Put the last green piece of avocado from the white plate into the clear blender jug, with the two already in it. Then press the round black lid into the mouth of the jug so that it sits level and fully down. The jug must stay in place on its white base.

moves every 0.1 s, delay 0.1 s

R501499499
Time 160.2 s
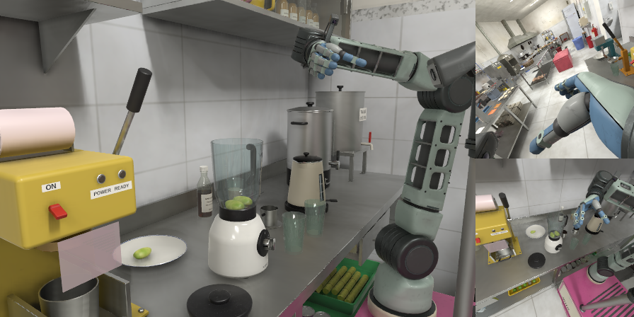C510 R556484434560535429424500435081t513490603i518589604m503590605r489590602l476588586e647499500

Rm500499500
Ri498500500m500484499r500491501l500498501
Ri496500500m500463488r500464495l502480506
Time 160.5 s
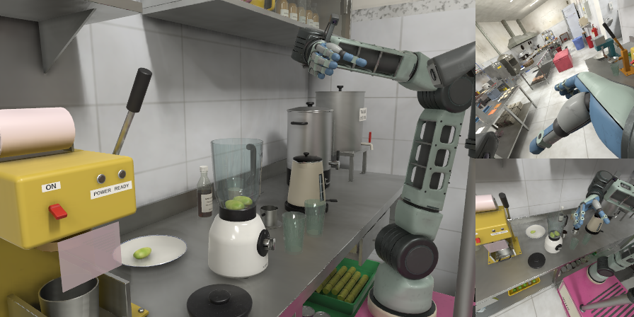C510 R556484434560535429424500435081t513490603i517589604m503586605r489588602l476587586e647499500

Ri496500500m501453468r502446473l505455497
Ri497500500m502464463r502456456l506448473
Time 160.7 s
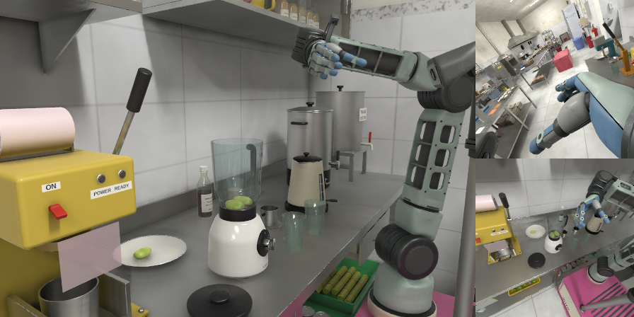C510 R556484434560535429424500435069t513490603i514589604m504553593r489554597l478566591e647499500

Rm502484473l504466460
Rm501496488
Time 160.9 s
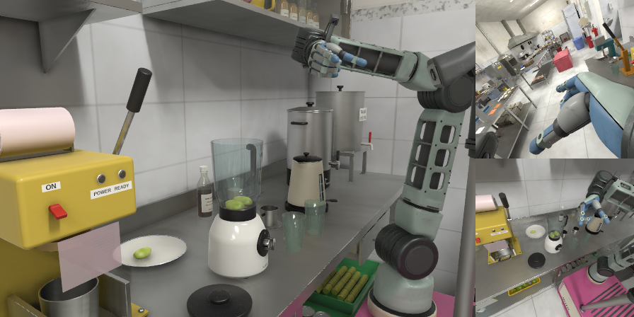C510 R556484434560535429424500435061t513490603i513589604m505538569r491533564l482532565e647499500

Rm500498494l500500488
Rt500501500m500499496r500501495l500501495
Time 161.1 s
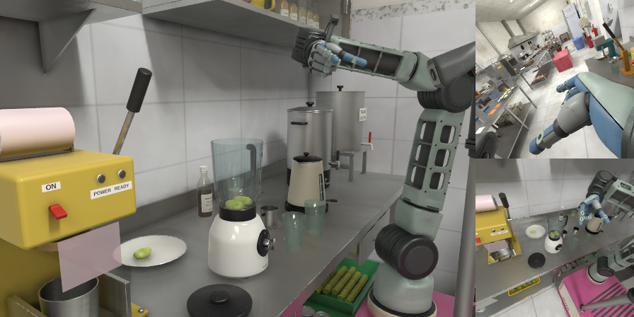C510 R556484434560535429424500435061t513489603i513589604m505537566r491533559l482532553e647499500

R499500502500502500500t500505501i500496501m500500497
R496501505501506500500t500505501
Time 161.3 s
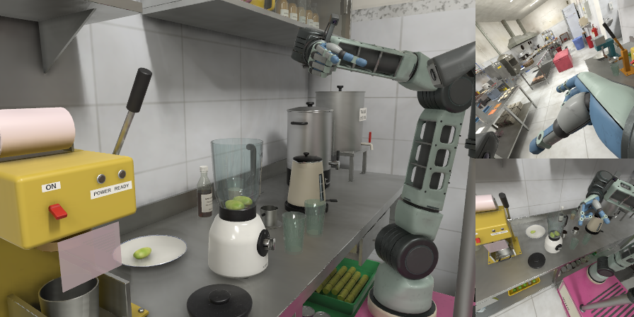C510 R556484434560535428423500436058t513491604i513588604m505536563r491534556l482533550e647499500

R494502508501510501500i500496501
R492503511501514501500
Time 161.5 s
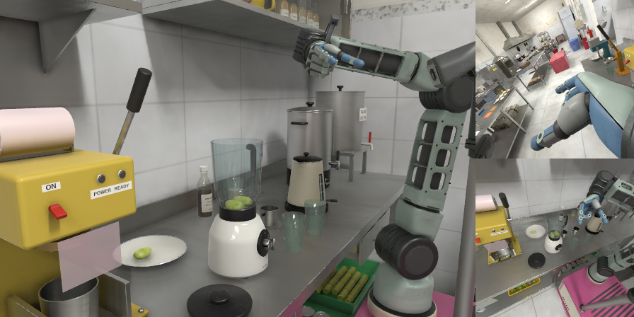C510 R554485436554536424419500442054t513494604i513585605m505537563r491534555l482533550e649500500

R490504513502517501500
R488505515502518501500
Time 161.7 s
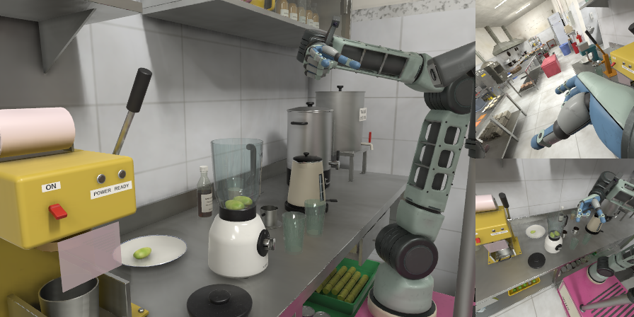C510 R552486439544538418412500453053t513495604i513584605m505537563r491534555l482533550e653501500

R487505515502518500500
R486505516502519500500
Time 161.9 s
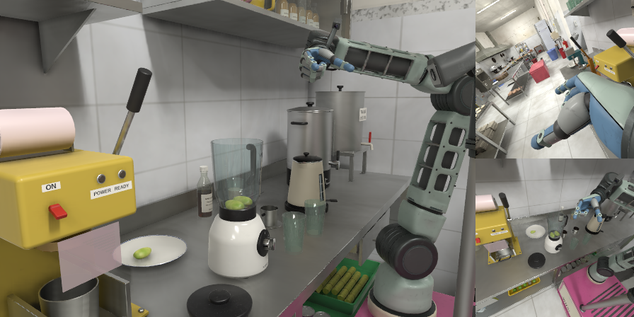C510 R547487443529539413405501469053t513495604i513584605m505537563r491534555l482533550e657502498

R485505517503519501500
R484506517503518501500
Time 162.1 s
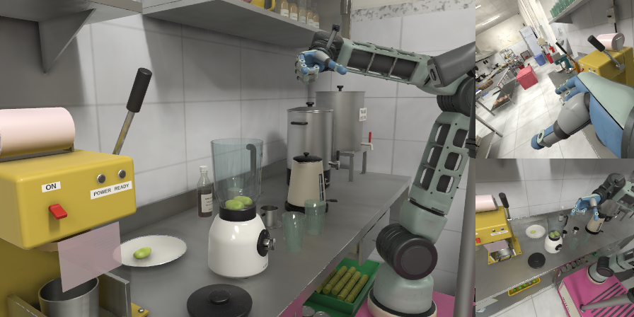C510 R544488446520540411402500479053t513495604i513584605m505537563r491534555l482533550e661503497

R481507518503518500500
R479508519503518500500
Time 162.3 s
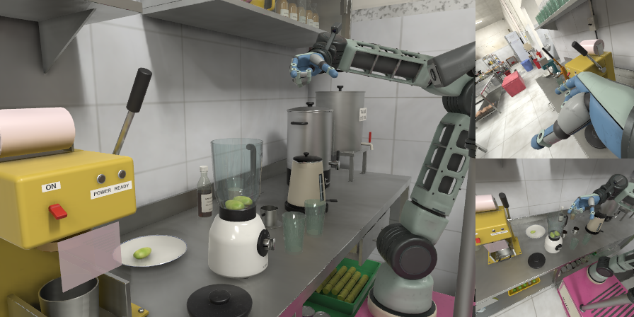C510 R539490451504543410400501496053t513495604i513584605m505537563r491534555l482533550e662503494

R476509522503518500500
R471511524504519500500
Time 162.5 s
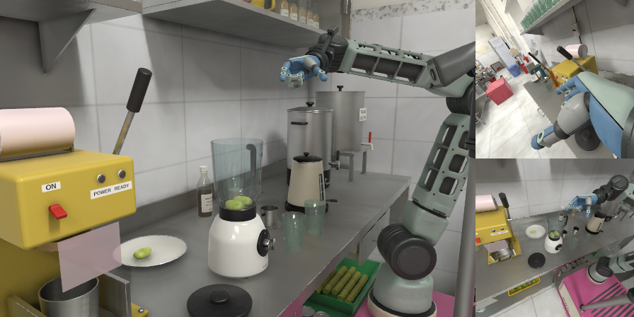C510 R534492455495544410400501506053t513495604i513584605m505537563r491534555l482533550e663503492

R467513526505518499500
R464515528505516499500
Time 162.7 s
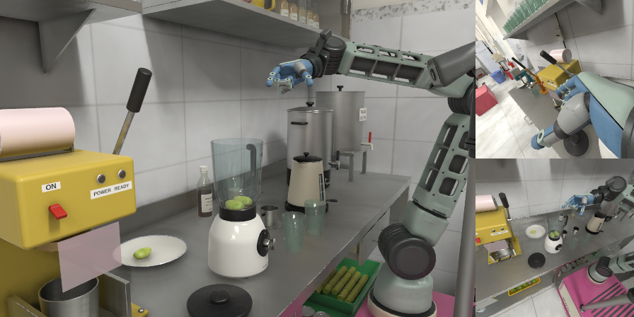C510 R527495461483547414402501520053t513495604i513584605m505537563r491534555l482533550e661503489

R462515528505514498500
R461516528505512498500
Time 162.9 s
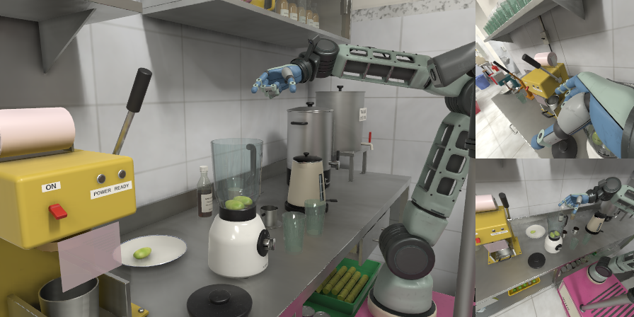C510 R518499468475551418405502530053t513495604i513584605m505537563r491534555l482533550e656502488

R461516528505510498500
R461517528504509497500
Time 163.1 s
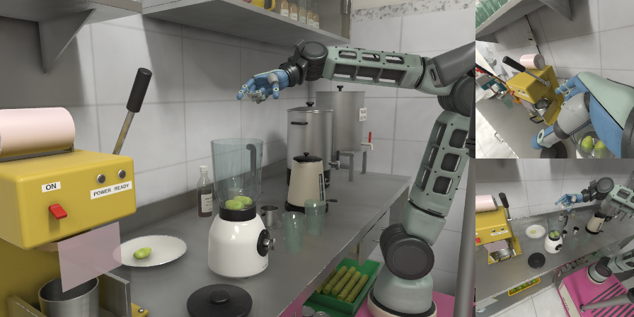C510 R509503475470554422407502537053t513495604i513584605m505537563r491534555l482533550e650500489

R461517527504508497500
R461519527504507497500
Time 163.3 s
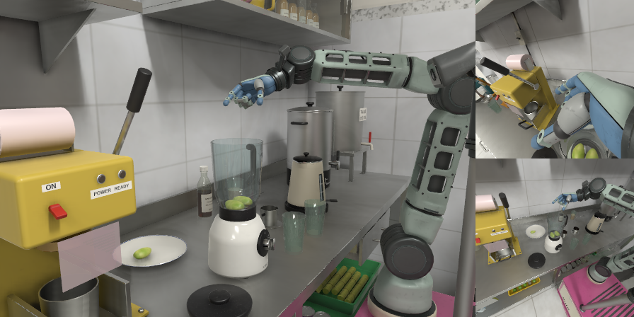C510 R500507481466557425410503543053t513495604i513584605m505537563r491534555l482533550e642499490

R461520526504506498500
R461520525504505498500
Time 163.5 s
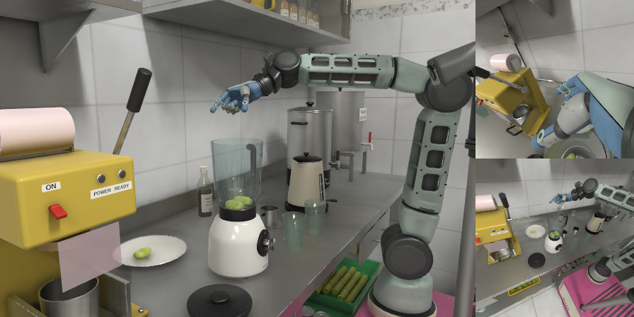C510 R492511487464560428412504547053t513495604i513584605m505537563r491534555l482533550e635498492

R461522525504504497500
R462523524504504497500
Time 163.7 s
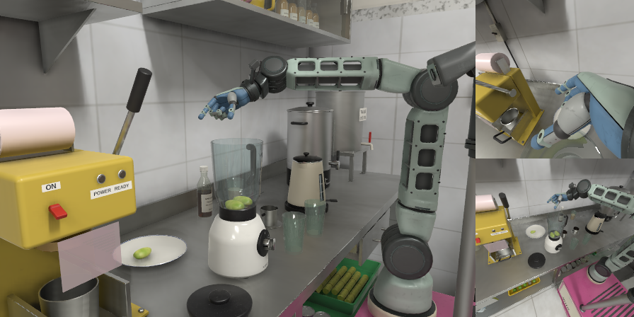C510 R483516493464563431413504550053t513495604i513584605m505537563r491534555l482533550e626497495

R462525524503503498500
R463527523503502498500
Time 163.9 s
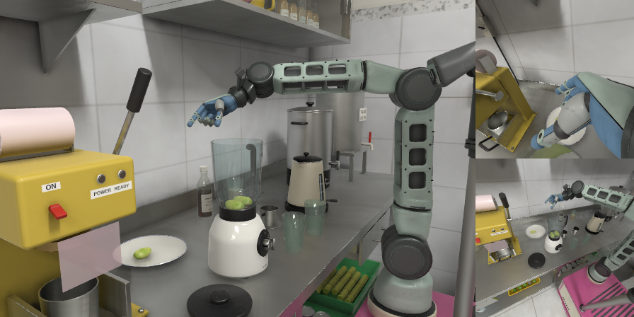C510 R474522498463565434415505552053t513495604i513584605m505537563r491534555l482533550e618497498

R464530522503502498500
R465532521
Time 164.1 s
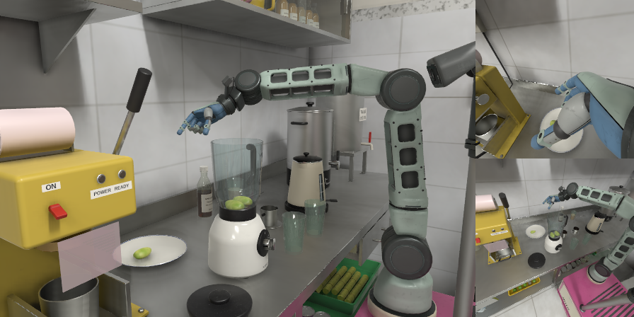C510 R464531505464568436415505553053t513495604i513584605m505537563r491534555l482533550e609498501

R468534518502501499500
R470538516
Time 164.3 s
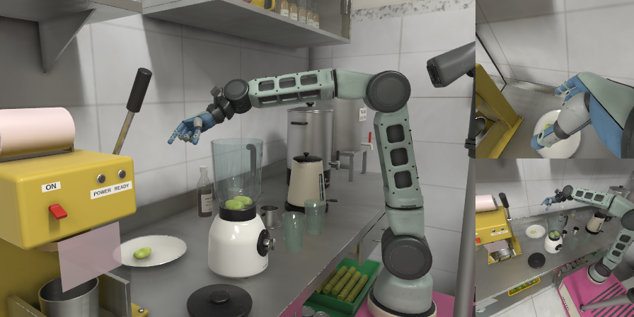C510 R459537508464569437416505554053t513495604i513584605m505537563r491534555l482533550e601500505

R473540513501499500500
R476543512
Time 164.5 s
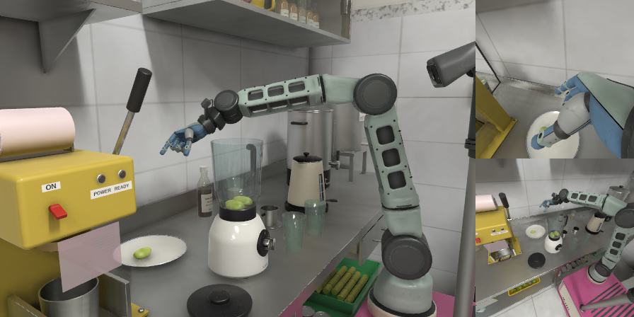C510 R452546511465569437415505553053t513495604i513584605m505537563r491534555l482533550e594502508

R479546509500498501500
R482547505499497502500
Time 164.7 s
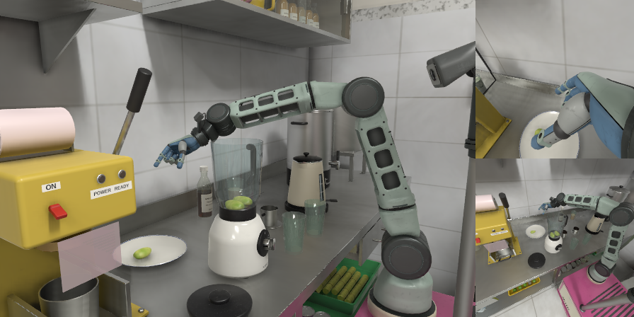C510 R448556513465569437415505552053t513495604i513584605m505537563r491534555l482533550e588504511

R484550503498497502500
R487550501498497503500
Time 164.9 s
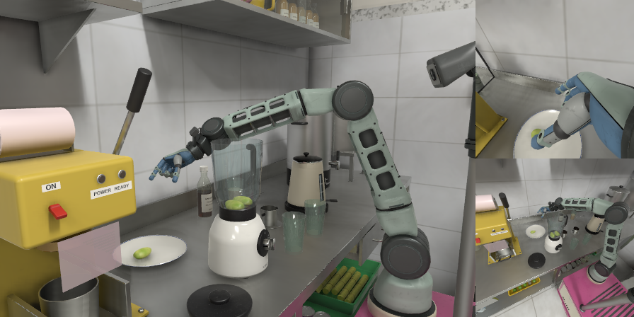C510 R443570514466567434413504549053t513495604i513584605m505537563r491534555l482533550e583507516

R489550498498497503500
R492549496498496503500
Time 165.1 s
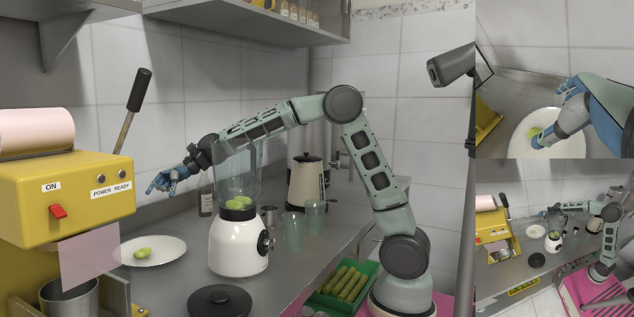C510 R441579514466566433412503548053t513495604i513584605m505537563r491534555l482533550e578510523

R493545494498496503500
R495540493498497503500
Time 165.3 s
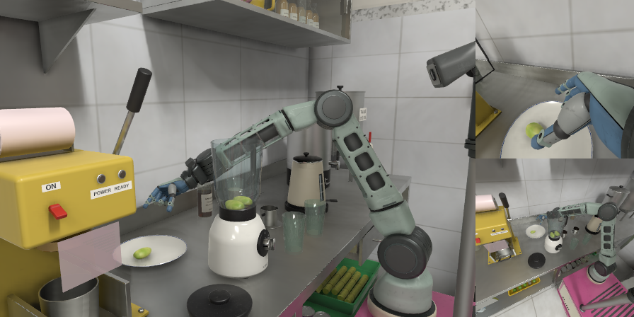C510 R439589513467564431411502545053t513495604i513584605m505537563r491534555l482533550e573515532

R497531492498497503500
R498522494499497502500
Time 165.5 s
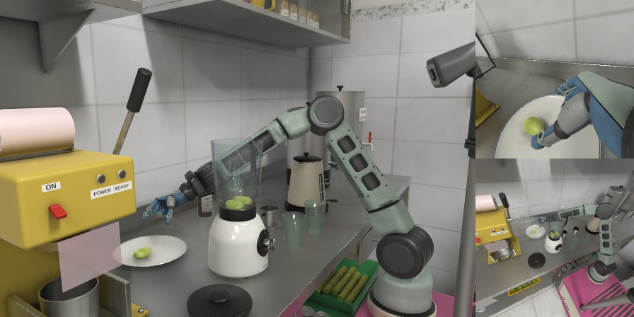C510 R439596511467562429410501543053t513495604i513584605m505537563r491534555l482533550e571520541

R498512496
R500504497
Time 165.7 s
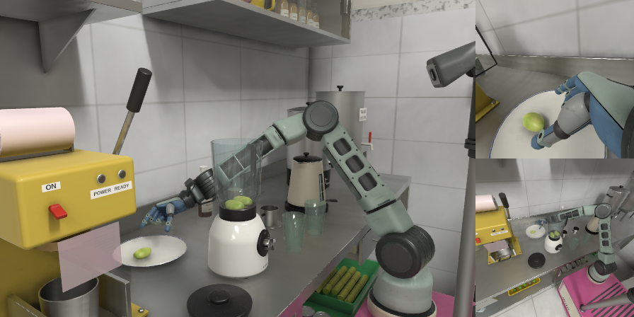C510 R438600511467562429409500542053t513495604i513584605m505537563r491534555l482533550e569523545

hold
hold
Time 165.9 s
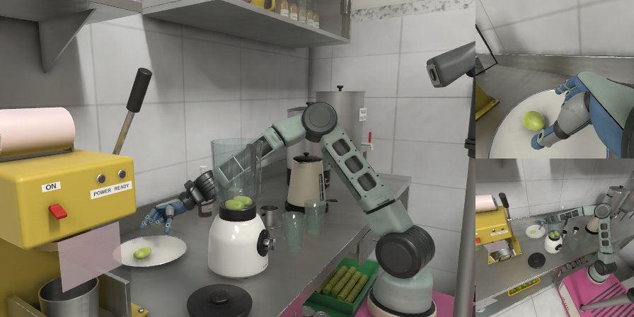C510 R438600510467562429409500542053t513495604i513584605m505537563r491534555l482533550e569523545

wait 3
R501498498
hold
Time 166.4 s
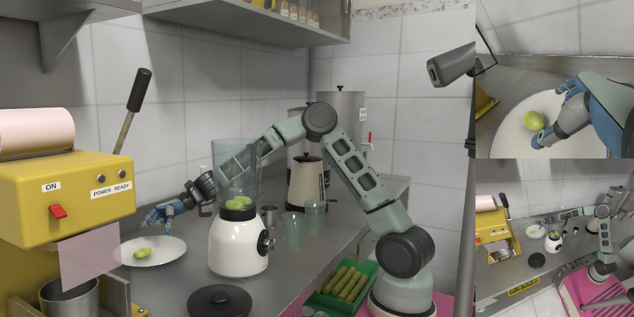C510 R438600510467562429409500542053t513495604i513584605m505537563r491534555l482533550e569523545

hold
R500499499t500502500i500499500
R497503495501498500500t500510500i500490500
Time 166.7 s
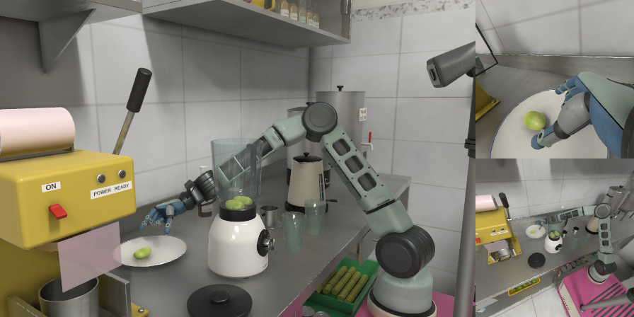C510 R438600510467562429409500542053t513495604i513584605m505537563r491534555l482533550e569523545

R493508490502496500500t500506501i500494501
R490514486502494500500t500516501i500484501m500500498r500500498l501500499
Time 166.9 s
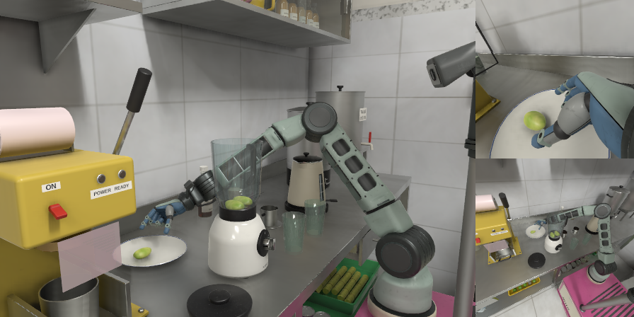C510 R437602508470563429408500539043t513501605i513577606m505537563r491534555l482533550e567524544

R489517483503492499500t500504500i500496500m500499500r500499500l501500500
R490519483503493499500t500509500i500492500m500500499r500500499
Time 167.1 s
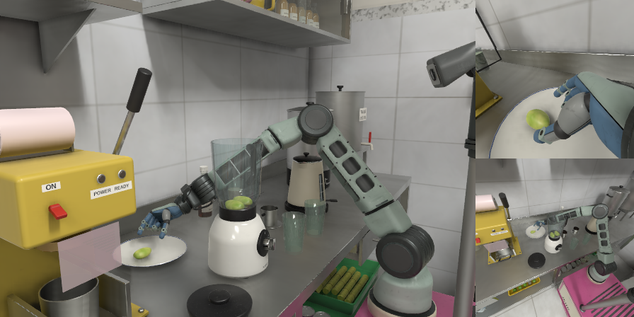C510 R435605505473564428406500535035t513506605i513571607m505537562r491534554l482533549e562527543

R492517485503495499500t500497499i500504499m500500501r500500501l500500501
R496513491502497500500t500506499i500494499m500501500
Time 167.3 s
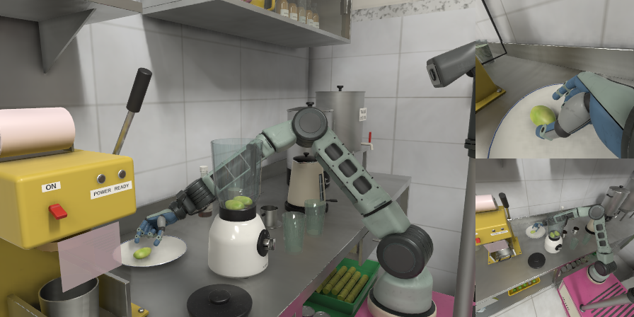C510 R433609502477566428405500530031t513509605i513569606m505536562r491534555l482533549e558529541

R498508493t500496499i500503499m500500501
R500505497500500500500t500497500
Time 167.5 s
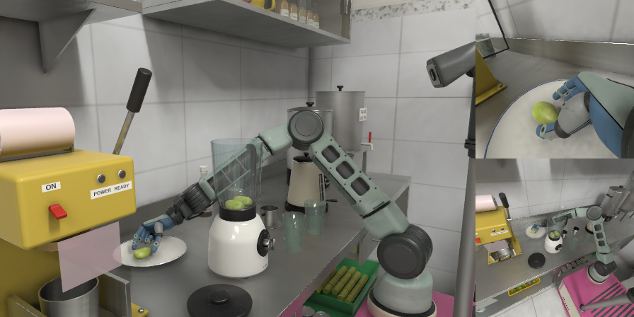C510 R432612500478567429404499528030t513510605i513568605m505537562r491534555l482533550e557531543

hold
hold
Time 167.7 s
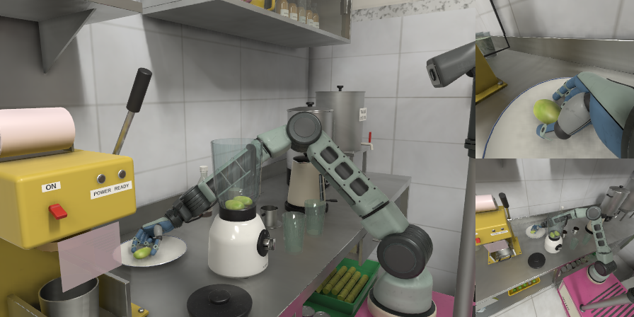C510 R432613500478567429404500529036t513506605i513572605m505537563r491534555l482533550e556531543

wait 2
R501498499
Rt500505500i500494500
hold
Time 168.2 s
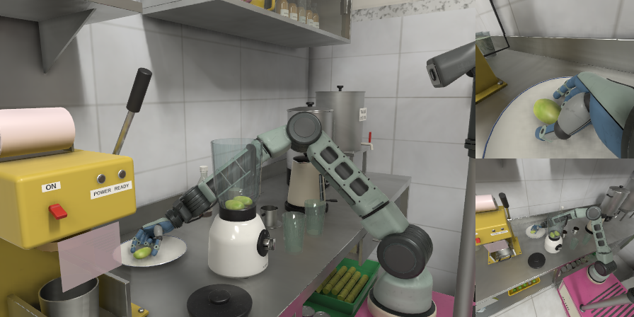C510 R432613499478567429404500529036t513506605i513572605m505537563r491534555l482533550e556531543

R500499500i500494500
Rt500504500i500495500
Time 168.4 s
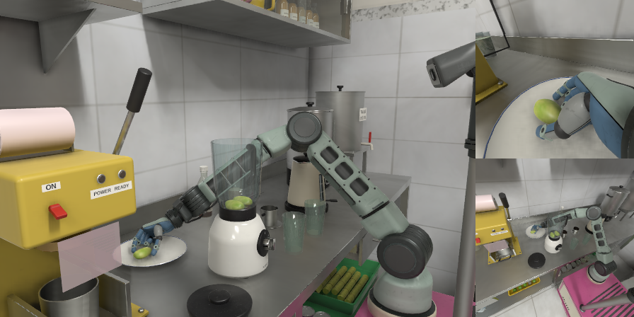C510 R432613499478567429404500529030t513509605i513567605m505537563r491534555l482533550e556531543

Ri500495500
Rt500504500i500495500
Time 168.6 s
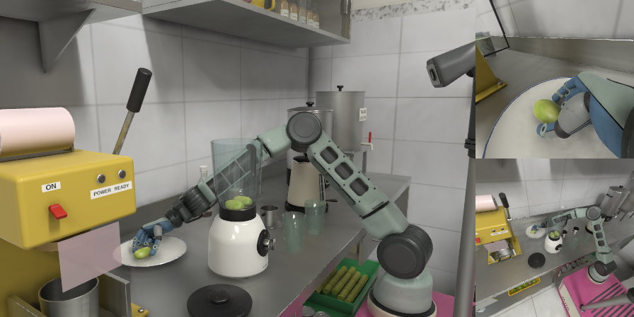C510 R432613500478567429404500529027t513511605i513565605m505537563r491534555l482533550e556531543

Rt500504500i500496500
Rt500504500i500496500
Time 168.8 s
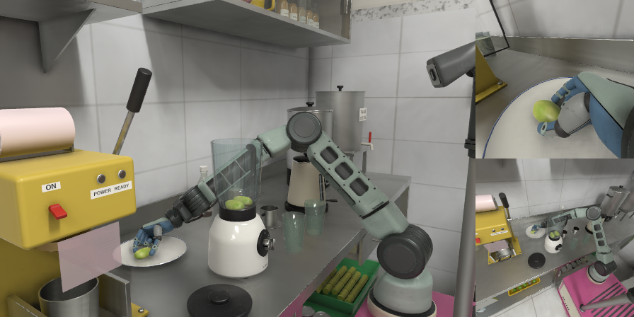C510 R432613500478567429404500529023t513513605i513562605m505537563r491534555l482533550e556531543

Rt500502500i500498500
Rt500506499i500494499m500500498r500500498l500500498
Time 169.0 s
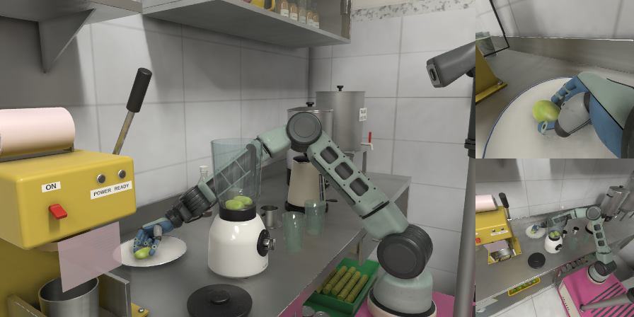C510 R432613500478567429404500529023t513514605i513561605m505537563r491534555l482533550e556531543

Rt500507499i500493499m500500497
Rt500508499i500492499r500500497l501500498
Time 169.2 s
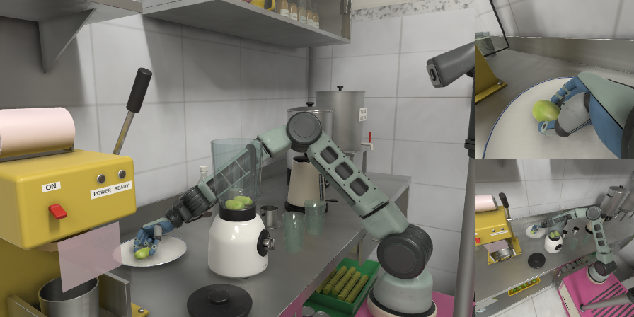C510 R432613500478567429404500529021t513515605i513561605m505537562r491534554l482533549e556531543

Rt501508499i501492499m500500497l501501498
Rm500500497r500500498
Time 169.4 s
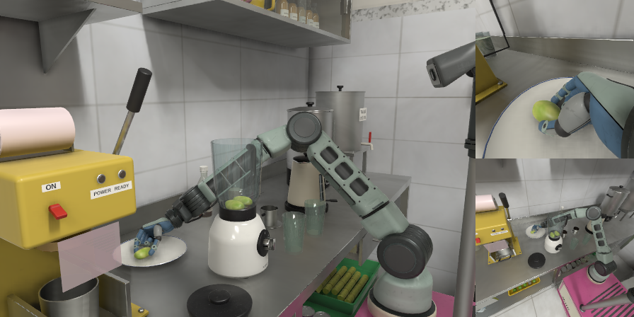C510 R432613500478567429404500529020t513515605i513560605m505537559r492534552l482533547e556531543

Rt501508499i501492499r500500498l500500498
R501494500m500500497r500500498l500500498
R502484500500500501500
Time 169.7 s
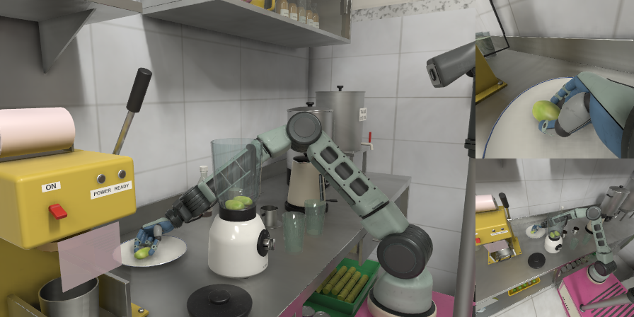C510 R432612500478567429404500529020t513516605i513559606m505537557r492534551l482533546e557530542

R503472501501500503500i501492498m500500498r500501498l500501498
R505463504502501504500
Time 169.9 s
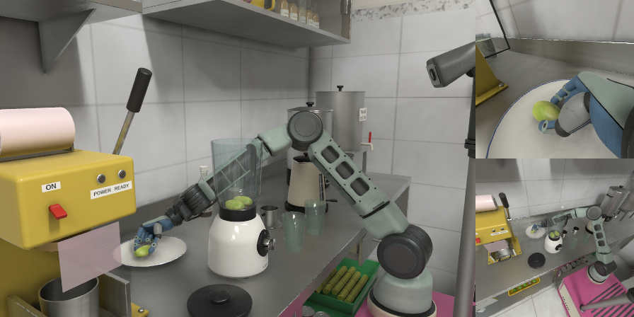C510 R432608500478566429404499529020t513516605i513559606m505537556r492534550l482534545e559528540

R508456507502501505500
R511452510502500506500
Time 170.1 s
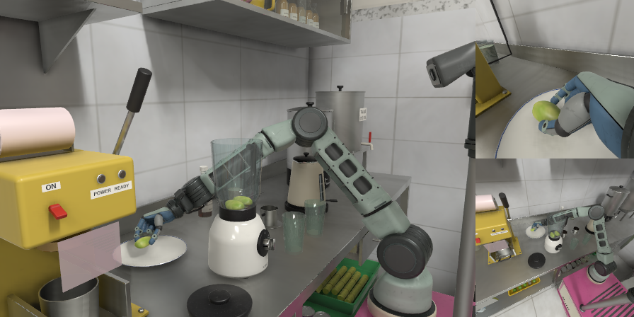C510 R433600501475567430405495529020t513515605i513559605m505537555r492535549l482534544e564523538

R514452513503500507500m500501499r500501499
R517452512503500507500
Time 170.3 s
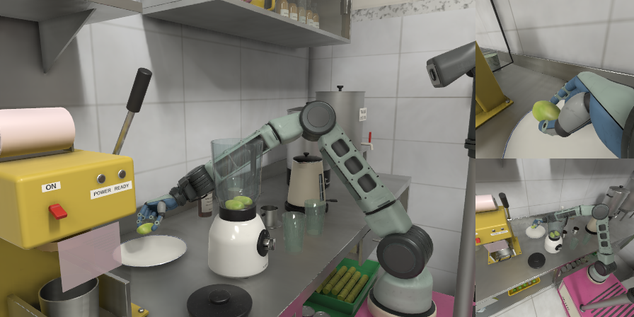C510 R435589504472567431405490529020t513515605i513559605m505537555r492535549l482534544e571518536

R519452511504500506500
R519452510505499504500
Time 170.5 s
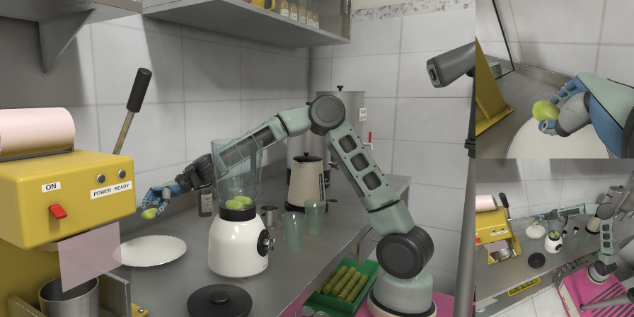C510 R439579507468567433406484529020t513515605i513559605m505538554r492535548l482534544e578513534

R520452507505498503500
R521451503506498502500
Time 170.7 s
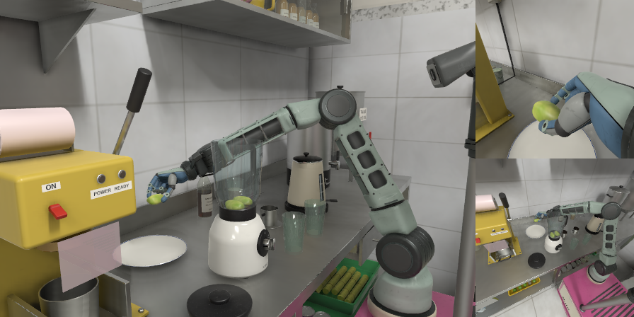C510 R443569509467569435406480527020t513515605i513559605m505538554r492535548l482534544e584509528

R521453500506497500500
R522452495507496498500
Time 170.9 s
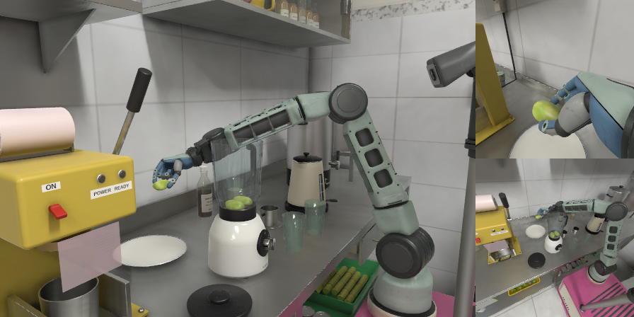C510 R449556509468572439405478524020t513515605i513559605m505538554r492535548l482534544e590505522

R523453492508496496500
R524454489508496494500
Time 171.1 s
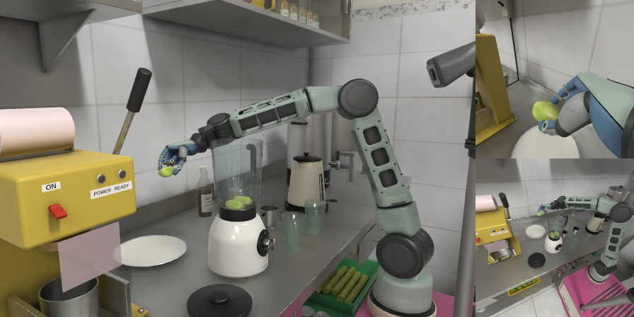C510 R454546508472576442404480520020t513515605i513559605m505538554r492535548l482534544e595503516

R526456487508496492500
R529458484509496491500
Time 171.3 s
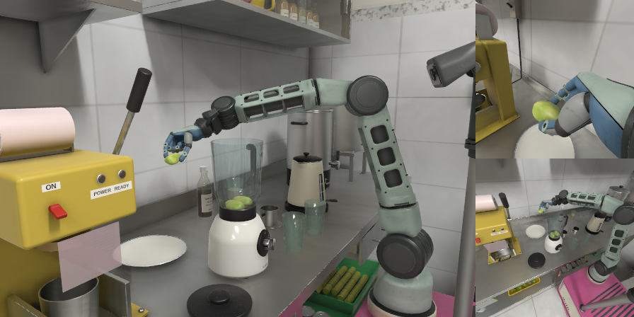C510 R458539506476580445403483517020t513515605i513559605m505538554r492535548l482534544e599501511

R531462481511496491500
R534466479511496490500
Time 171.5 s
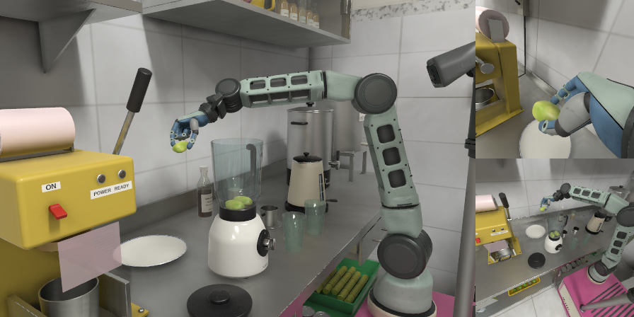C510 R466528501486587452401490512020t513515605i513559605m505538554r492535548l482534544e602500507

R537470478512496488500
R539476478512497488500
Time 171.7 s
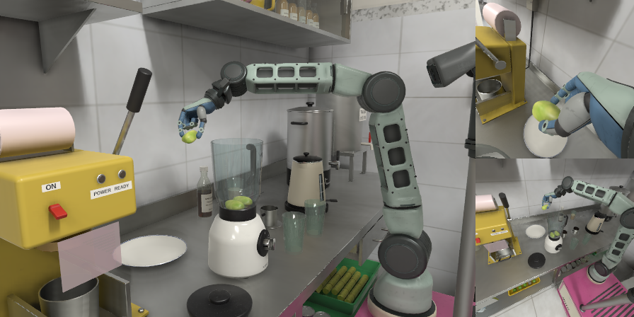C510 R472523498492590457401496509020t513515605i513559605m505538554r492535548l482534544e606499504

R540481477513497488500
R539487478513497488500
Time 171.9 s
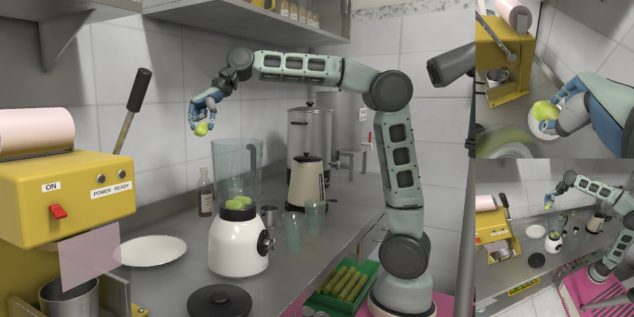C510 R481519493501594466400504507020t513515605i513559605m505538554r492535548l482534544e609498501

R537492479513498488500
R535496480513499488500
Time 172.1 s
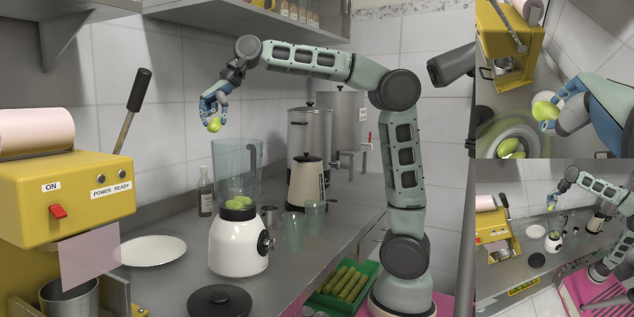C510 R490517489511596476401513506020t513515605i513559605m505538554r492535548l482534544e612498499

R529500483512499489500
R522503487510498490500
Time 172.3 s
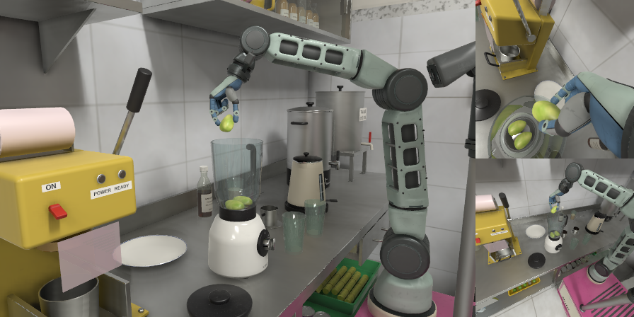C510 R497516485519597485402521507020t513515605i513559605m505538554r492535548l482534544e614498497

R514504491508499492500
R508504495506499494500
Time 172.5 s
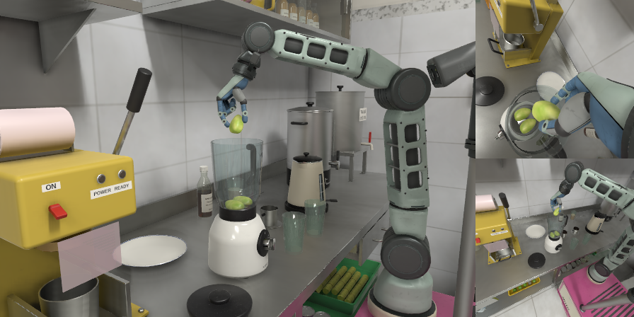C510 R501517483526596492404527507020t513515605i513559605m505538554r492535548l482534544e613498497

R503503497504499496500
R501501499
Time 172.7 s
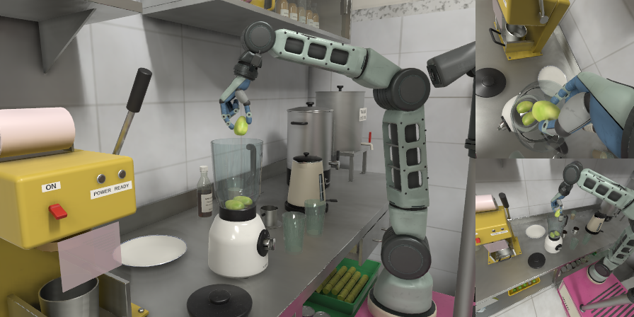C510 R503518482530595496405530508020t513515605i513559605m505538554r492535548l482534544e612498497

hold
hold
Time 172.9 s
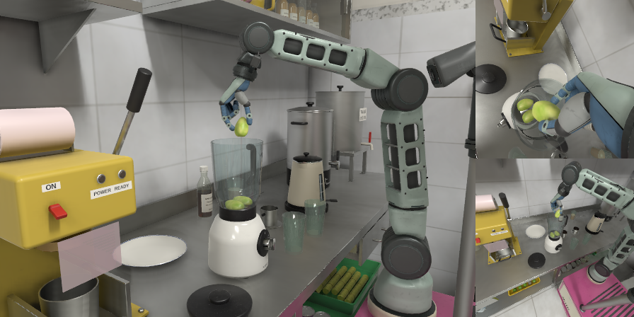C510 R503519482531595497405531508020t513515605i513559605m505538554r492535548l482534544e612498497

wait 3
R502500500
hold
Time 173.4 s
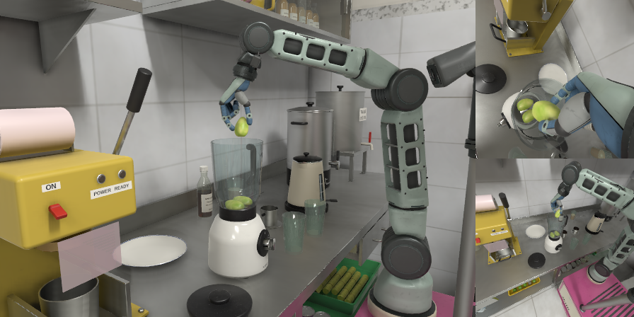C510 R503519482531595497405531508020t513515605i513559605m505538554r492535548l482534544e612498497

hold
hold
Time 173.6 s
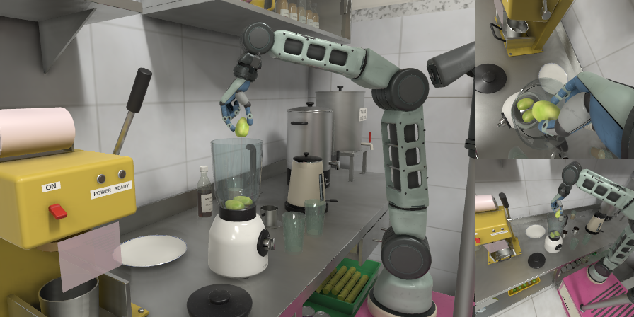C510 R503519482531595497405531508020t513515605i513559605m505538554r492535548l482534544e612498497

R500506500
R500514500
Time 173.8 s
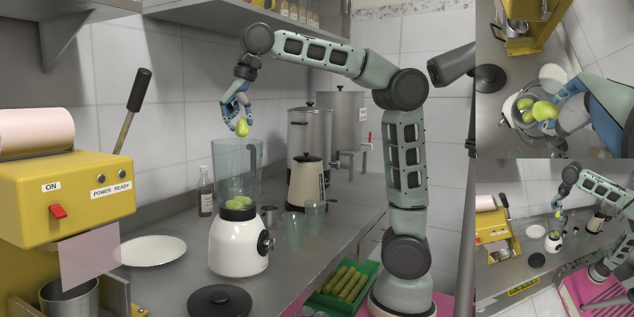C510 R503519482531595497405531508020t513515605i513559605m505538554r492535548l482534544e613498497

R500522500
R500529499501501501500
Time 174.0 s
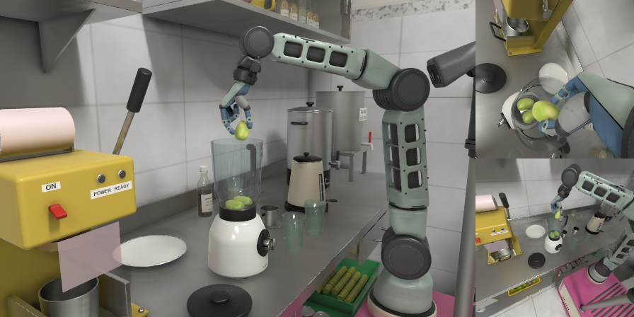C510 R503523483531595497405531508020t513515605i513559605m505538554r492535548l482534544e614498496

R500535499
R501537499500500500500
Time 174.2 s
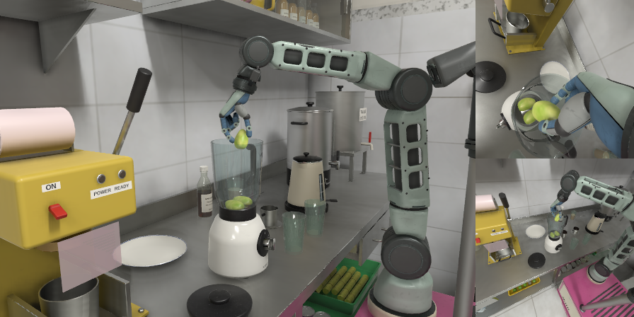C510 R502531482530595497405531509020t513515605i513559605m505538554r492535548l482534544e616497495

R501537500
R501536500
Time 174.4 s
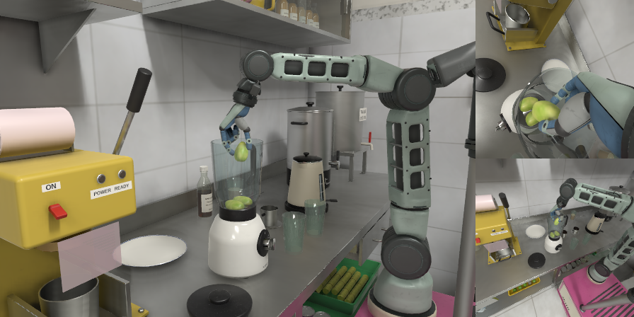C510 R502539482531595497405531509020t513515605i513559605m505538554r492535548l482534544e617497495

R501531500
R500525500
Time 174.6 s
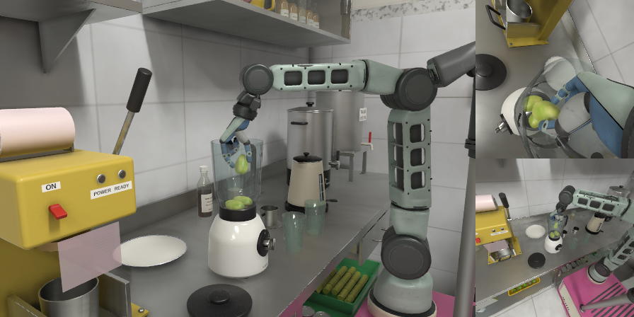C510 R502547483531595497405531509020t513515605i513559605m505538554r492535548l482534544e617497495

R500519499
R501513499
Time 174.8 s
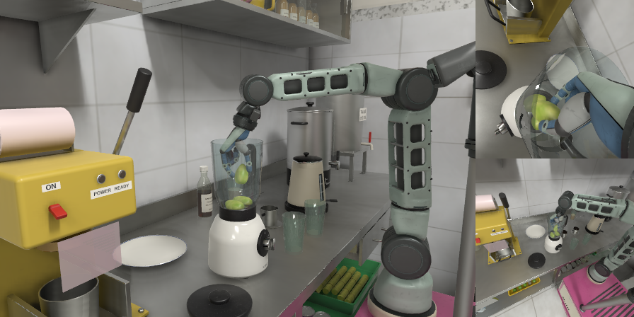C510 R502552483531595497405531509020t513515605i513559605m505538554r492535548l482534544e617497495

R501507499
hold
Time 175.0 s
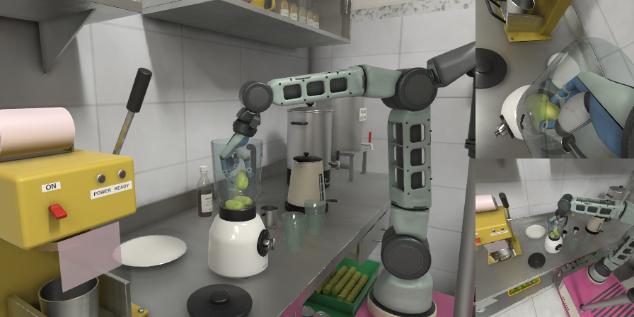C510 R502555482531595497405531509020t513515605i513559605m505538554r492535548l482534544e617497495

R501499500
hold
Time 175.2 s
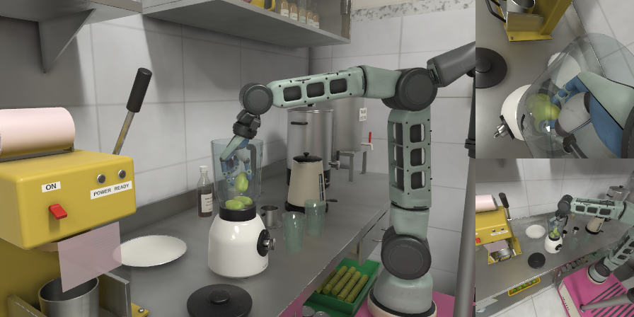C510 R502555483531595497405531509020t513515605i513559605m505538554r492535548l482534544e617497495

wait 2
Rt500504499i500496499
Rt500499500i500499500
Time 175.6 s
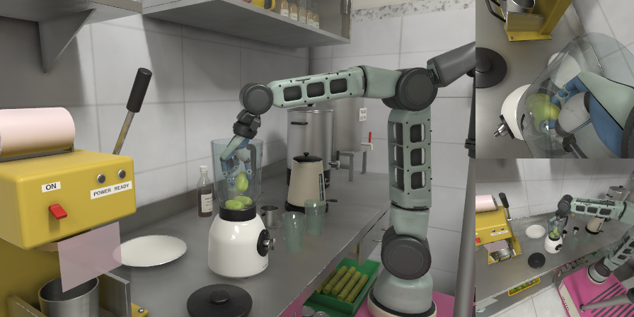C510 R502555483531595497405531509020t513515605i513559605m505538554r492535548l482534544e617497495

Rt500498500i500501500
Rt500497500i500503500
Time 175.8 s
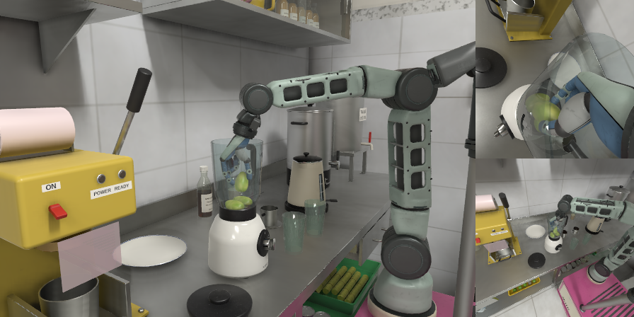C510 R502555483531595497405531509021t512514605i513559605m505538554r492535548l482534544e617497495

Rt500495500i500508500m500500501r500500501l500500501
Ri500509500m500499504r500500503
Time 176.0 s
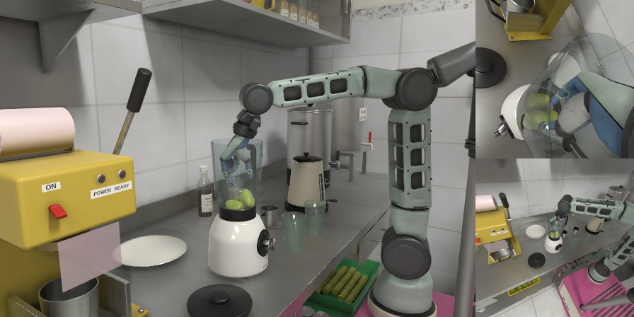C510 R502555483531595497405531509025t512512605i513562605m505538554r492535548l482534544e617497495

Rm500499506r500499503l501498503
Rt500499500m500499506r500500503l501498503
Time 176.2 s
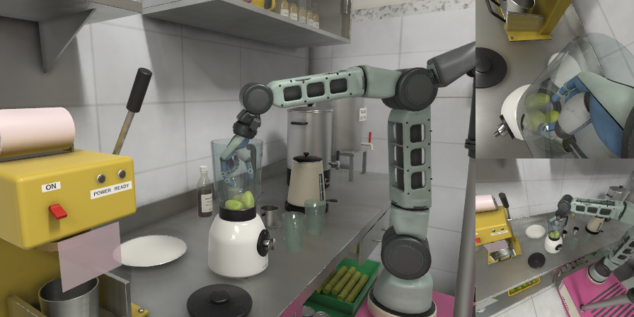C510 R502555483531595497405531509030t512510605i513568605m505537558r492535551l482534545e617497495

Rm500500504r500500503
hold
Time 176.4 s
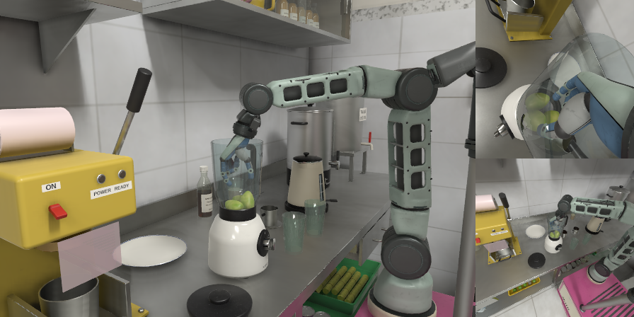C510 R502555483531595497405531509030t512510605i513569605m505536561r492535553l482532547e617497495

Rm500500501l500500502
Rm500500501r500500501
R501498499
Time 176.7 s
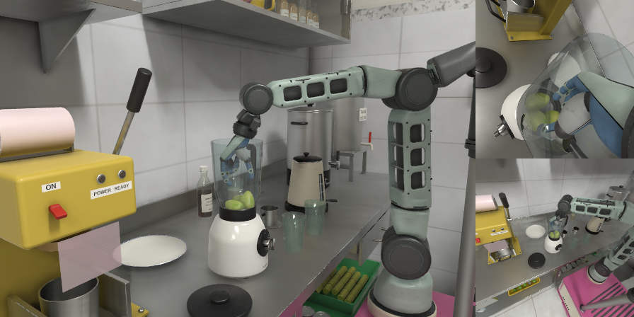C510 R502555483531595497405531509030t512510605i513569605m505536562r492535554l482532549e617497495

Rr500499501l500500501
hold
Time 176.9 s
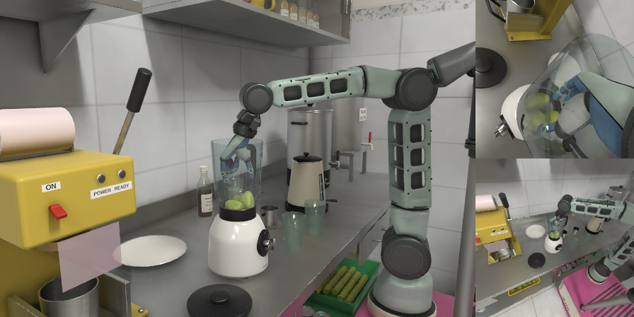C510 R502555482531595497405531509030t512510605i513569605m505536562r492535554l482532549e617497495

hold
R501489500t500492500i500508500r500499501
R501476500t500489500i500511500
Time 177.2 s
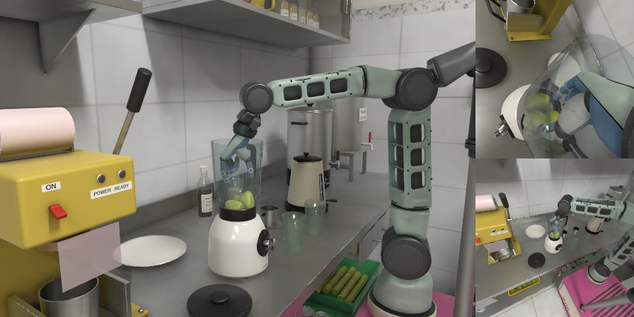C510 R502555482531595497405531509031t512509605i513569605m505536562r492534555l482532550e617497495

R501463500
R501455499
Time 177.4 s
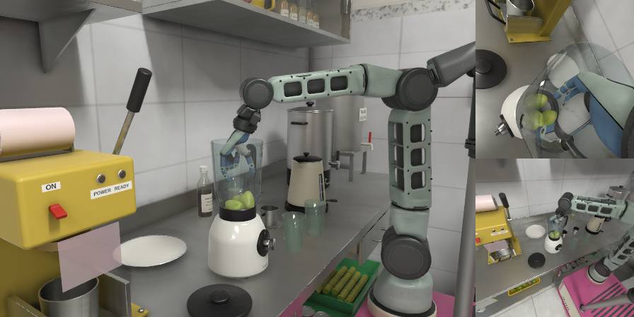C510 R502546483531595497405531509044t512501605i513578605m505536562r492533555l482532550e617497495

R501449499
R501449498499500501500
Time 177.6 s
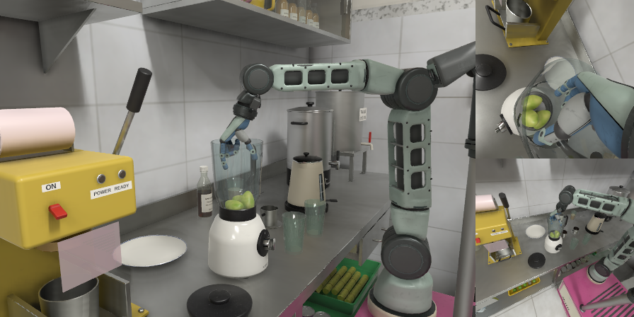C510 R502535482531595497405531509047t512499605i513579605m505536562r492533556l482532550e616497495

R507458491495500506500
R513469482490501511500
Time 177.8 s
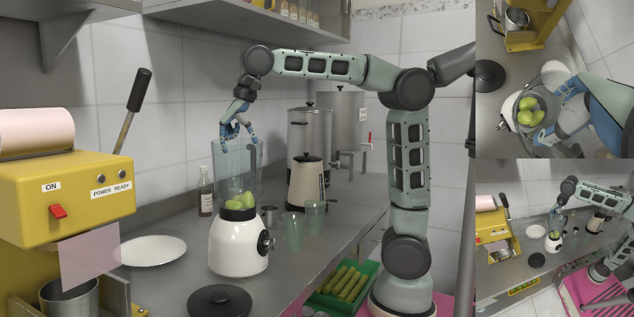C510 R502527482529596496405529508047t512499604i513579605m505536562r492533556l482532550e617497495

R518482475488503513500
R520493471488503514500
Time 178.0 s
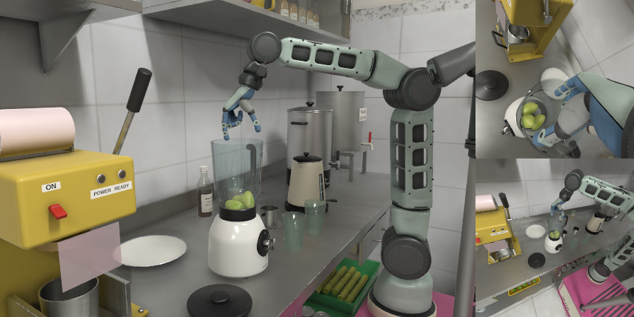C510 R505521477520597487402521508047t512498604i513579605m505536562r492533556l482532550e625497492

R520501469488503514500
R520507469487503514500
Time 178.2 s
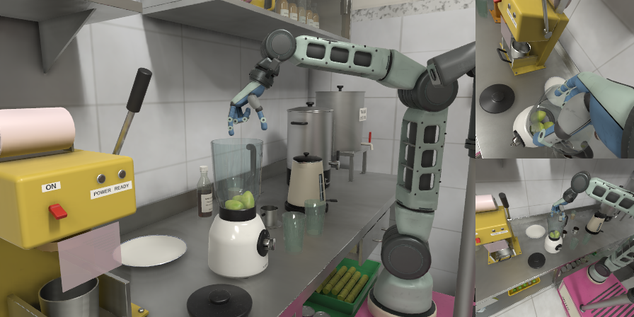C510 R509521470509597478401511508047t512499604i513579605m505536562r492533556l482532550e635498487

R518512470487503514500
R516515471487504514500
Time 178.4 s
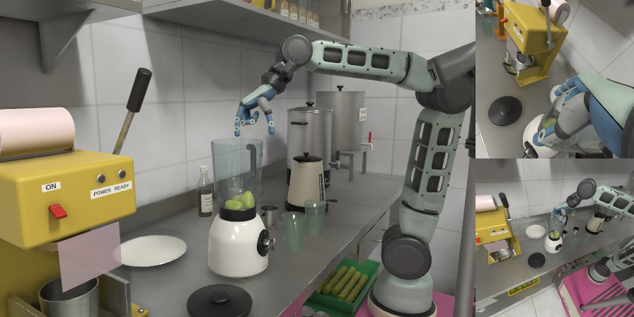C510 R513523463498595469401502510047t512499604i513579605m505536562r492533556l482532550e645499484

R513519474487505513500
R511523477487505513500
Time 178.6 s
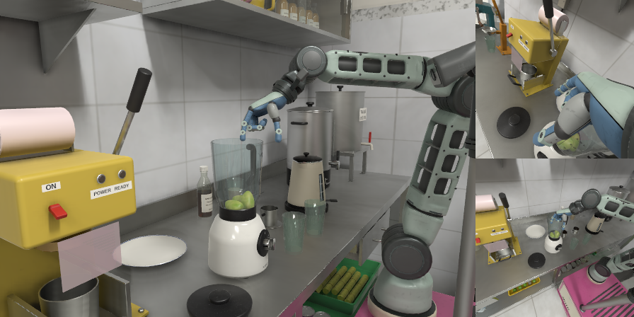C510 R516528455485589458402490515047t512499604i513579605m505536562r492533556l482532550e653501482

R507529480488505513500
R503534483488506513500
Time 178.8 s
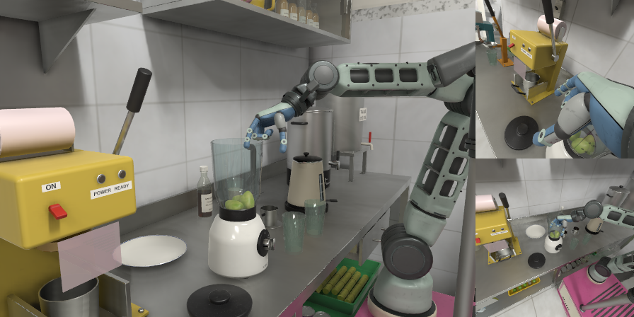C510 R517532452477585452403484519047t512499604i513579605m505536562r492533556l482532550e659503482

R498539486487508511500
R495543489487510510500
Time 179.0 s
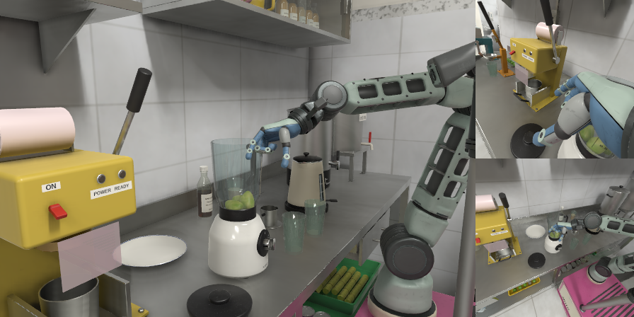C510 R517540448467577446406477525047t512499604i513579605m505536562r492533556l482532550e661503485

R492548492488512508500
R489550494490514505500
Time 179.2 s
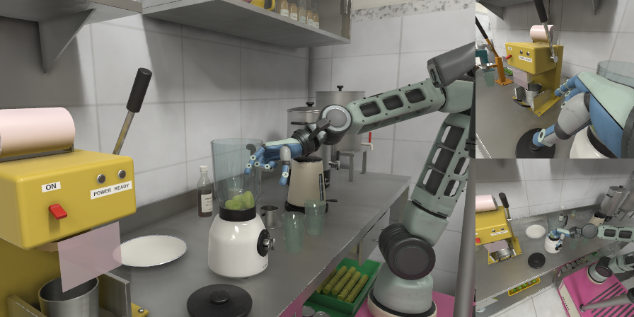C510 R515552445455568442411474538047t512499604i513579605m505536562r492533556l482532550e657502491

R487548494491516501500e463491500
R486544495492516498500
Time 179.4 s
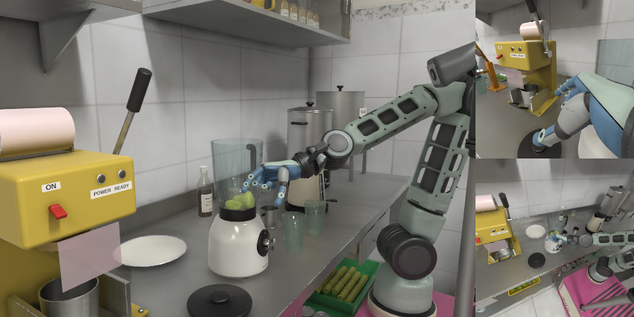C510 R512561445449564442415475547047t512499604i513579605m505536562r492533556l482532550e649500491

R486541496494517495500
R487537495495517493500
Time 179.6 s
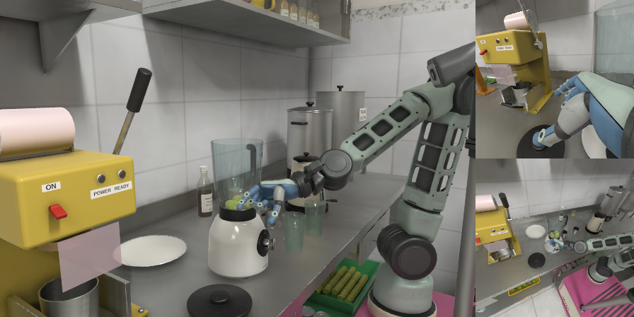C510 R508573444442562447423481561047t512499604i513579605m505536562r492533556l482532550e640498489

R488534495496516492500
R489534495496515491500
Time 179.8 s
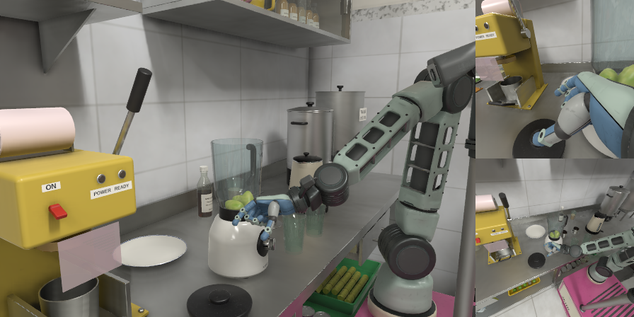C510 R506579443440563451429486569047t512499604i513579605m505536562r492533556l482532550e629497490

R491531495497514492500
R492528495498512493500
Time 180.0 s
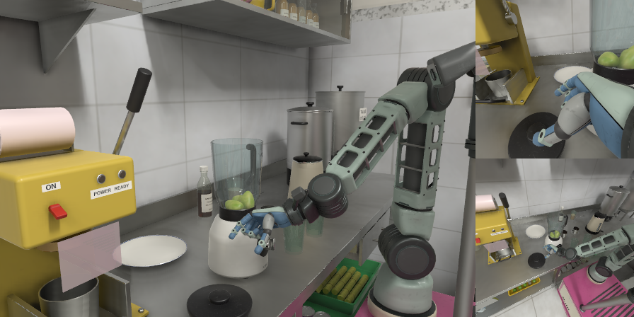C510 R504586442439566456436493577047t512499604i513579605m505536562r492533556l482532550e618497491

R494523496498509494500
R495517497498506496500
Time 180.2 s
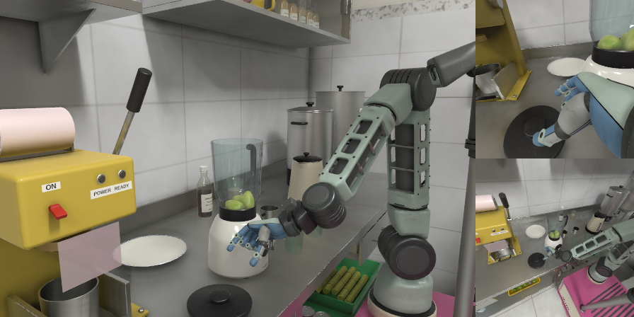C510 R502592442439569460443497582047t512499604i513579605m505536562r492533556l482532550e609498492

R498509498
hold
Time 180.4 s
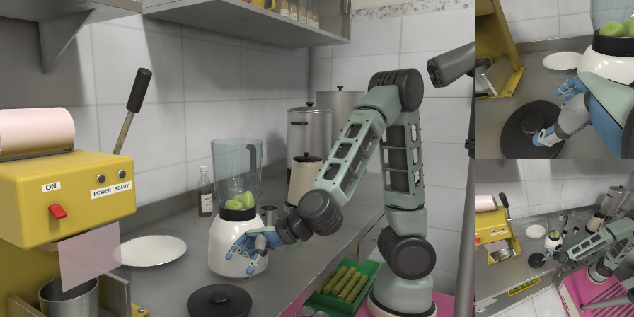C510 R501596441440570461446500584047t512499604i513579605m505536562r492533556l482532550e605499492

R501499500500500500500
hold
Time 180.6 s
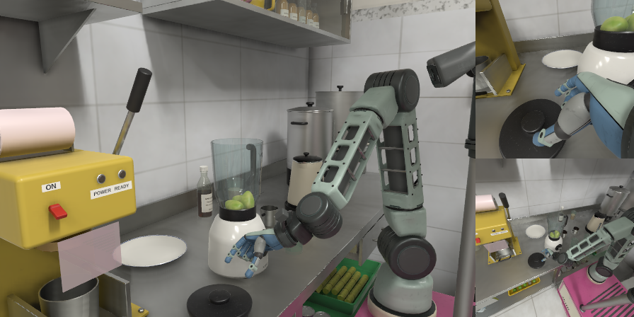C510 R501596441440570461446500584047t512499604i513579605m505536562r492533556l482532550e605499492

R500499499t500501500i500499500
R496504497t500507501i500493501r500500499
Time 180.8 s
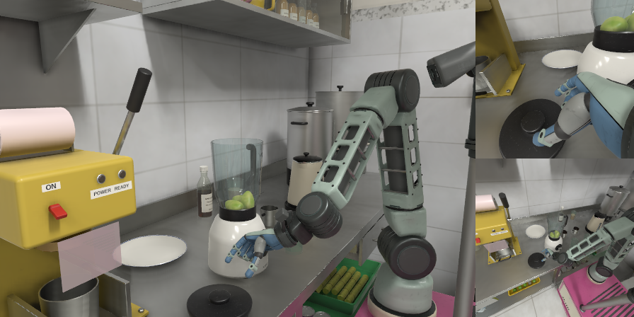C510 R501596441440570461446500584047t512499604i513579605m505536562r492533556l482532550e605499492

R491510494t500502500i500498500r500501500
R486517490t500508501i500492501m500500499r500500499
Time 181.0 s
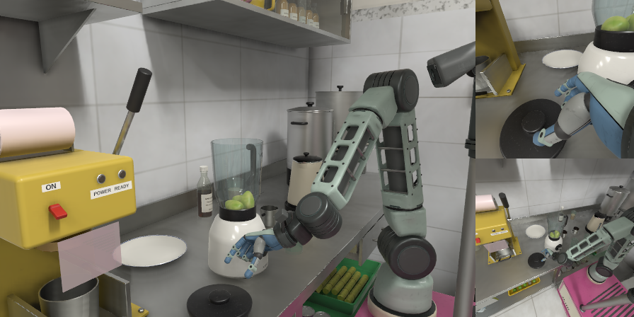C510 R500597440440570461446500584042t512502605i513576606m505536562r492533555l482532550e600500492

R484520488t500499499i500502499m500500501r500500501
R485521489m500500501
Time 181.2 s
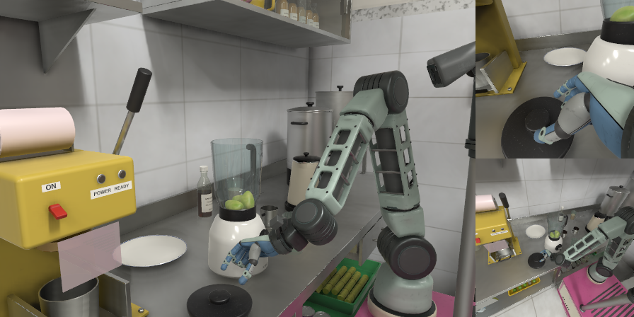C510 R495603437440570461446500584038t512505605i513573606m505536562r492534555l482532550e591502492

R487519492m500500501
R491515494500501500500t500498500i500502500
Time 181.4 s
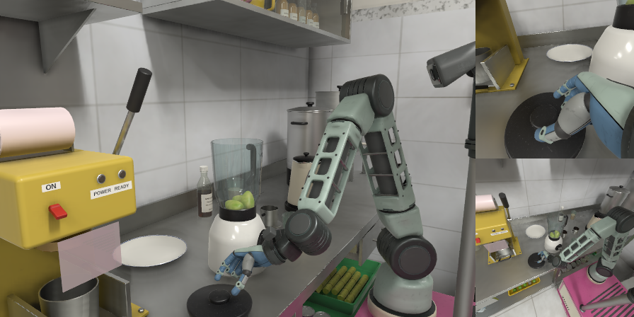C510 R493606436440570461446500584041t512502604i513576605m505536563r492534556l482532550e583505492

R495511496
hold
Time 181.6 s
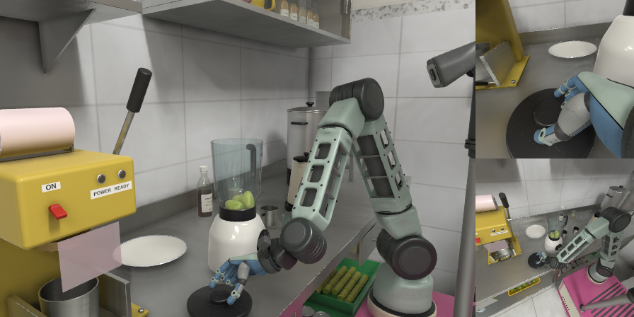C510 R491610435439570462446500584043t512501604i513577605m505536563r492534556l482532550e579507491

hold
R501499500
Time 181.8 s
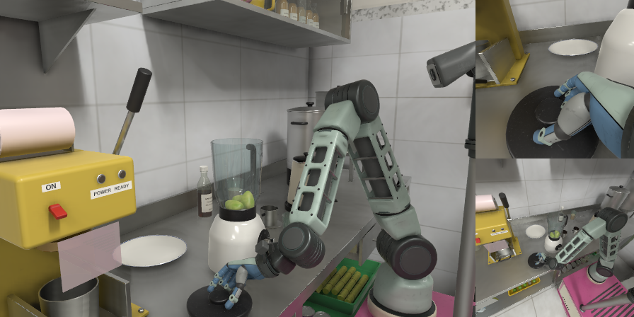C510 R491611434439570462446500584043t513501605i513578605m505536563r492534556l482532550e579507491

hold
Rt499504500i500496500
Rt499505500i500495500
Ri500495500
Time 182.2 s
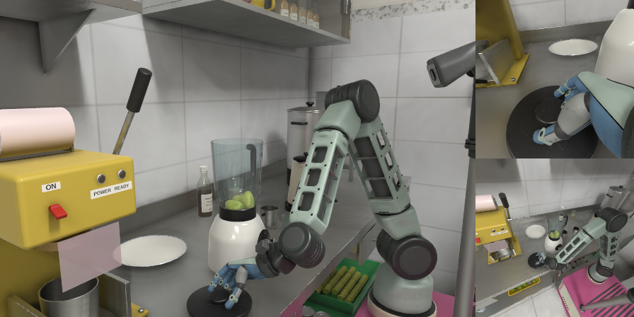C510 R491610434439570462446500584040t513503605i513574605m505536563r492534556l482532550e579507491

Rt499504500i500495500
Rt499504500i500495500
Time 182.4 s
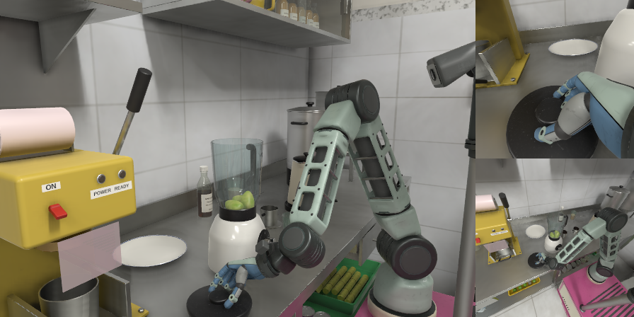C510 R491610434439570462446500584035t513506605i513571605m505536563r492534556l482532550e579507491

Ri500495500
Rt499504500i500501500
Ri500501500
Rt499504500
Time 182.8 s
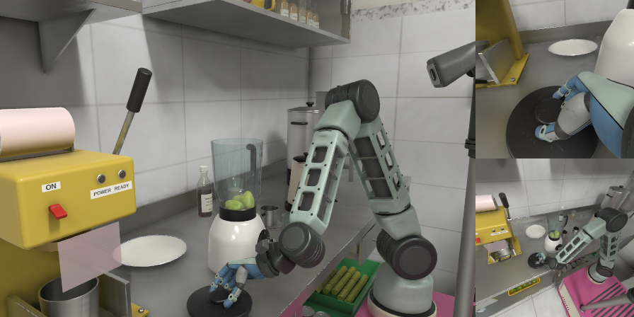C510 R491610434439570462446500584032t513509605i513571605m505536563r492534556l482532550e579507491

Rt499504500
Rt499505500
hold
Rt500511499i501488499m500500499r500500499
Rt501522496i502475496m500500497r500500497l500501498
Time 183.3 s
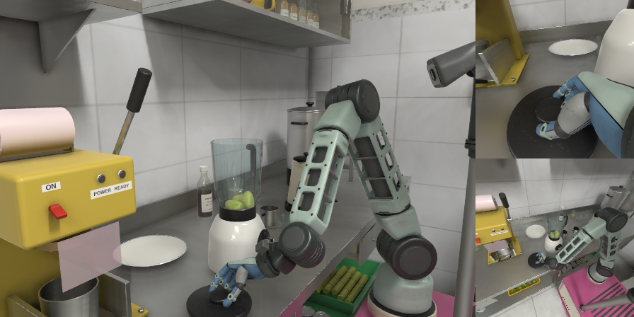C510 R491610434439570462446500584031t513510605i513572605m505536563r492534556l482532550e579507491

Rt502532491i504466491l501500498
Rm500500497l501500498
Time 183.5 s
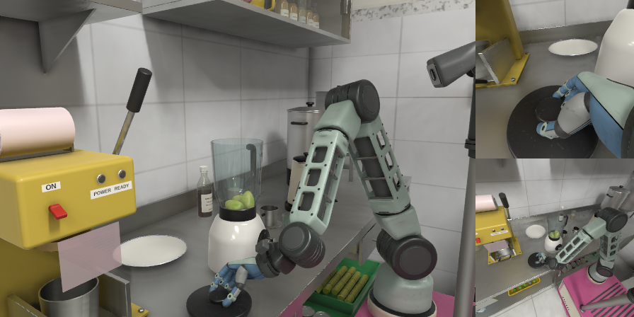C510 R491610434439570462446500584029t513512605i513569605m505537561r492534554l482533549e579507491

Rt502534490i504466490m500500497r500500498l501500498
Ri502466490r500500498
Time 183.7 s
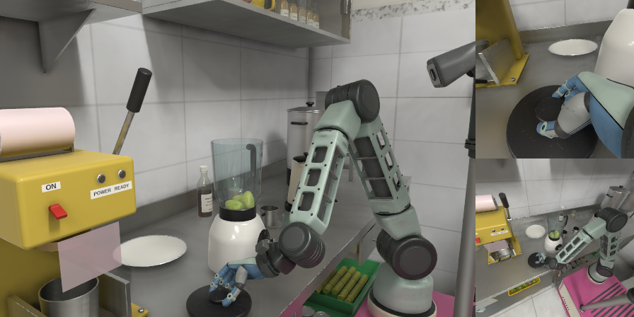C510 R491611434440570462446500584028t514512605i515569605m505537559r492533553l483533548e579507491

Rm500500497r500500498l500500498
R501498500
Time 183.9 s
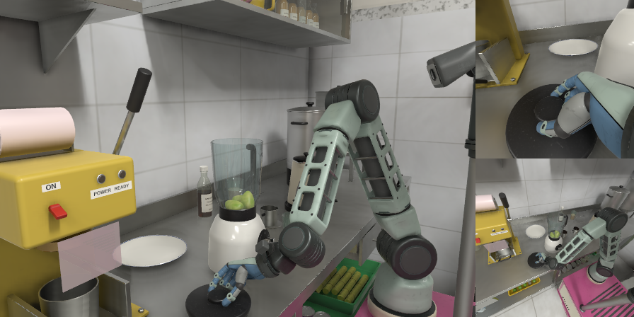C510 R491610434440570462446500584028t514512605i515569605m505537558r492533552l483533546e579507491

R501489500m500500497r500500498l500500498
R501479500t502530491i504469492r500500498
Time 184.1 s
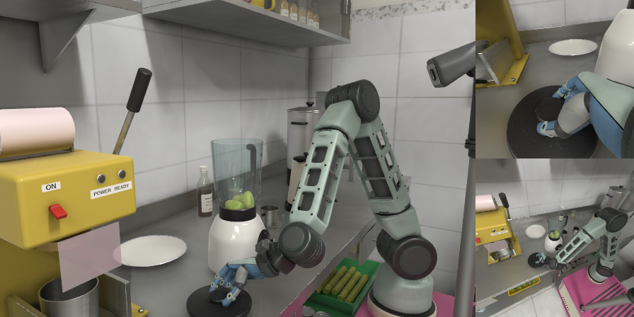C510 R491610435440570462446500584028t513512605i512569605m505537556r492533551l483533546e580506491

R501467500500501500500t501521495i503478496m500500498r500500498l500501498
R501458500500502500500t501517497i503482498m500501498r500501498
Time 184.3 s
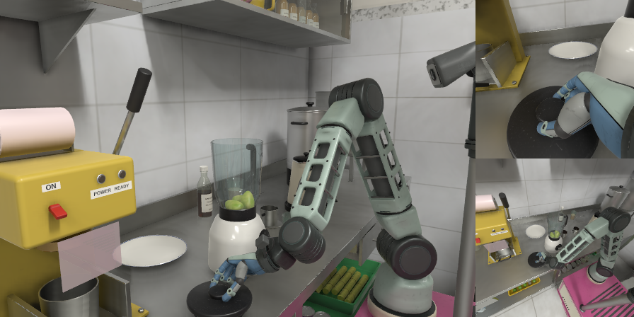C510 R491605434439570462447500584028t513512605i512569605m505537555r492533550l482533544e586504492

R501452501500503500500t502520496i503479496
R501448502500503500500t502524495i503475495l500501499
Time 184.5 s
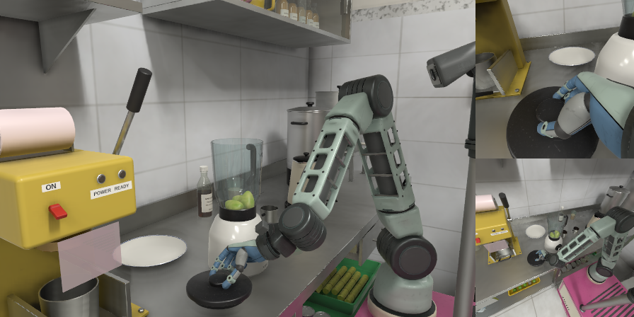C510 R491595435439570463448500586029t513512605i512569605m505537553r492534548l482534543e594501492

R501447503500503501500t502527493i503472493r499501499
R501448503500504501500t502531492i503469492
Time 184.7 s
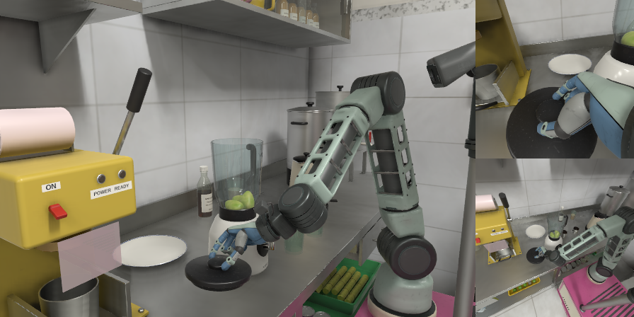C510 R491584435438570464450500587029t513512604i513569605m505538553r492534548l482534543e602499492

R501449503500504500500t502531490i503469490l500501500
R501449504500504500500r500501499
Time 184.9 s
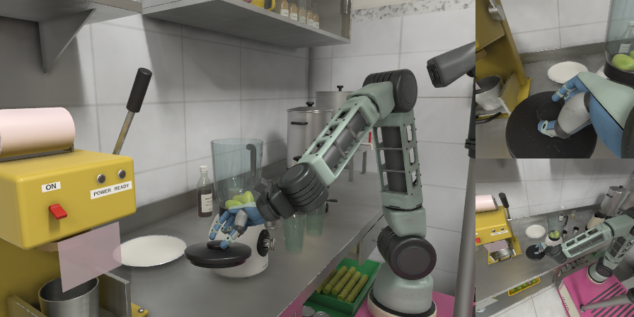C510 R491573436437570466453500588025t513515604i512566605m505538553r491535547l482535543e608498492

R502448504500504500500
R502448504500504500500t501529491i506468490
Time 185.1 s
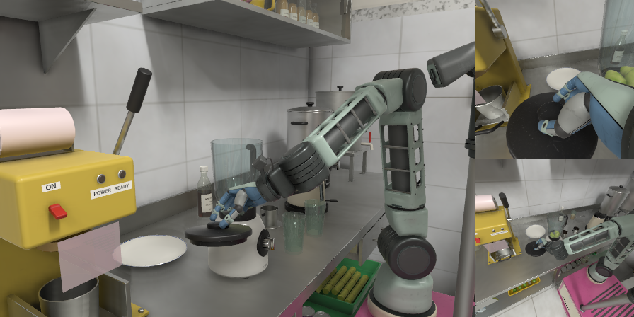C510 R491561437436570468456500590024t514516604i511567605m505538553r492535547l482535543e613498491

R502449505500504501500
R502448507500503501500
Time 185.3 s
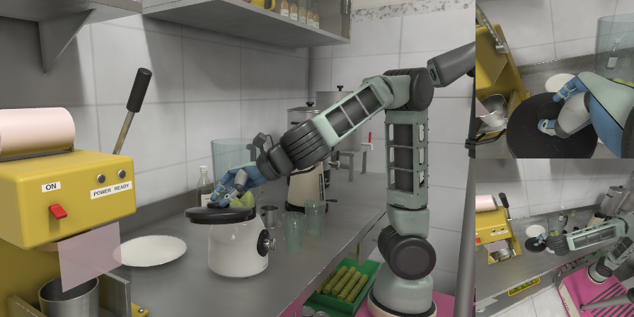C510 R491550438435570470458500591024t514516604i513567605m505538553r492536547l482535543e616498491

R503449509500503500500
R504449512500503500500
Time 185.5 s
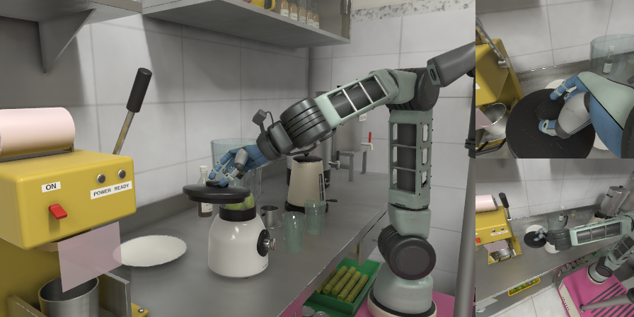C510 R491539440434570471460500592024t511516604i518567606m505538553r492536547l482535543e620497491

R504452516500503500500t505528491i498467489r500501500
R506455521500503501500
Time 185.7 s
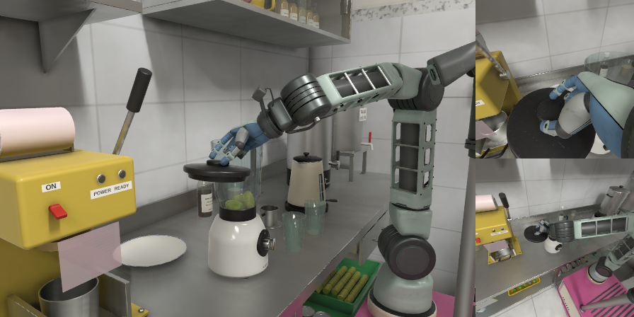C510 R492528443434570473462501593023t510516604i519567606m505538553r492536547l482535543e622497490

R508461530501503501500t507529491
R509469537501503500500
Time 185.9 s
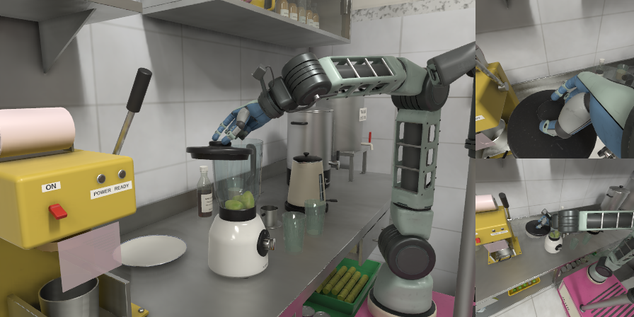C510 R493519448433570474464500593024t513516604i512567605m505538553r492536547l482535543e627497490

R509478544500503500500
R510486546500503500500t500529491i505468490
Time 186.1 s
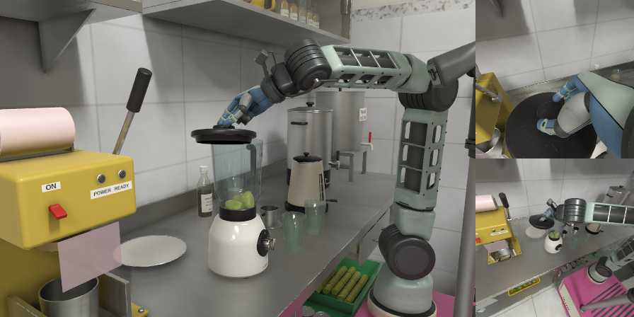C510 R496512460432570476467500594024t517515604i511566605m505538553r492536547l482535543e632498490

R511493547500504500500
R511499546500504500500t498529491
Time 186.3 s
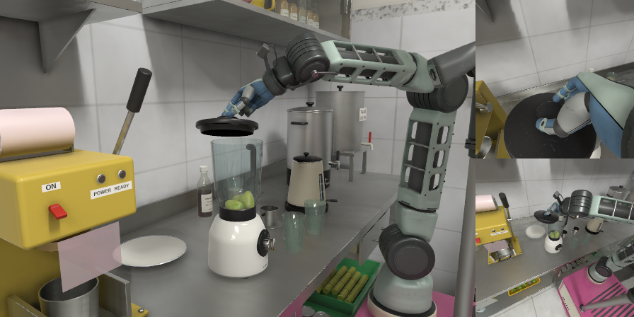C510 R498511470432570478469500595024t517515604i511566605m505538553r492536547l482535543e637498489

R509504541500504501500
R507508533500503500500e515503494
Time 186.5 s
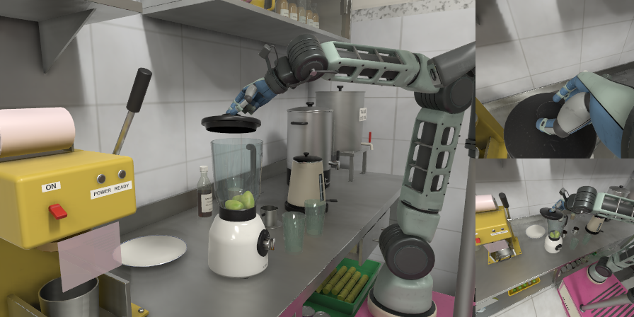C510 R500511478431570479471500596024t516516604i511566605m505538553r492536547l482535543e642499488

R505511522500502500500e510502495
R504510512501502500500t498529491
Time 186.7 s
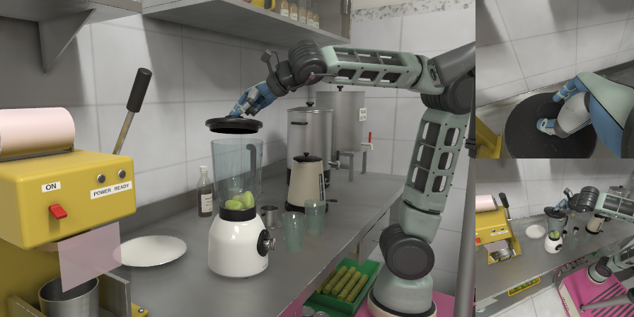C510 R501513484431570480473500596024t516516604i511567605m505538553r492536547l482535543e644499487

R502506504
R501502501500501500500
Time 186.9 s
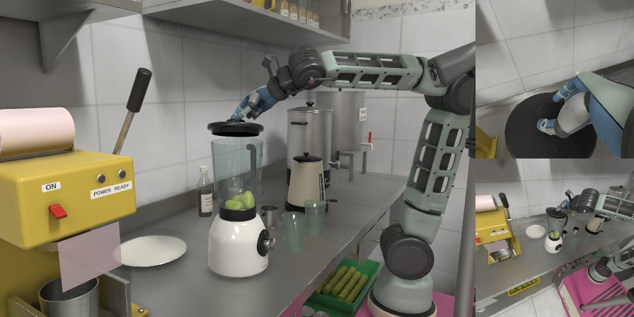C510 R501516486431570482474500597024t515516604i511567605m505538553r492536547l482535543e645499487

hold
hold
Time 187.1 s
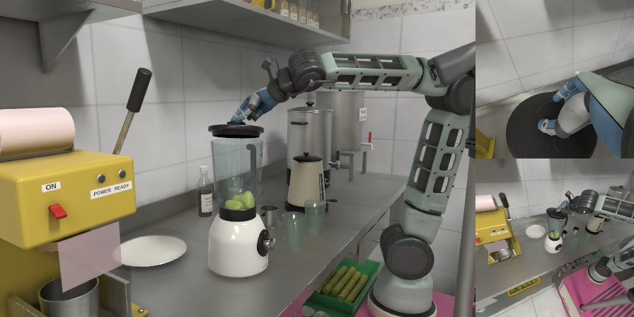C510 R501516487430570482475500597024t514516604i511567605m505538553r492536547l482535543e645499487

R501499499503500499500
R501499499505500498500
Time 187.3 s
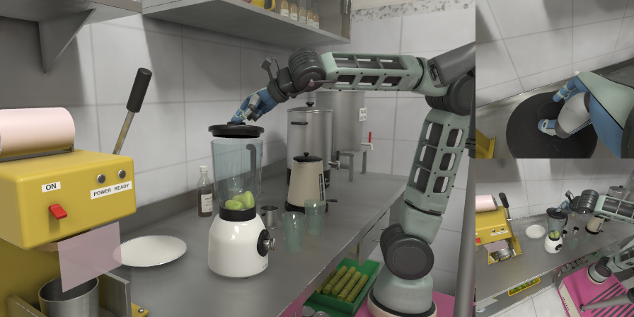C510 R502516487431570483475499597024t514516604i511567605m505538553r492536547l482535543e645499487

R501502498505500498500t499528491i506467489
R501505498505500498500
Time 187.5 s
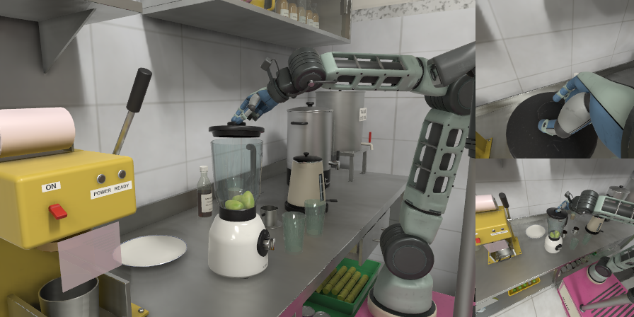C510 R502517486432572486475495597024t513516604i513567606m505538553r492536547l482535543e644499487

R501508499
R501509500
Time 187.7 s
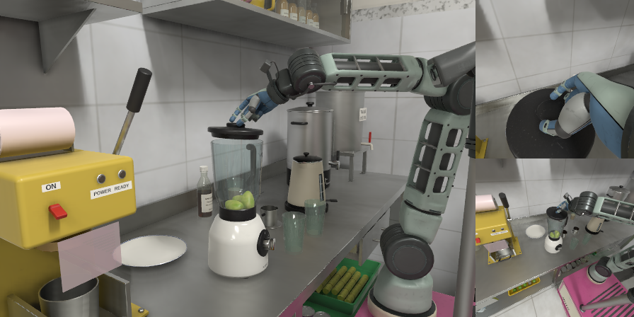C510 R502518486433573488475493597022t508517604i522566606m505538553r492536547l482535543e644499487

R501508499t509527492
R501507499t508528490i493471489
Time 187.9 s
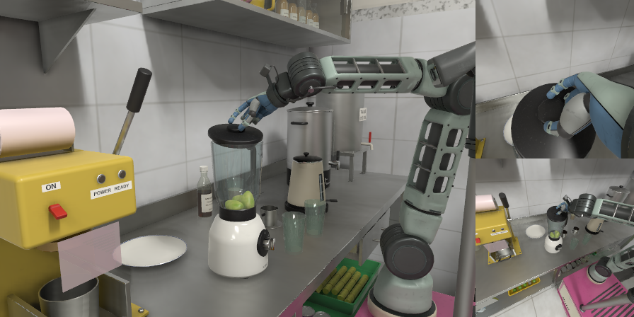C510 R502520486433573488475493597018t508519603i524563606m505538553r492536547l482535543e644499487

R500506499
hold
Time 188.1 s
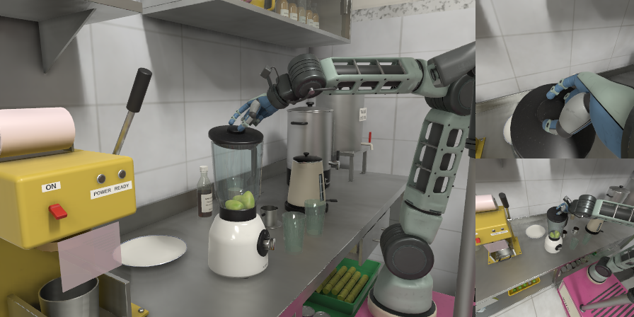C510 R502520487433573487475493596019t509519603i518565606m505538553r492536547l482535543e645499487

Rt507529490i501467488
hold
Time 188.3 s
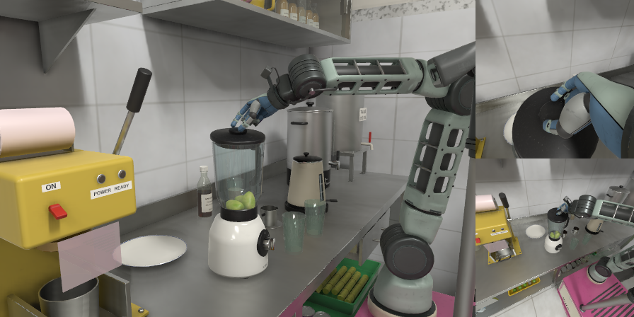C510 R502520486433573488474493596020t508519603i515565606m505538553r492536547l482535543e645499487

hold
R499500499
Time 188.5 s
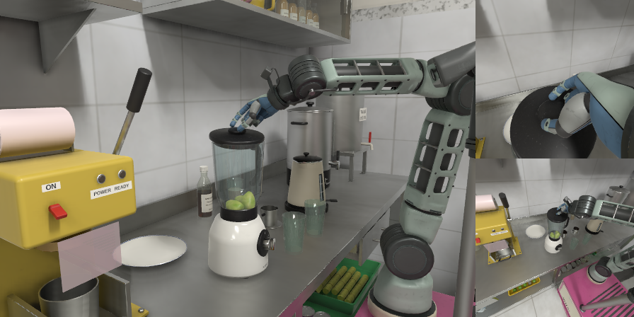C510 R502521486433573487475493596010t512524603i521556605m505538553r492536547l482535543e645499487

R499497499t503524491i495478490
R500496498t503515494i498489495
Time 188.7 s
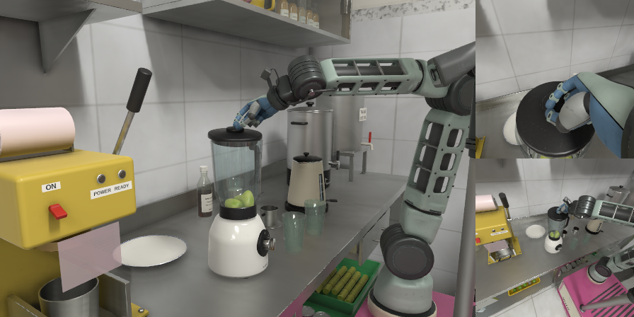C510 R502521486433573488475493597000t512537599i519541599m505538553r492536547l482535543e644499487

R500498497t501486505i495516506m500500502r500499502l500499502
Rt502486505i497510506m500499510r500497509l500497507
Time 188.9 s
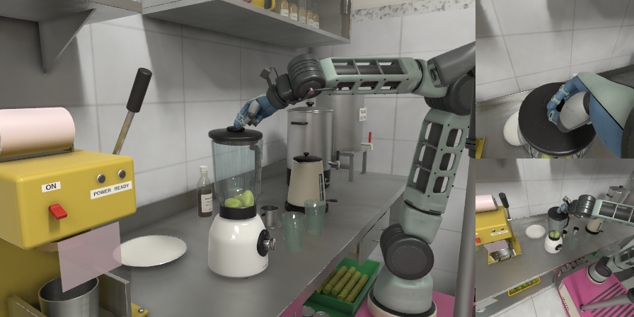C510 R502520486433573488475493597000t510537600i516542600m505538553r492536547l482535543e644499487

R500499499i497507504m500499509
hold
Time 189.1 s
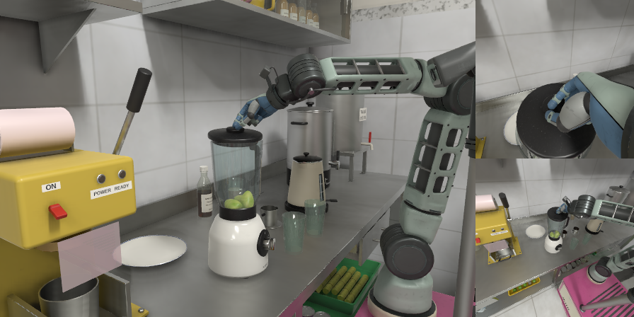C510 R501520486433573488475493597005t512526604i514550604m505536558r492534552l482533547e644499487

Ri500498501
Ri500498501
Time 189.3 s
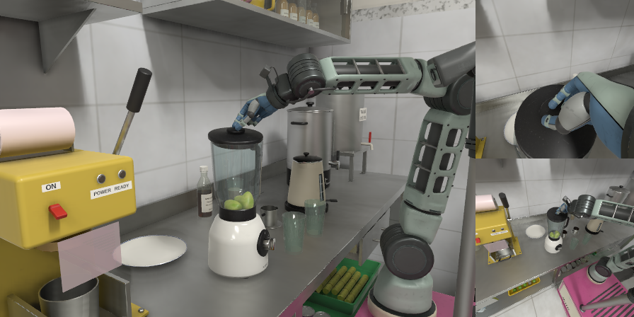C510 R501520486433573488475493597007t512523604i513549605m505536562r492533556l482532550e644499487

Ri500497500
Ri500495500
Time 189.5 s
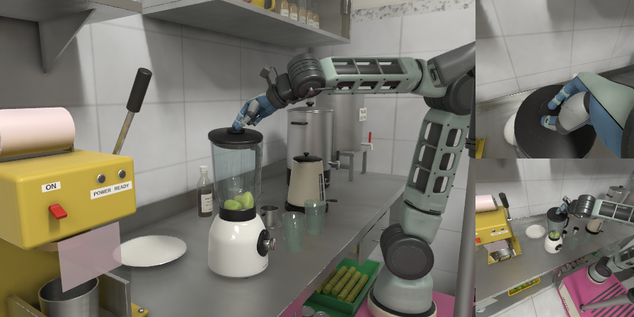C510 R501520486433573488475493597007t512523604i514548606m505537562r492533556l482532550e644499487

R501501499i500495500
Rt501503499i501495499
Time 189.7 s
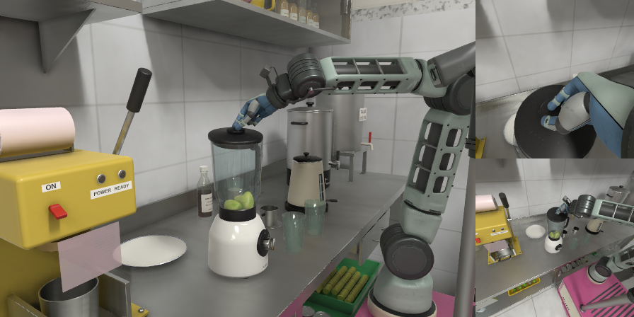C510 R502520486433573488475493597005t512523604i514545606m505537562r492533556l482532550e644499487

Rt502517495i503486493m500500499r500501498l501501499
Rt503528489i505476486m500500497r500500497l501501498
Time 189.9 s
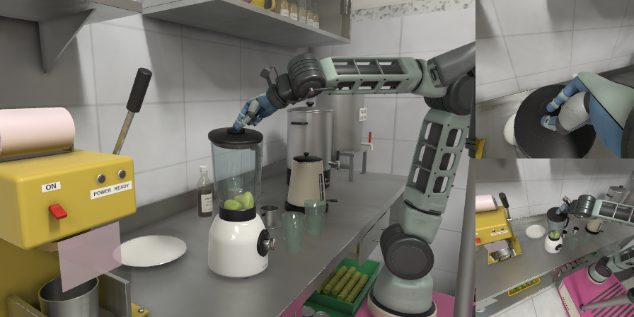C510 R502520486433573488475493597002t513524604i514541605m505537562r492533556l482532550e644499487

R501498499t502520493i503486492r500500498
R501497500t500499500i499507501m500500499r500499500l500499500
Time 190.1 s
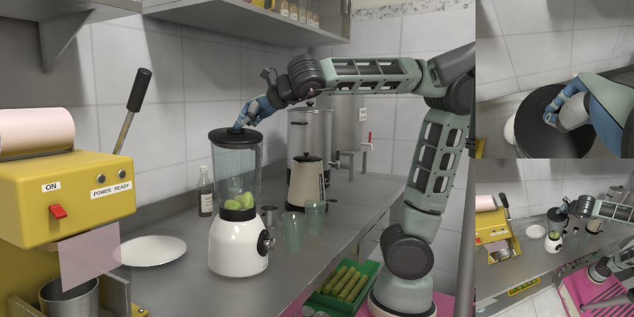C510 R502520486433573488475493597000t512531603i515537603m505537560r492534554l482533548e644499487

R500496500501500501500t501476503i498529504m500500502r500500502l500500501
R500495500t501470502i497540502m500500503
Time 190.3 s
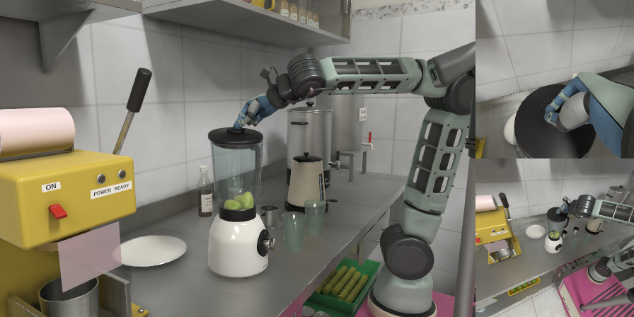C510 R502520486433573488475493597000t512530603i515541604m505537560r492533554l482533548e644499487

R501495501501500502500t500472501i499534501l500500501
R501496502502500502500l500500501
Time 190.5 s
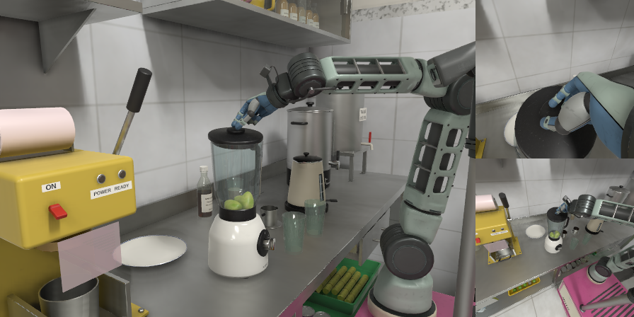C510 R501519486432573488475492596031t513509605i513568607m505537562r492534555l482533549e644499487

R501497503502500502500t500494499
R500499503502499502500t500499500
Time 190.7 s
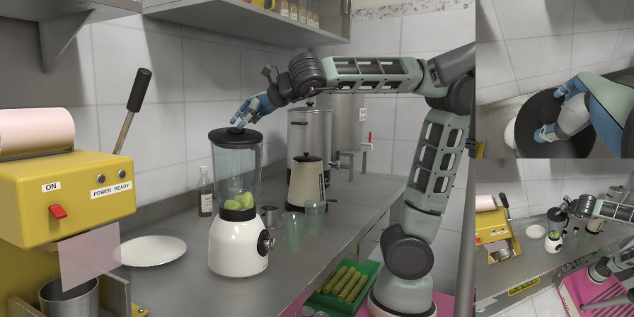C510 R501518487431571490475490596045t512500605i513579606m505537562r492534555l482533550e645499486

R500500503502499503500
R500502503502500503500
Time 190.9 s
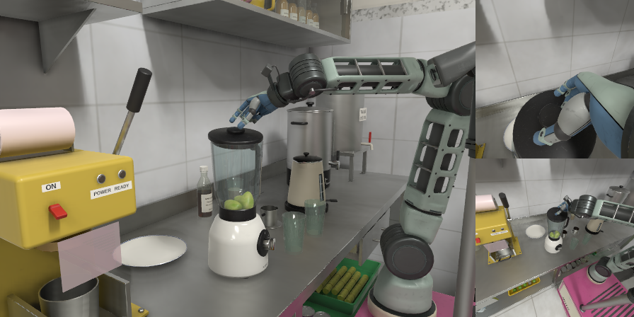C510 R501518488429570490474488596045t512500605i513579606m505537562r492534555l482533550e646499486

R500504502502500502500
R501505501
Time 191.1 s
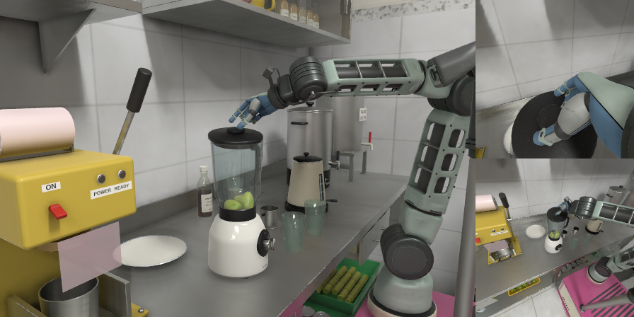C510 R501519488428569491475486596045t512500605i513579606m505537562r492534555l482533550e646500486

R501505500
R501504500
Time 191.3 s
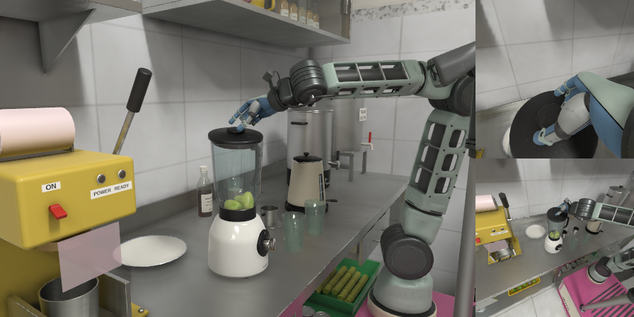C510 R501520488428569492475485596045t512500605i513579606m505537562r492534555l482533550e646500485

R501503500
R501503500
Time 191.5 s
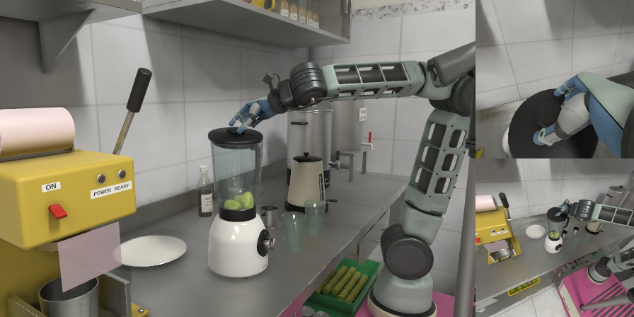C510 R501521488428569491475485596045t512500605i513579606m505537562r492534555l482533550e646500485

R500503500
R500502499
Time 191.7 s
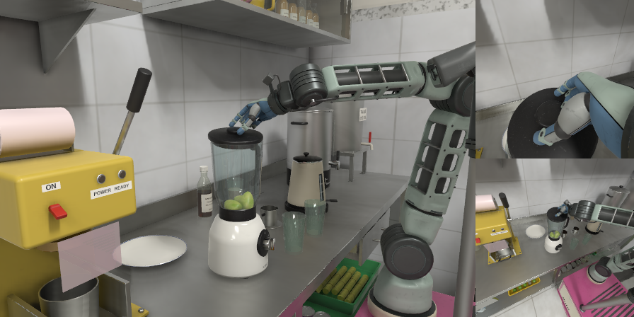C510 R501522489428569491475485596045t512500605i513579606m505537562r492534555l482533550e646500485

R501502499
R501502500
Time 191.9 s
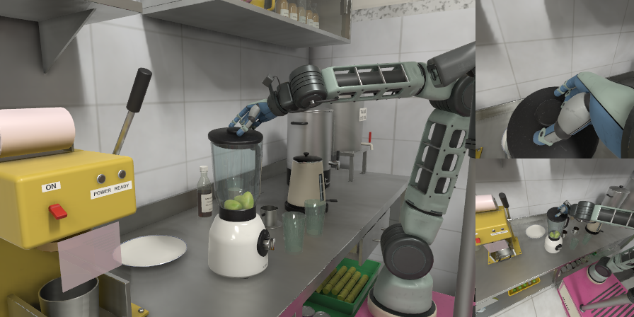C510 R501522488428569492475485596045t512500605i513579606m505537562r492534555l482533550e646500485

R501501500
hold
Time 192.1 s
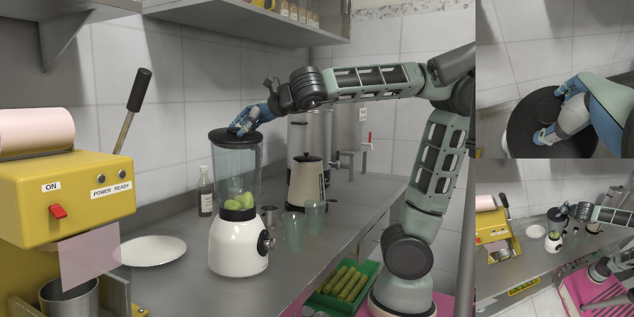C510 R501523489428569492475485596045t512500605i513579606m505537562r492534555l482533550e646500485

Ri499500500
Rt501505500i500496500
Rt501512501i500488501m500500498r500500498l500500498
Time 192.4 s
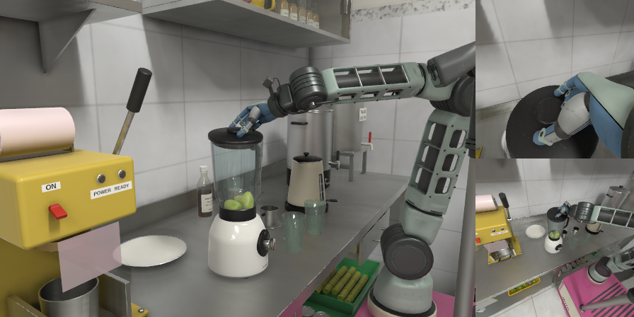C510 R501523489428569492475485596042t513502605i513577606m505537562r492534555l482533550e647500485

Rt501520500i501479500m500500497l501500498
Rt502530496i502470496r500500497
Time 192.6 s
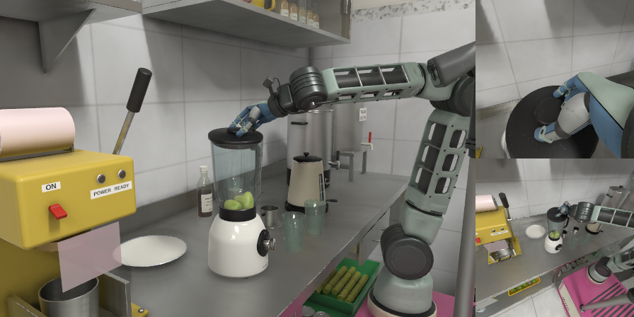C510 R501523488428569492475485596031t513509605i513569607m505537561r492534554l482533548e647500485

Rt502529494i502472494m500500497l501500498
Rt502530492i502472492m500500497r500500498
Ri502471492r500500498l500500498
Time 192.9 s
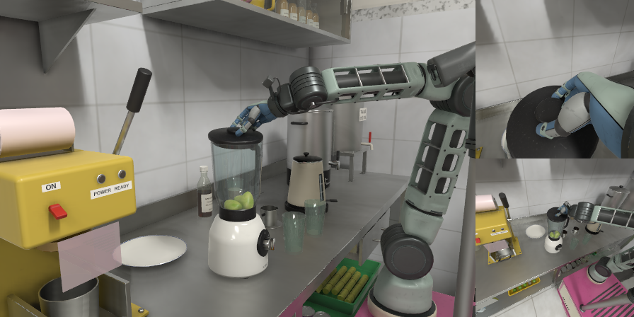C510 R501523488428569492475485596029t514511605i514568606m505537559r492534553l483533547e647500485

Rm500500497r500500498l500500498
Rr500500498
hold
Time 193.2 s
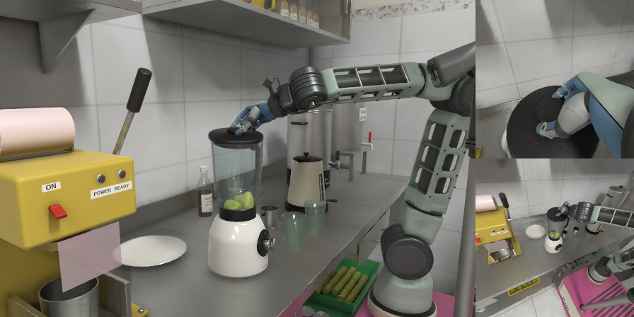C510 R501523488428569492475485596029t514511605i513568606m505537555r492533550l482533545e646500485

Rm500500498r500500498l500501498
R501498500
R501496500498500500500
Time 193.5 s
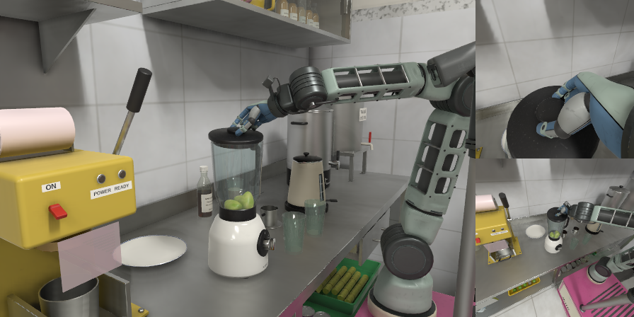C510 R501523489428569492475485596029t514511605i513568606m505537554r492533549l482534544e646500485

R501493499497500499500t501529493m500501499r500501499l500501499
R501490498496500499500
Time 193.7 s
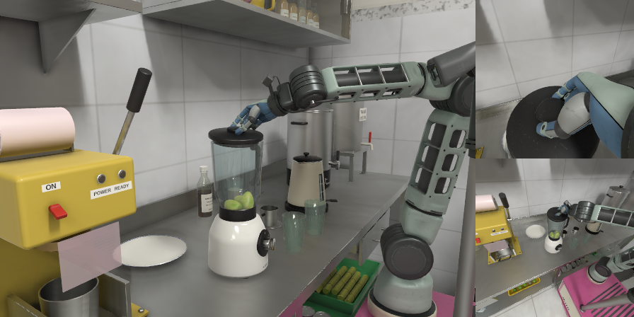C510 R501521488429569490475489596029t513511605i512568606m505537553r492534548l482534543e646500486

R501490497494500499500
R502492497493500499500
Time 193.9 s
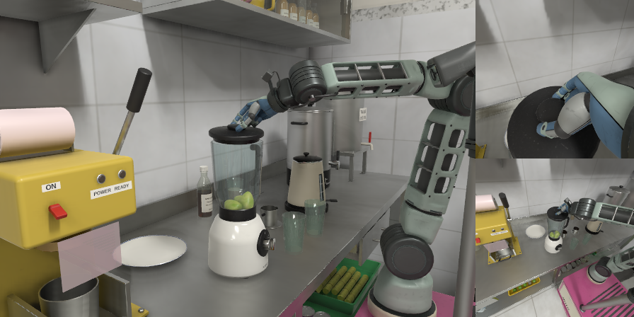C510 R501520488429569487475492596029t513511605i512568606m505538553r492534548l482535543e646499486

R502494496494500499500r499501499
R502496496496500499500
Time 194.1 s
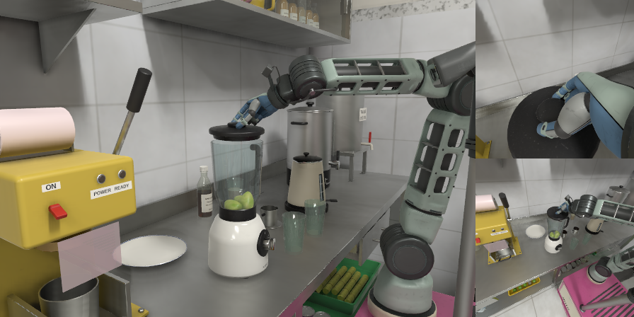C510 R502519487430569484475497597029t513511605i512568606m505538553r492534548l482535543e646499487

R501498498498500499500
R501499499499500500500
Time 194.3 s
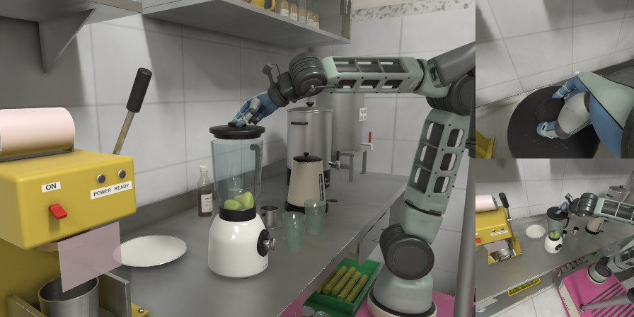C510 R502518486430569482475499597029t513511605i512568606m505538553r491535547l482535543e646499487

R500499499
hold
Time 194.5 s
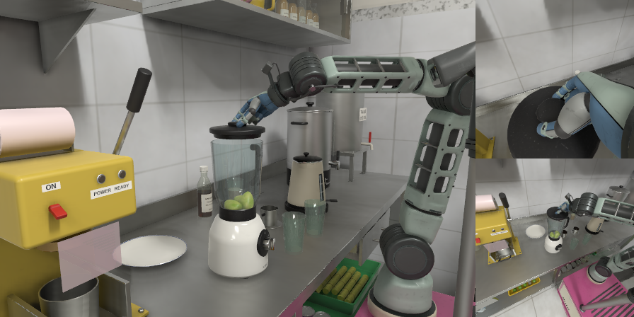C510 R501518486430569482475499597029t513511605i512568606m505538553r491535547l482535543e646499487

hold
R501501500
R500504500499500501500
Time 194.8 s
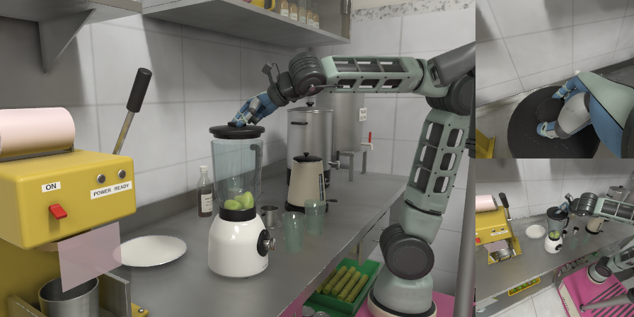C510 R501519486430569482475499597029t513511605i512568606m505538553r491535547l482535543e646499487

R500506499
R501508499
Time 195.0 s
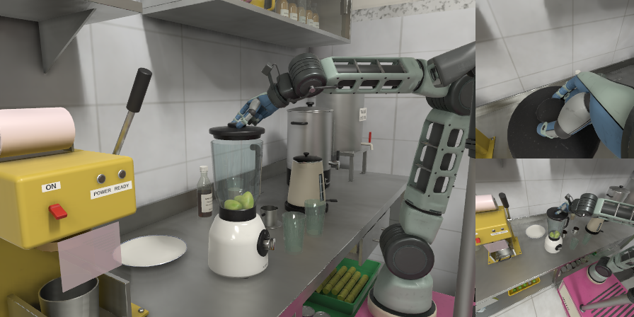C510 R501520486429568482475500597029t513511605i512568606m505538553r491535547l482535543e646499487

R501508500
R501506500
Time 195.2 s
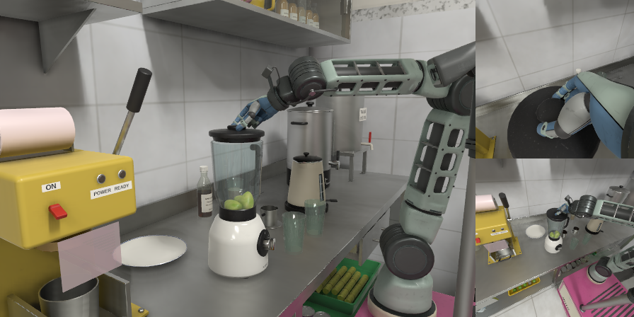C510 R501522486429568482475500597029t513511605i512568606m505538553r491535547l482535543e646499487

R501505499
R501504499
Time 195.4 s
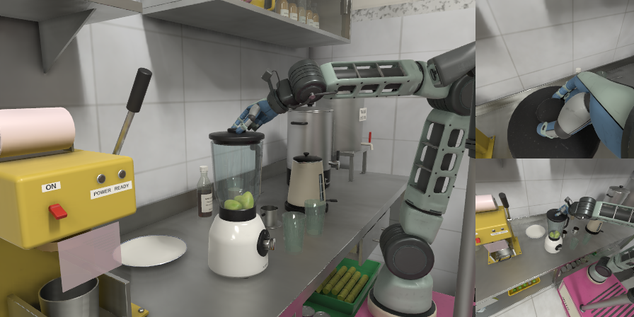C510 R501523486429568482475500597029t513511605i512568606m505538553r491535547l482535543e646499487

hold
hold
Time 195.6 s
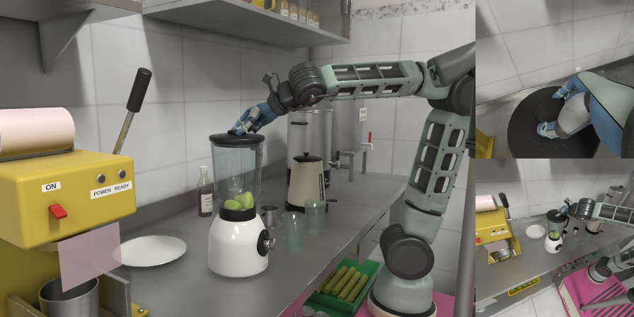C510 R501524486429568482475500597029t513511605i512568606m505538553r491535547l482535543e646499487

hold
R501501499
R501503499
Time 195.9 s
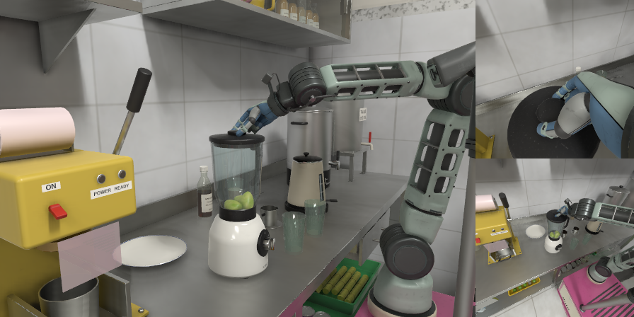C510 R501524486429568482475500597029t513511605i512568606m505538553r491535547l482535543e646499487

R500505500t501529493r500501500
R500506500
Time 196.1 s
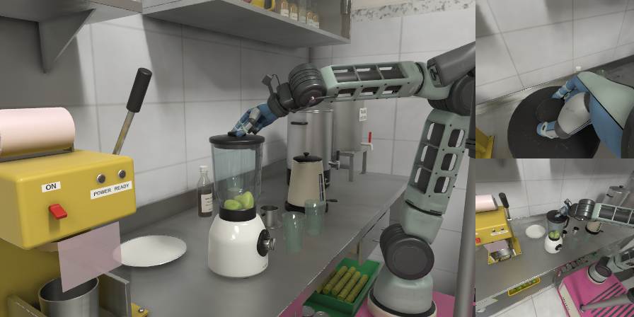C510 R501525486429568482475500597029t513511605i513568606m505538553r491535547l482535543e646499487

R500507500
hold
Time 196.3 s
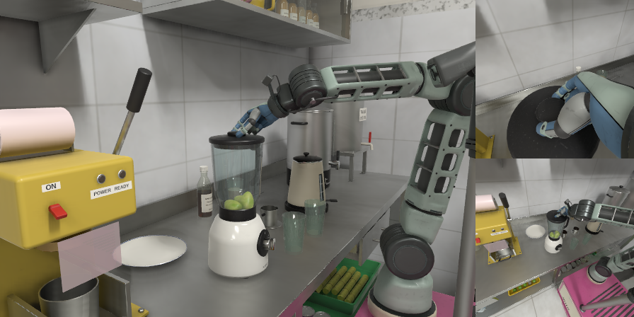C510 R502525486429568482475500597029t515511605i514568606m505538553r491536547l482535543e647500487

R499505499
Rt497529493
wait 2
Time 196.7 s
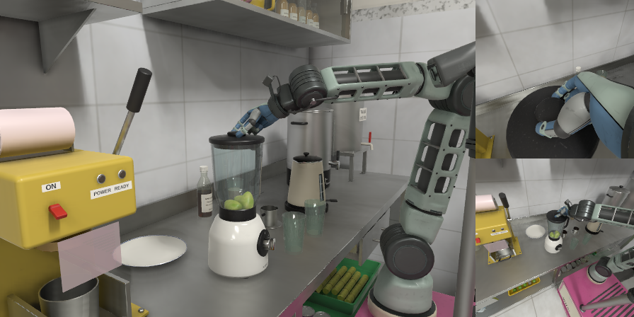C510 R502525486429568482475499597030t514511605i514568606m505538553r491536547l482535543e647500487

R500501499500500500500t498515498i501485498
R499502499t501500500i500499500
R499502499500500499500t501498500i501501500
R500499500t500497500i500502500
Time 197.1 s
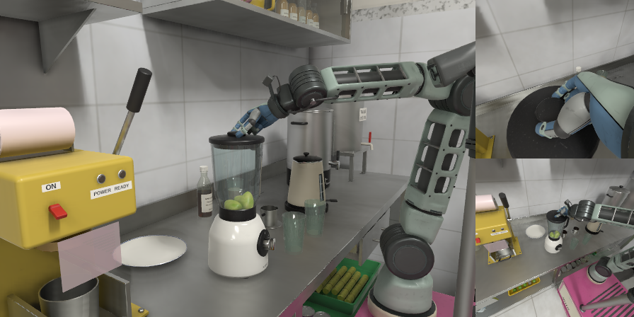C510 R501525486429568482475500597032t516509605i514569606m505538553r491536547l482535543e646499487

R500493500t499497500i499504500
R502486500t499492500i499508500m500499502r500500501l500500501
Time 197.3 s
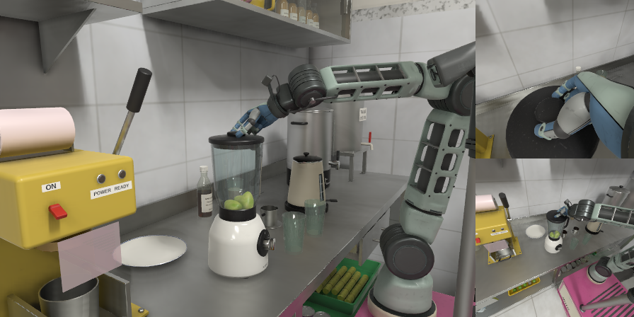C510 R501523486429568482475500597035t515507605i514572606m505538553r491536547l482535543e646499487

R505477500t498486499i499512500m500500505r500499504l501498502
R508470501t498489499i499510499m500500505r500499503l500498504
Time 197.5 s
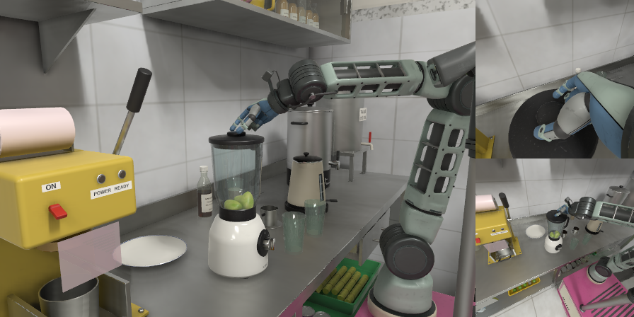C510 R502520487429568482475500597044t514501605i513578606m505537555r491535549l482534544e646499487

R512463502m500500505r500499505l500499503
R515462503t499498500m500500504r500499504l500500502
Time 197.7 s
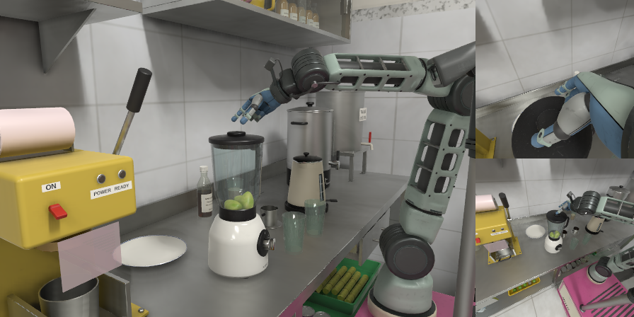C510 R504512487429569482475500597051t513495604i513581606m505537558r492535551l482533546e648500488

R516466504m500499504r500499504l500501503
R516471503
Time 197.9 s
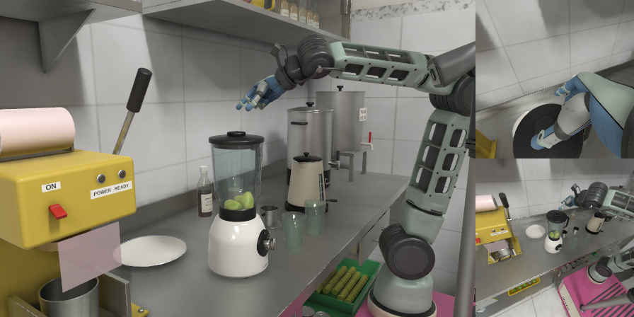C510 R508504488430569482475500597051t513494604i513580606m505537561r492534554l482533547e650500488

R513478503t500501500l500500501
R510485502l500500501
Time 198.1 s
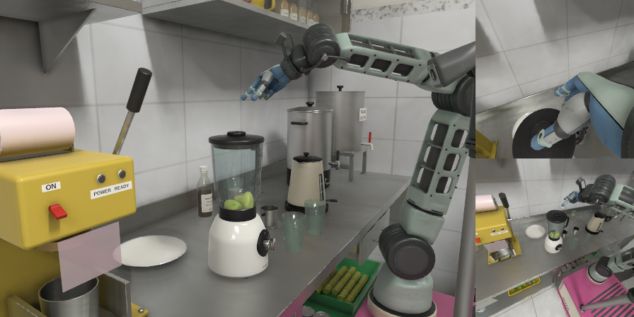C510 R511499489429568482475500597050t513495604i513580606m505536562r492534555l482534549e651500489

R505492501
R502497500
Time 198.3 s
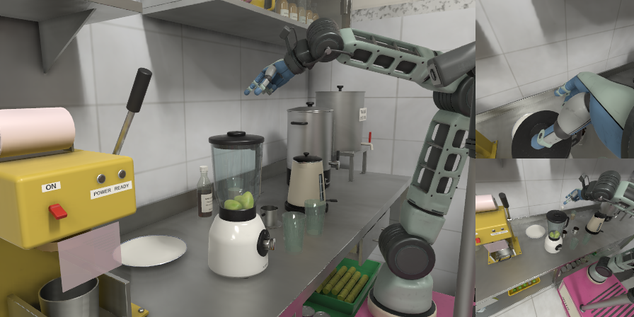C510 R512498489429568482475500597050t513495604i513580606m505536562r492534555l482534549e652500489

hold
hold
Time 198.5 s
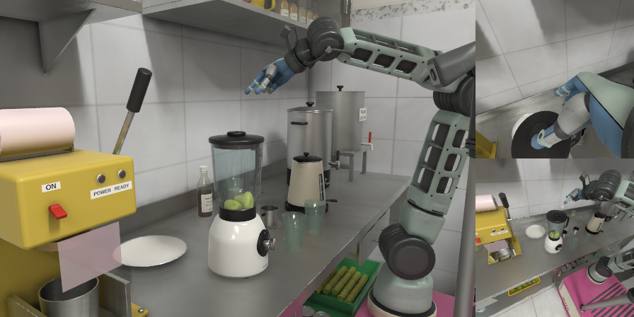C510 R512498489429568482475500597050t513495604i513580606m505536562r492534555l482534549e652500489

hold
Rl501499500
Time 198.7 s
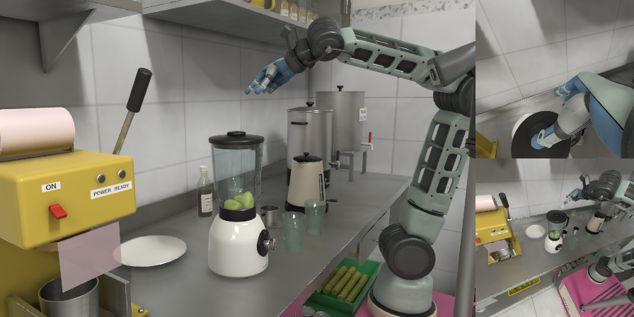C510 R512498489429568482475500597050t513495604i513580606m505536562r492534555l482534549e652500489

hold
hold
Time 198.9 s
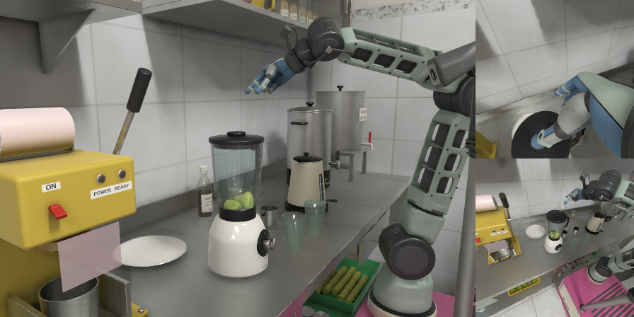C510 R512498489429568482475500597050t513495604i513580606m505536562r492534555l482533549e652500489

Rl500500501
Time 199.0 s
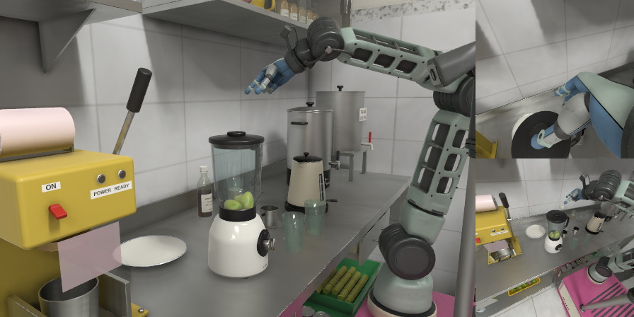C510 R512498489429568482475500597050t513495604i513580606m505536562r492534555l482533549e652500489

done
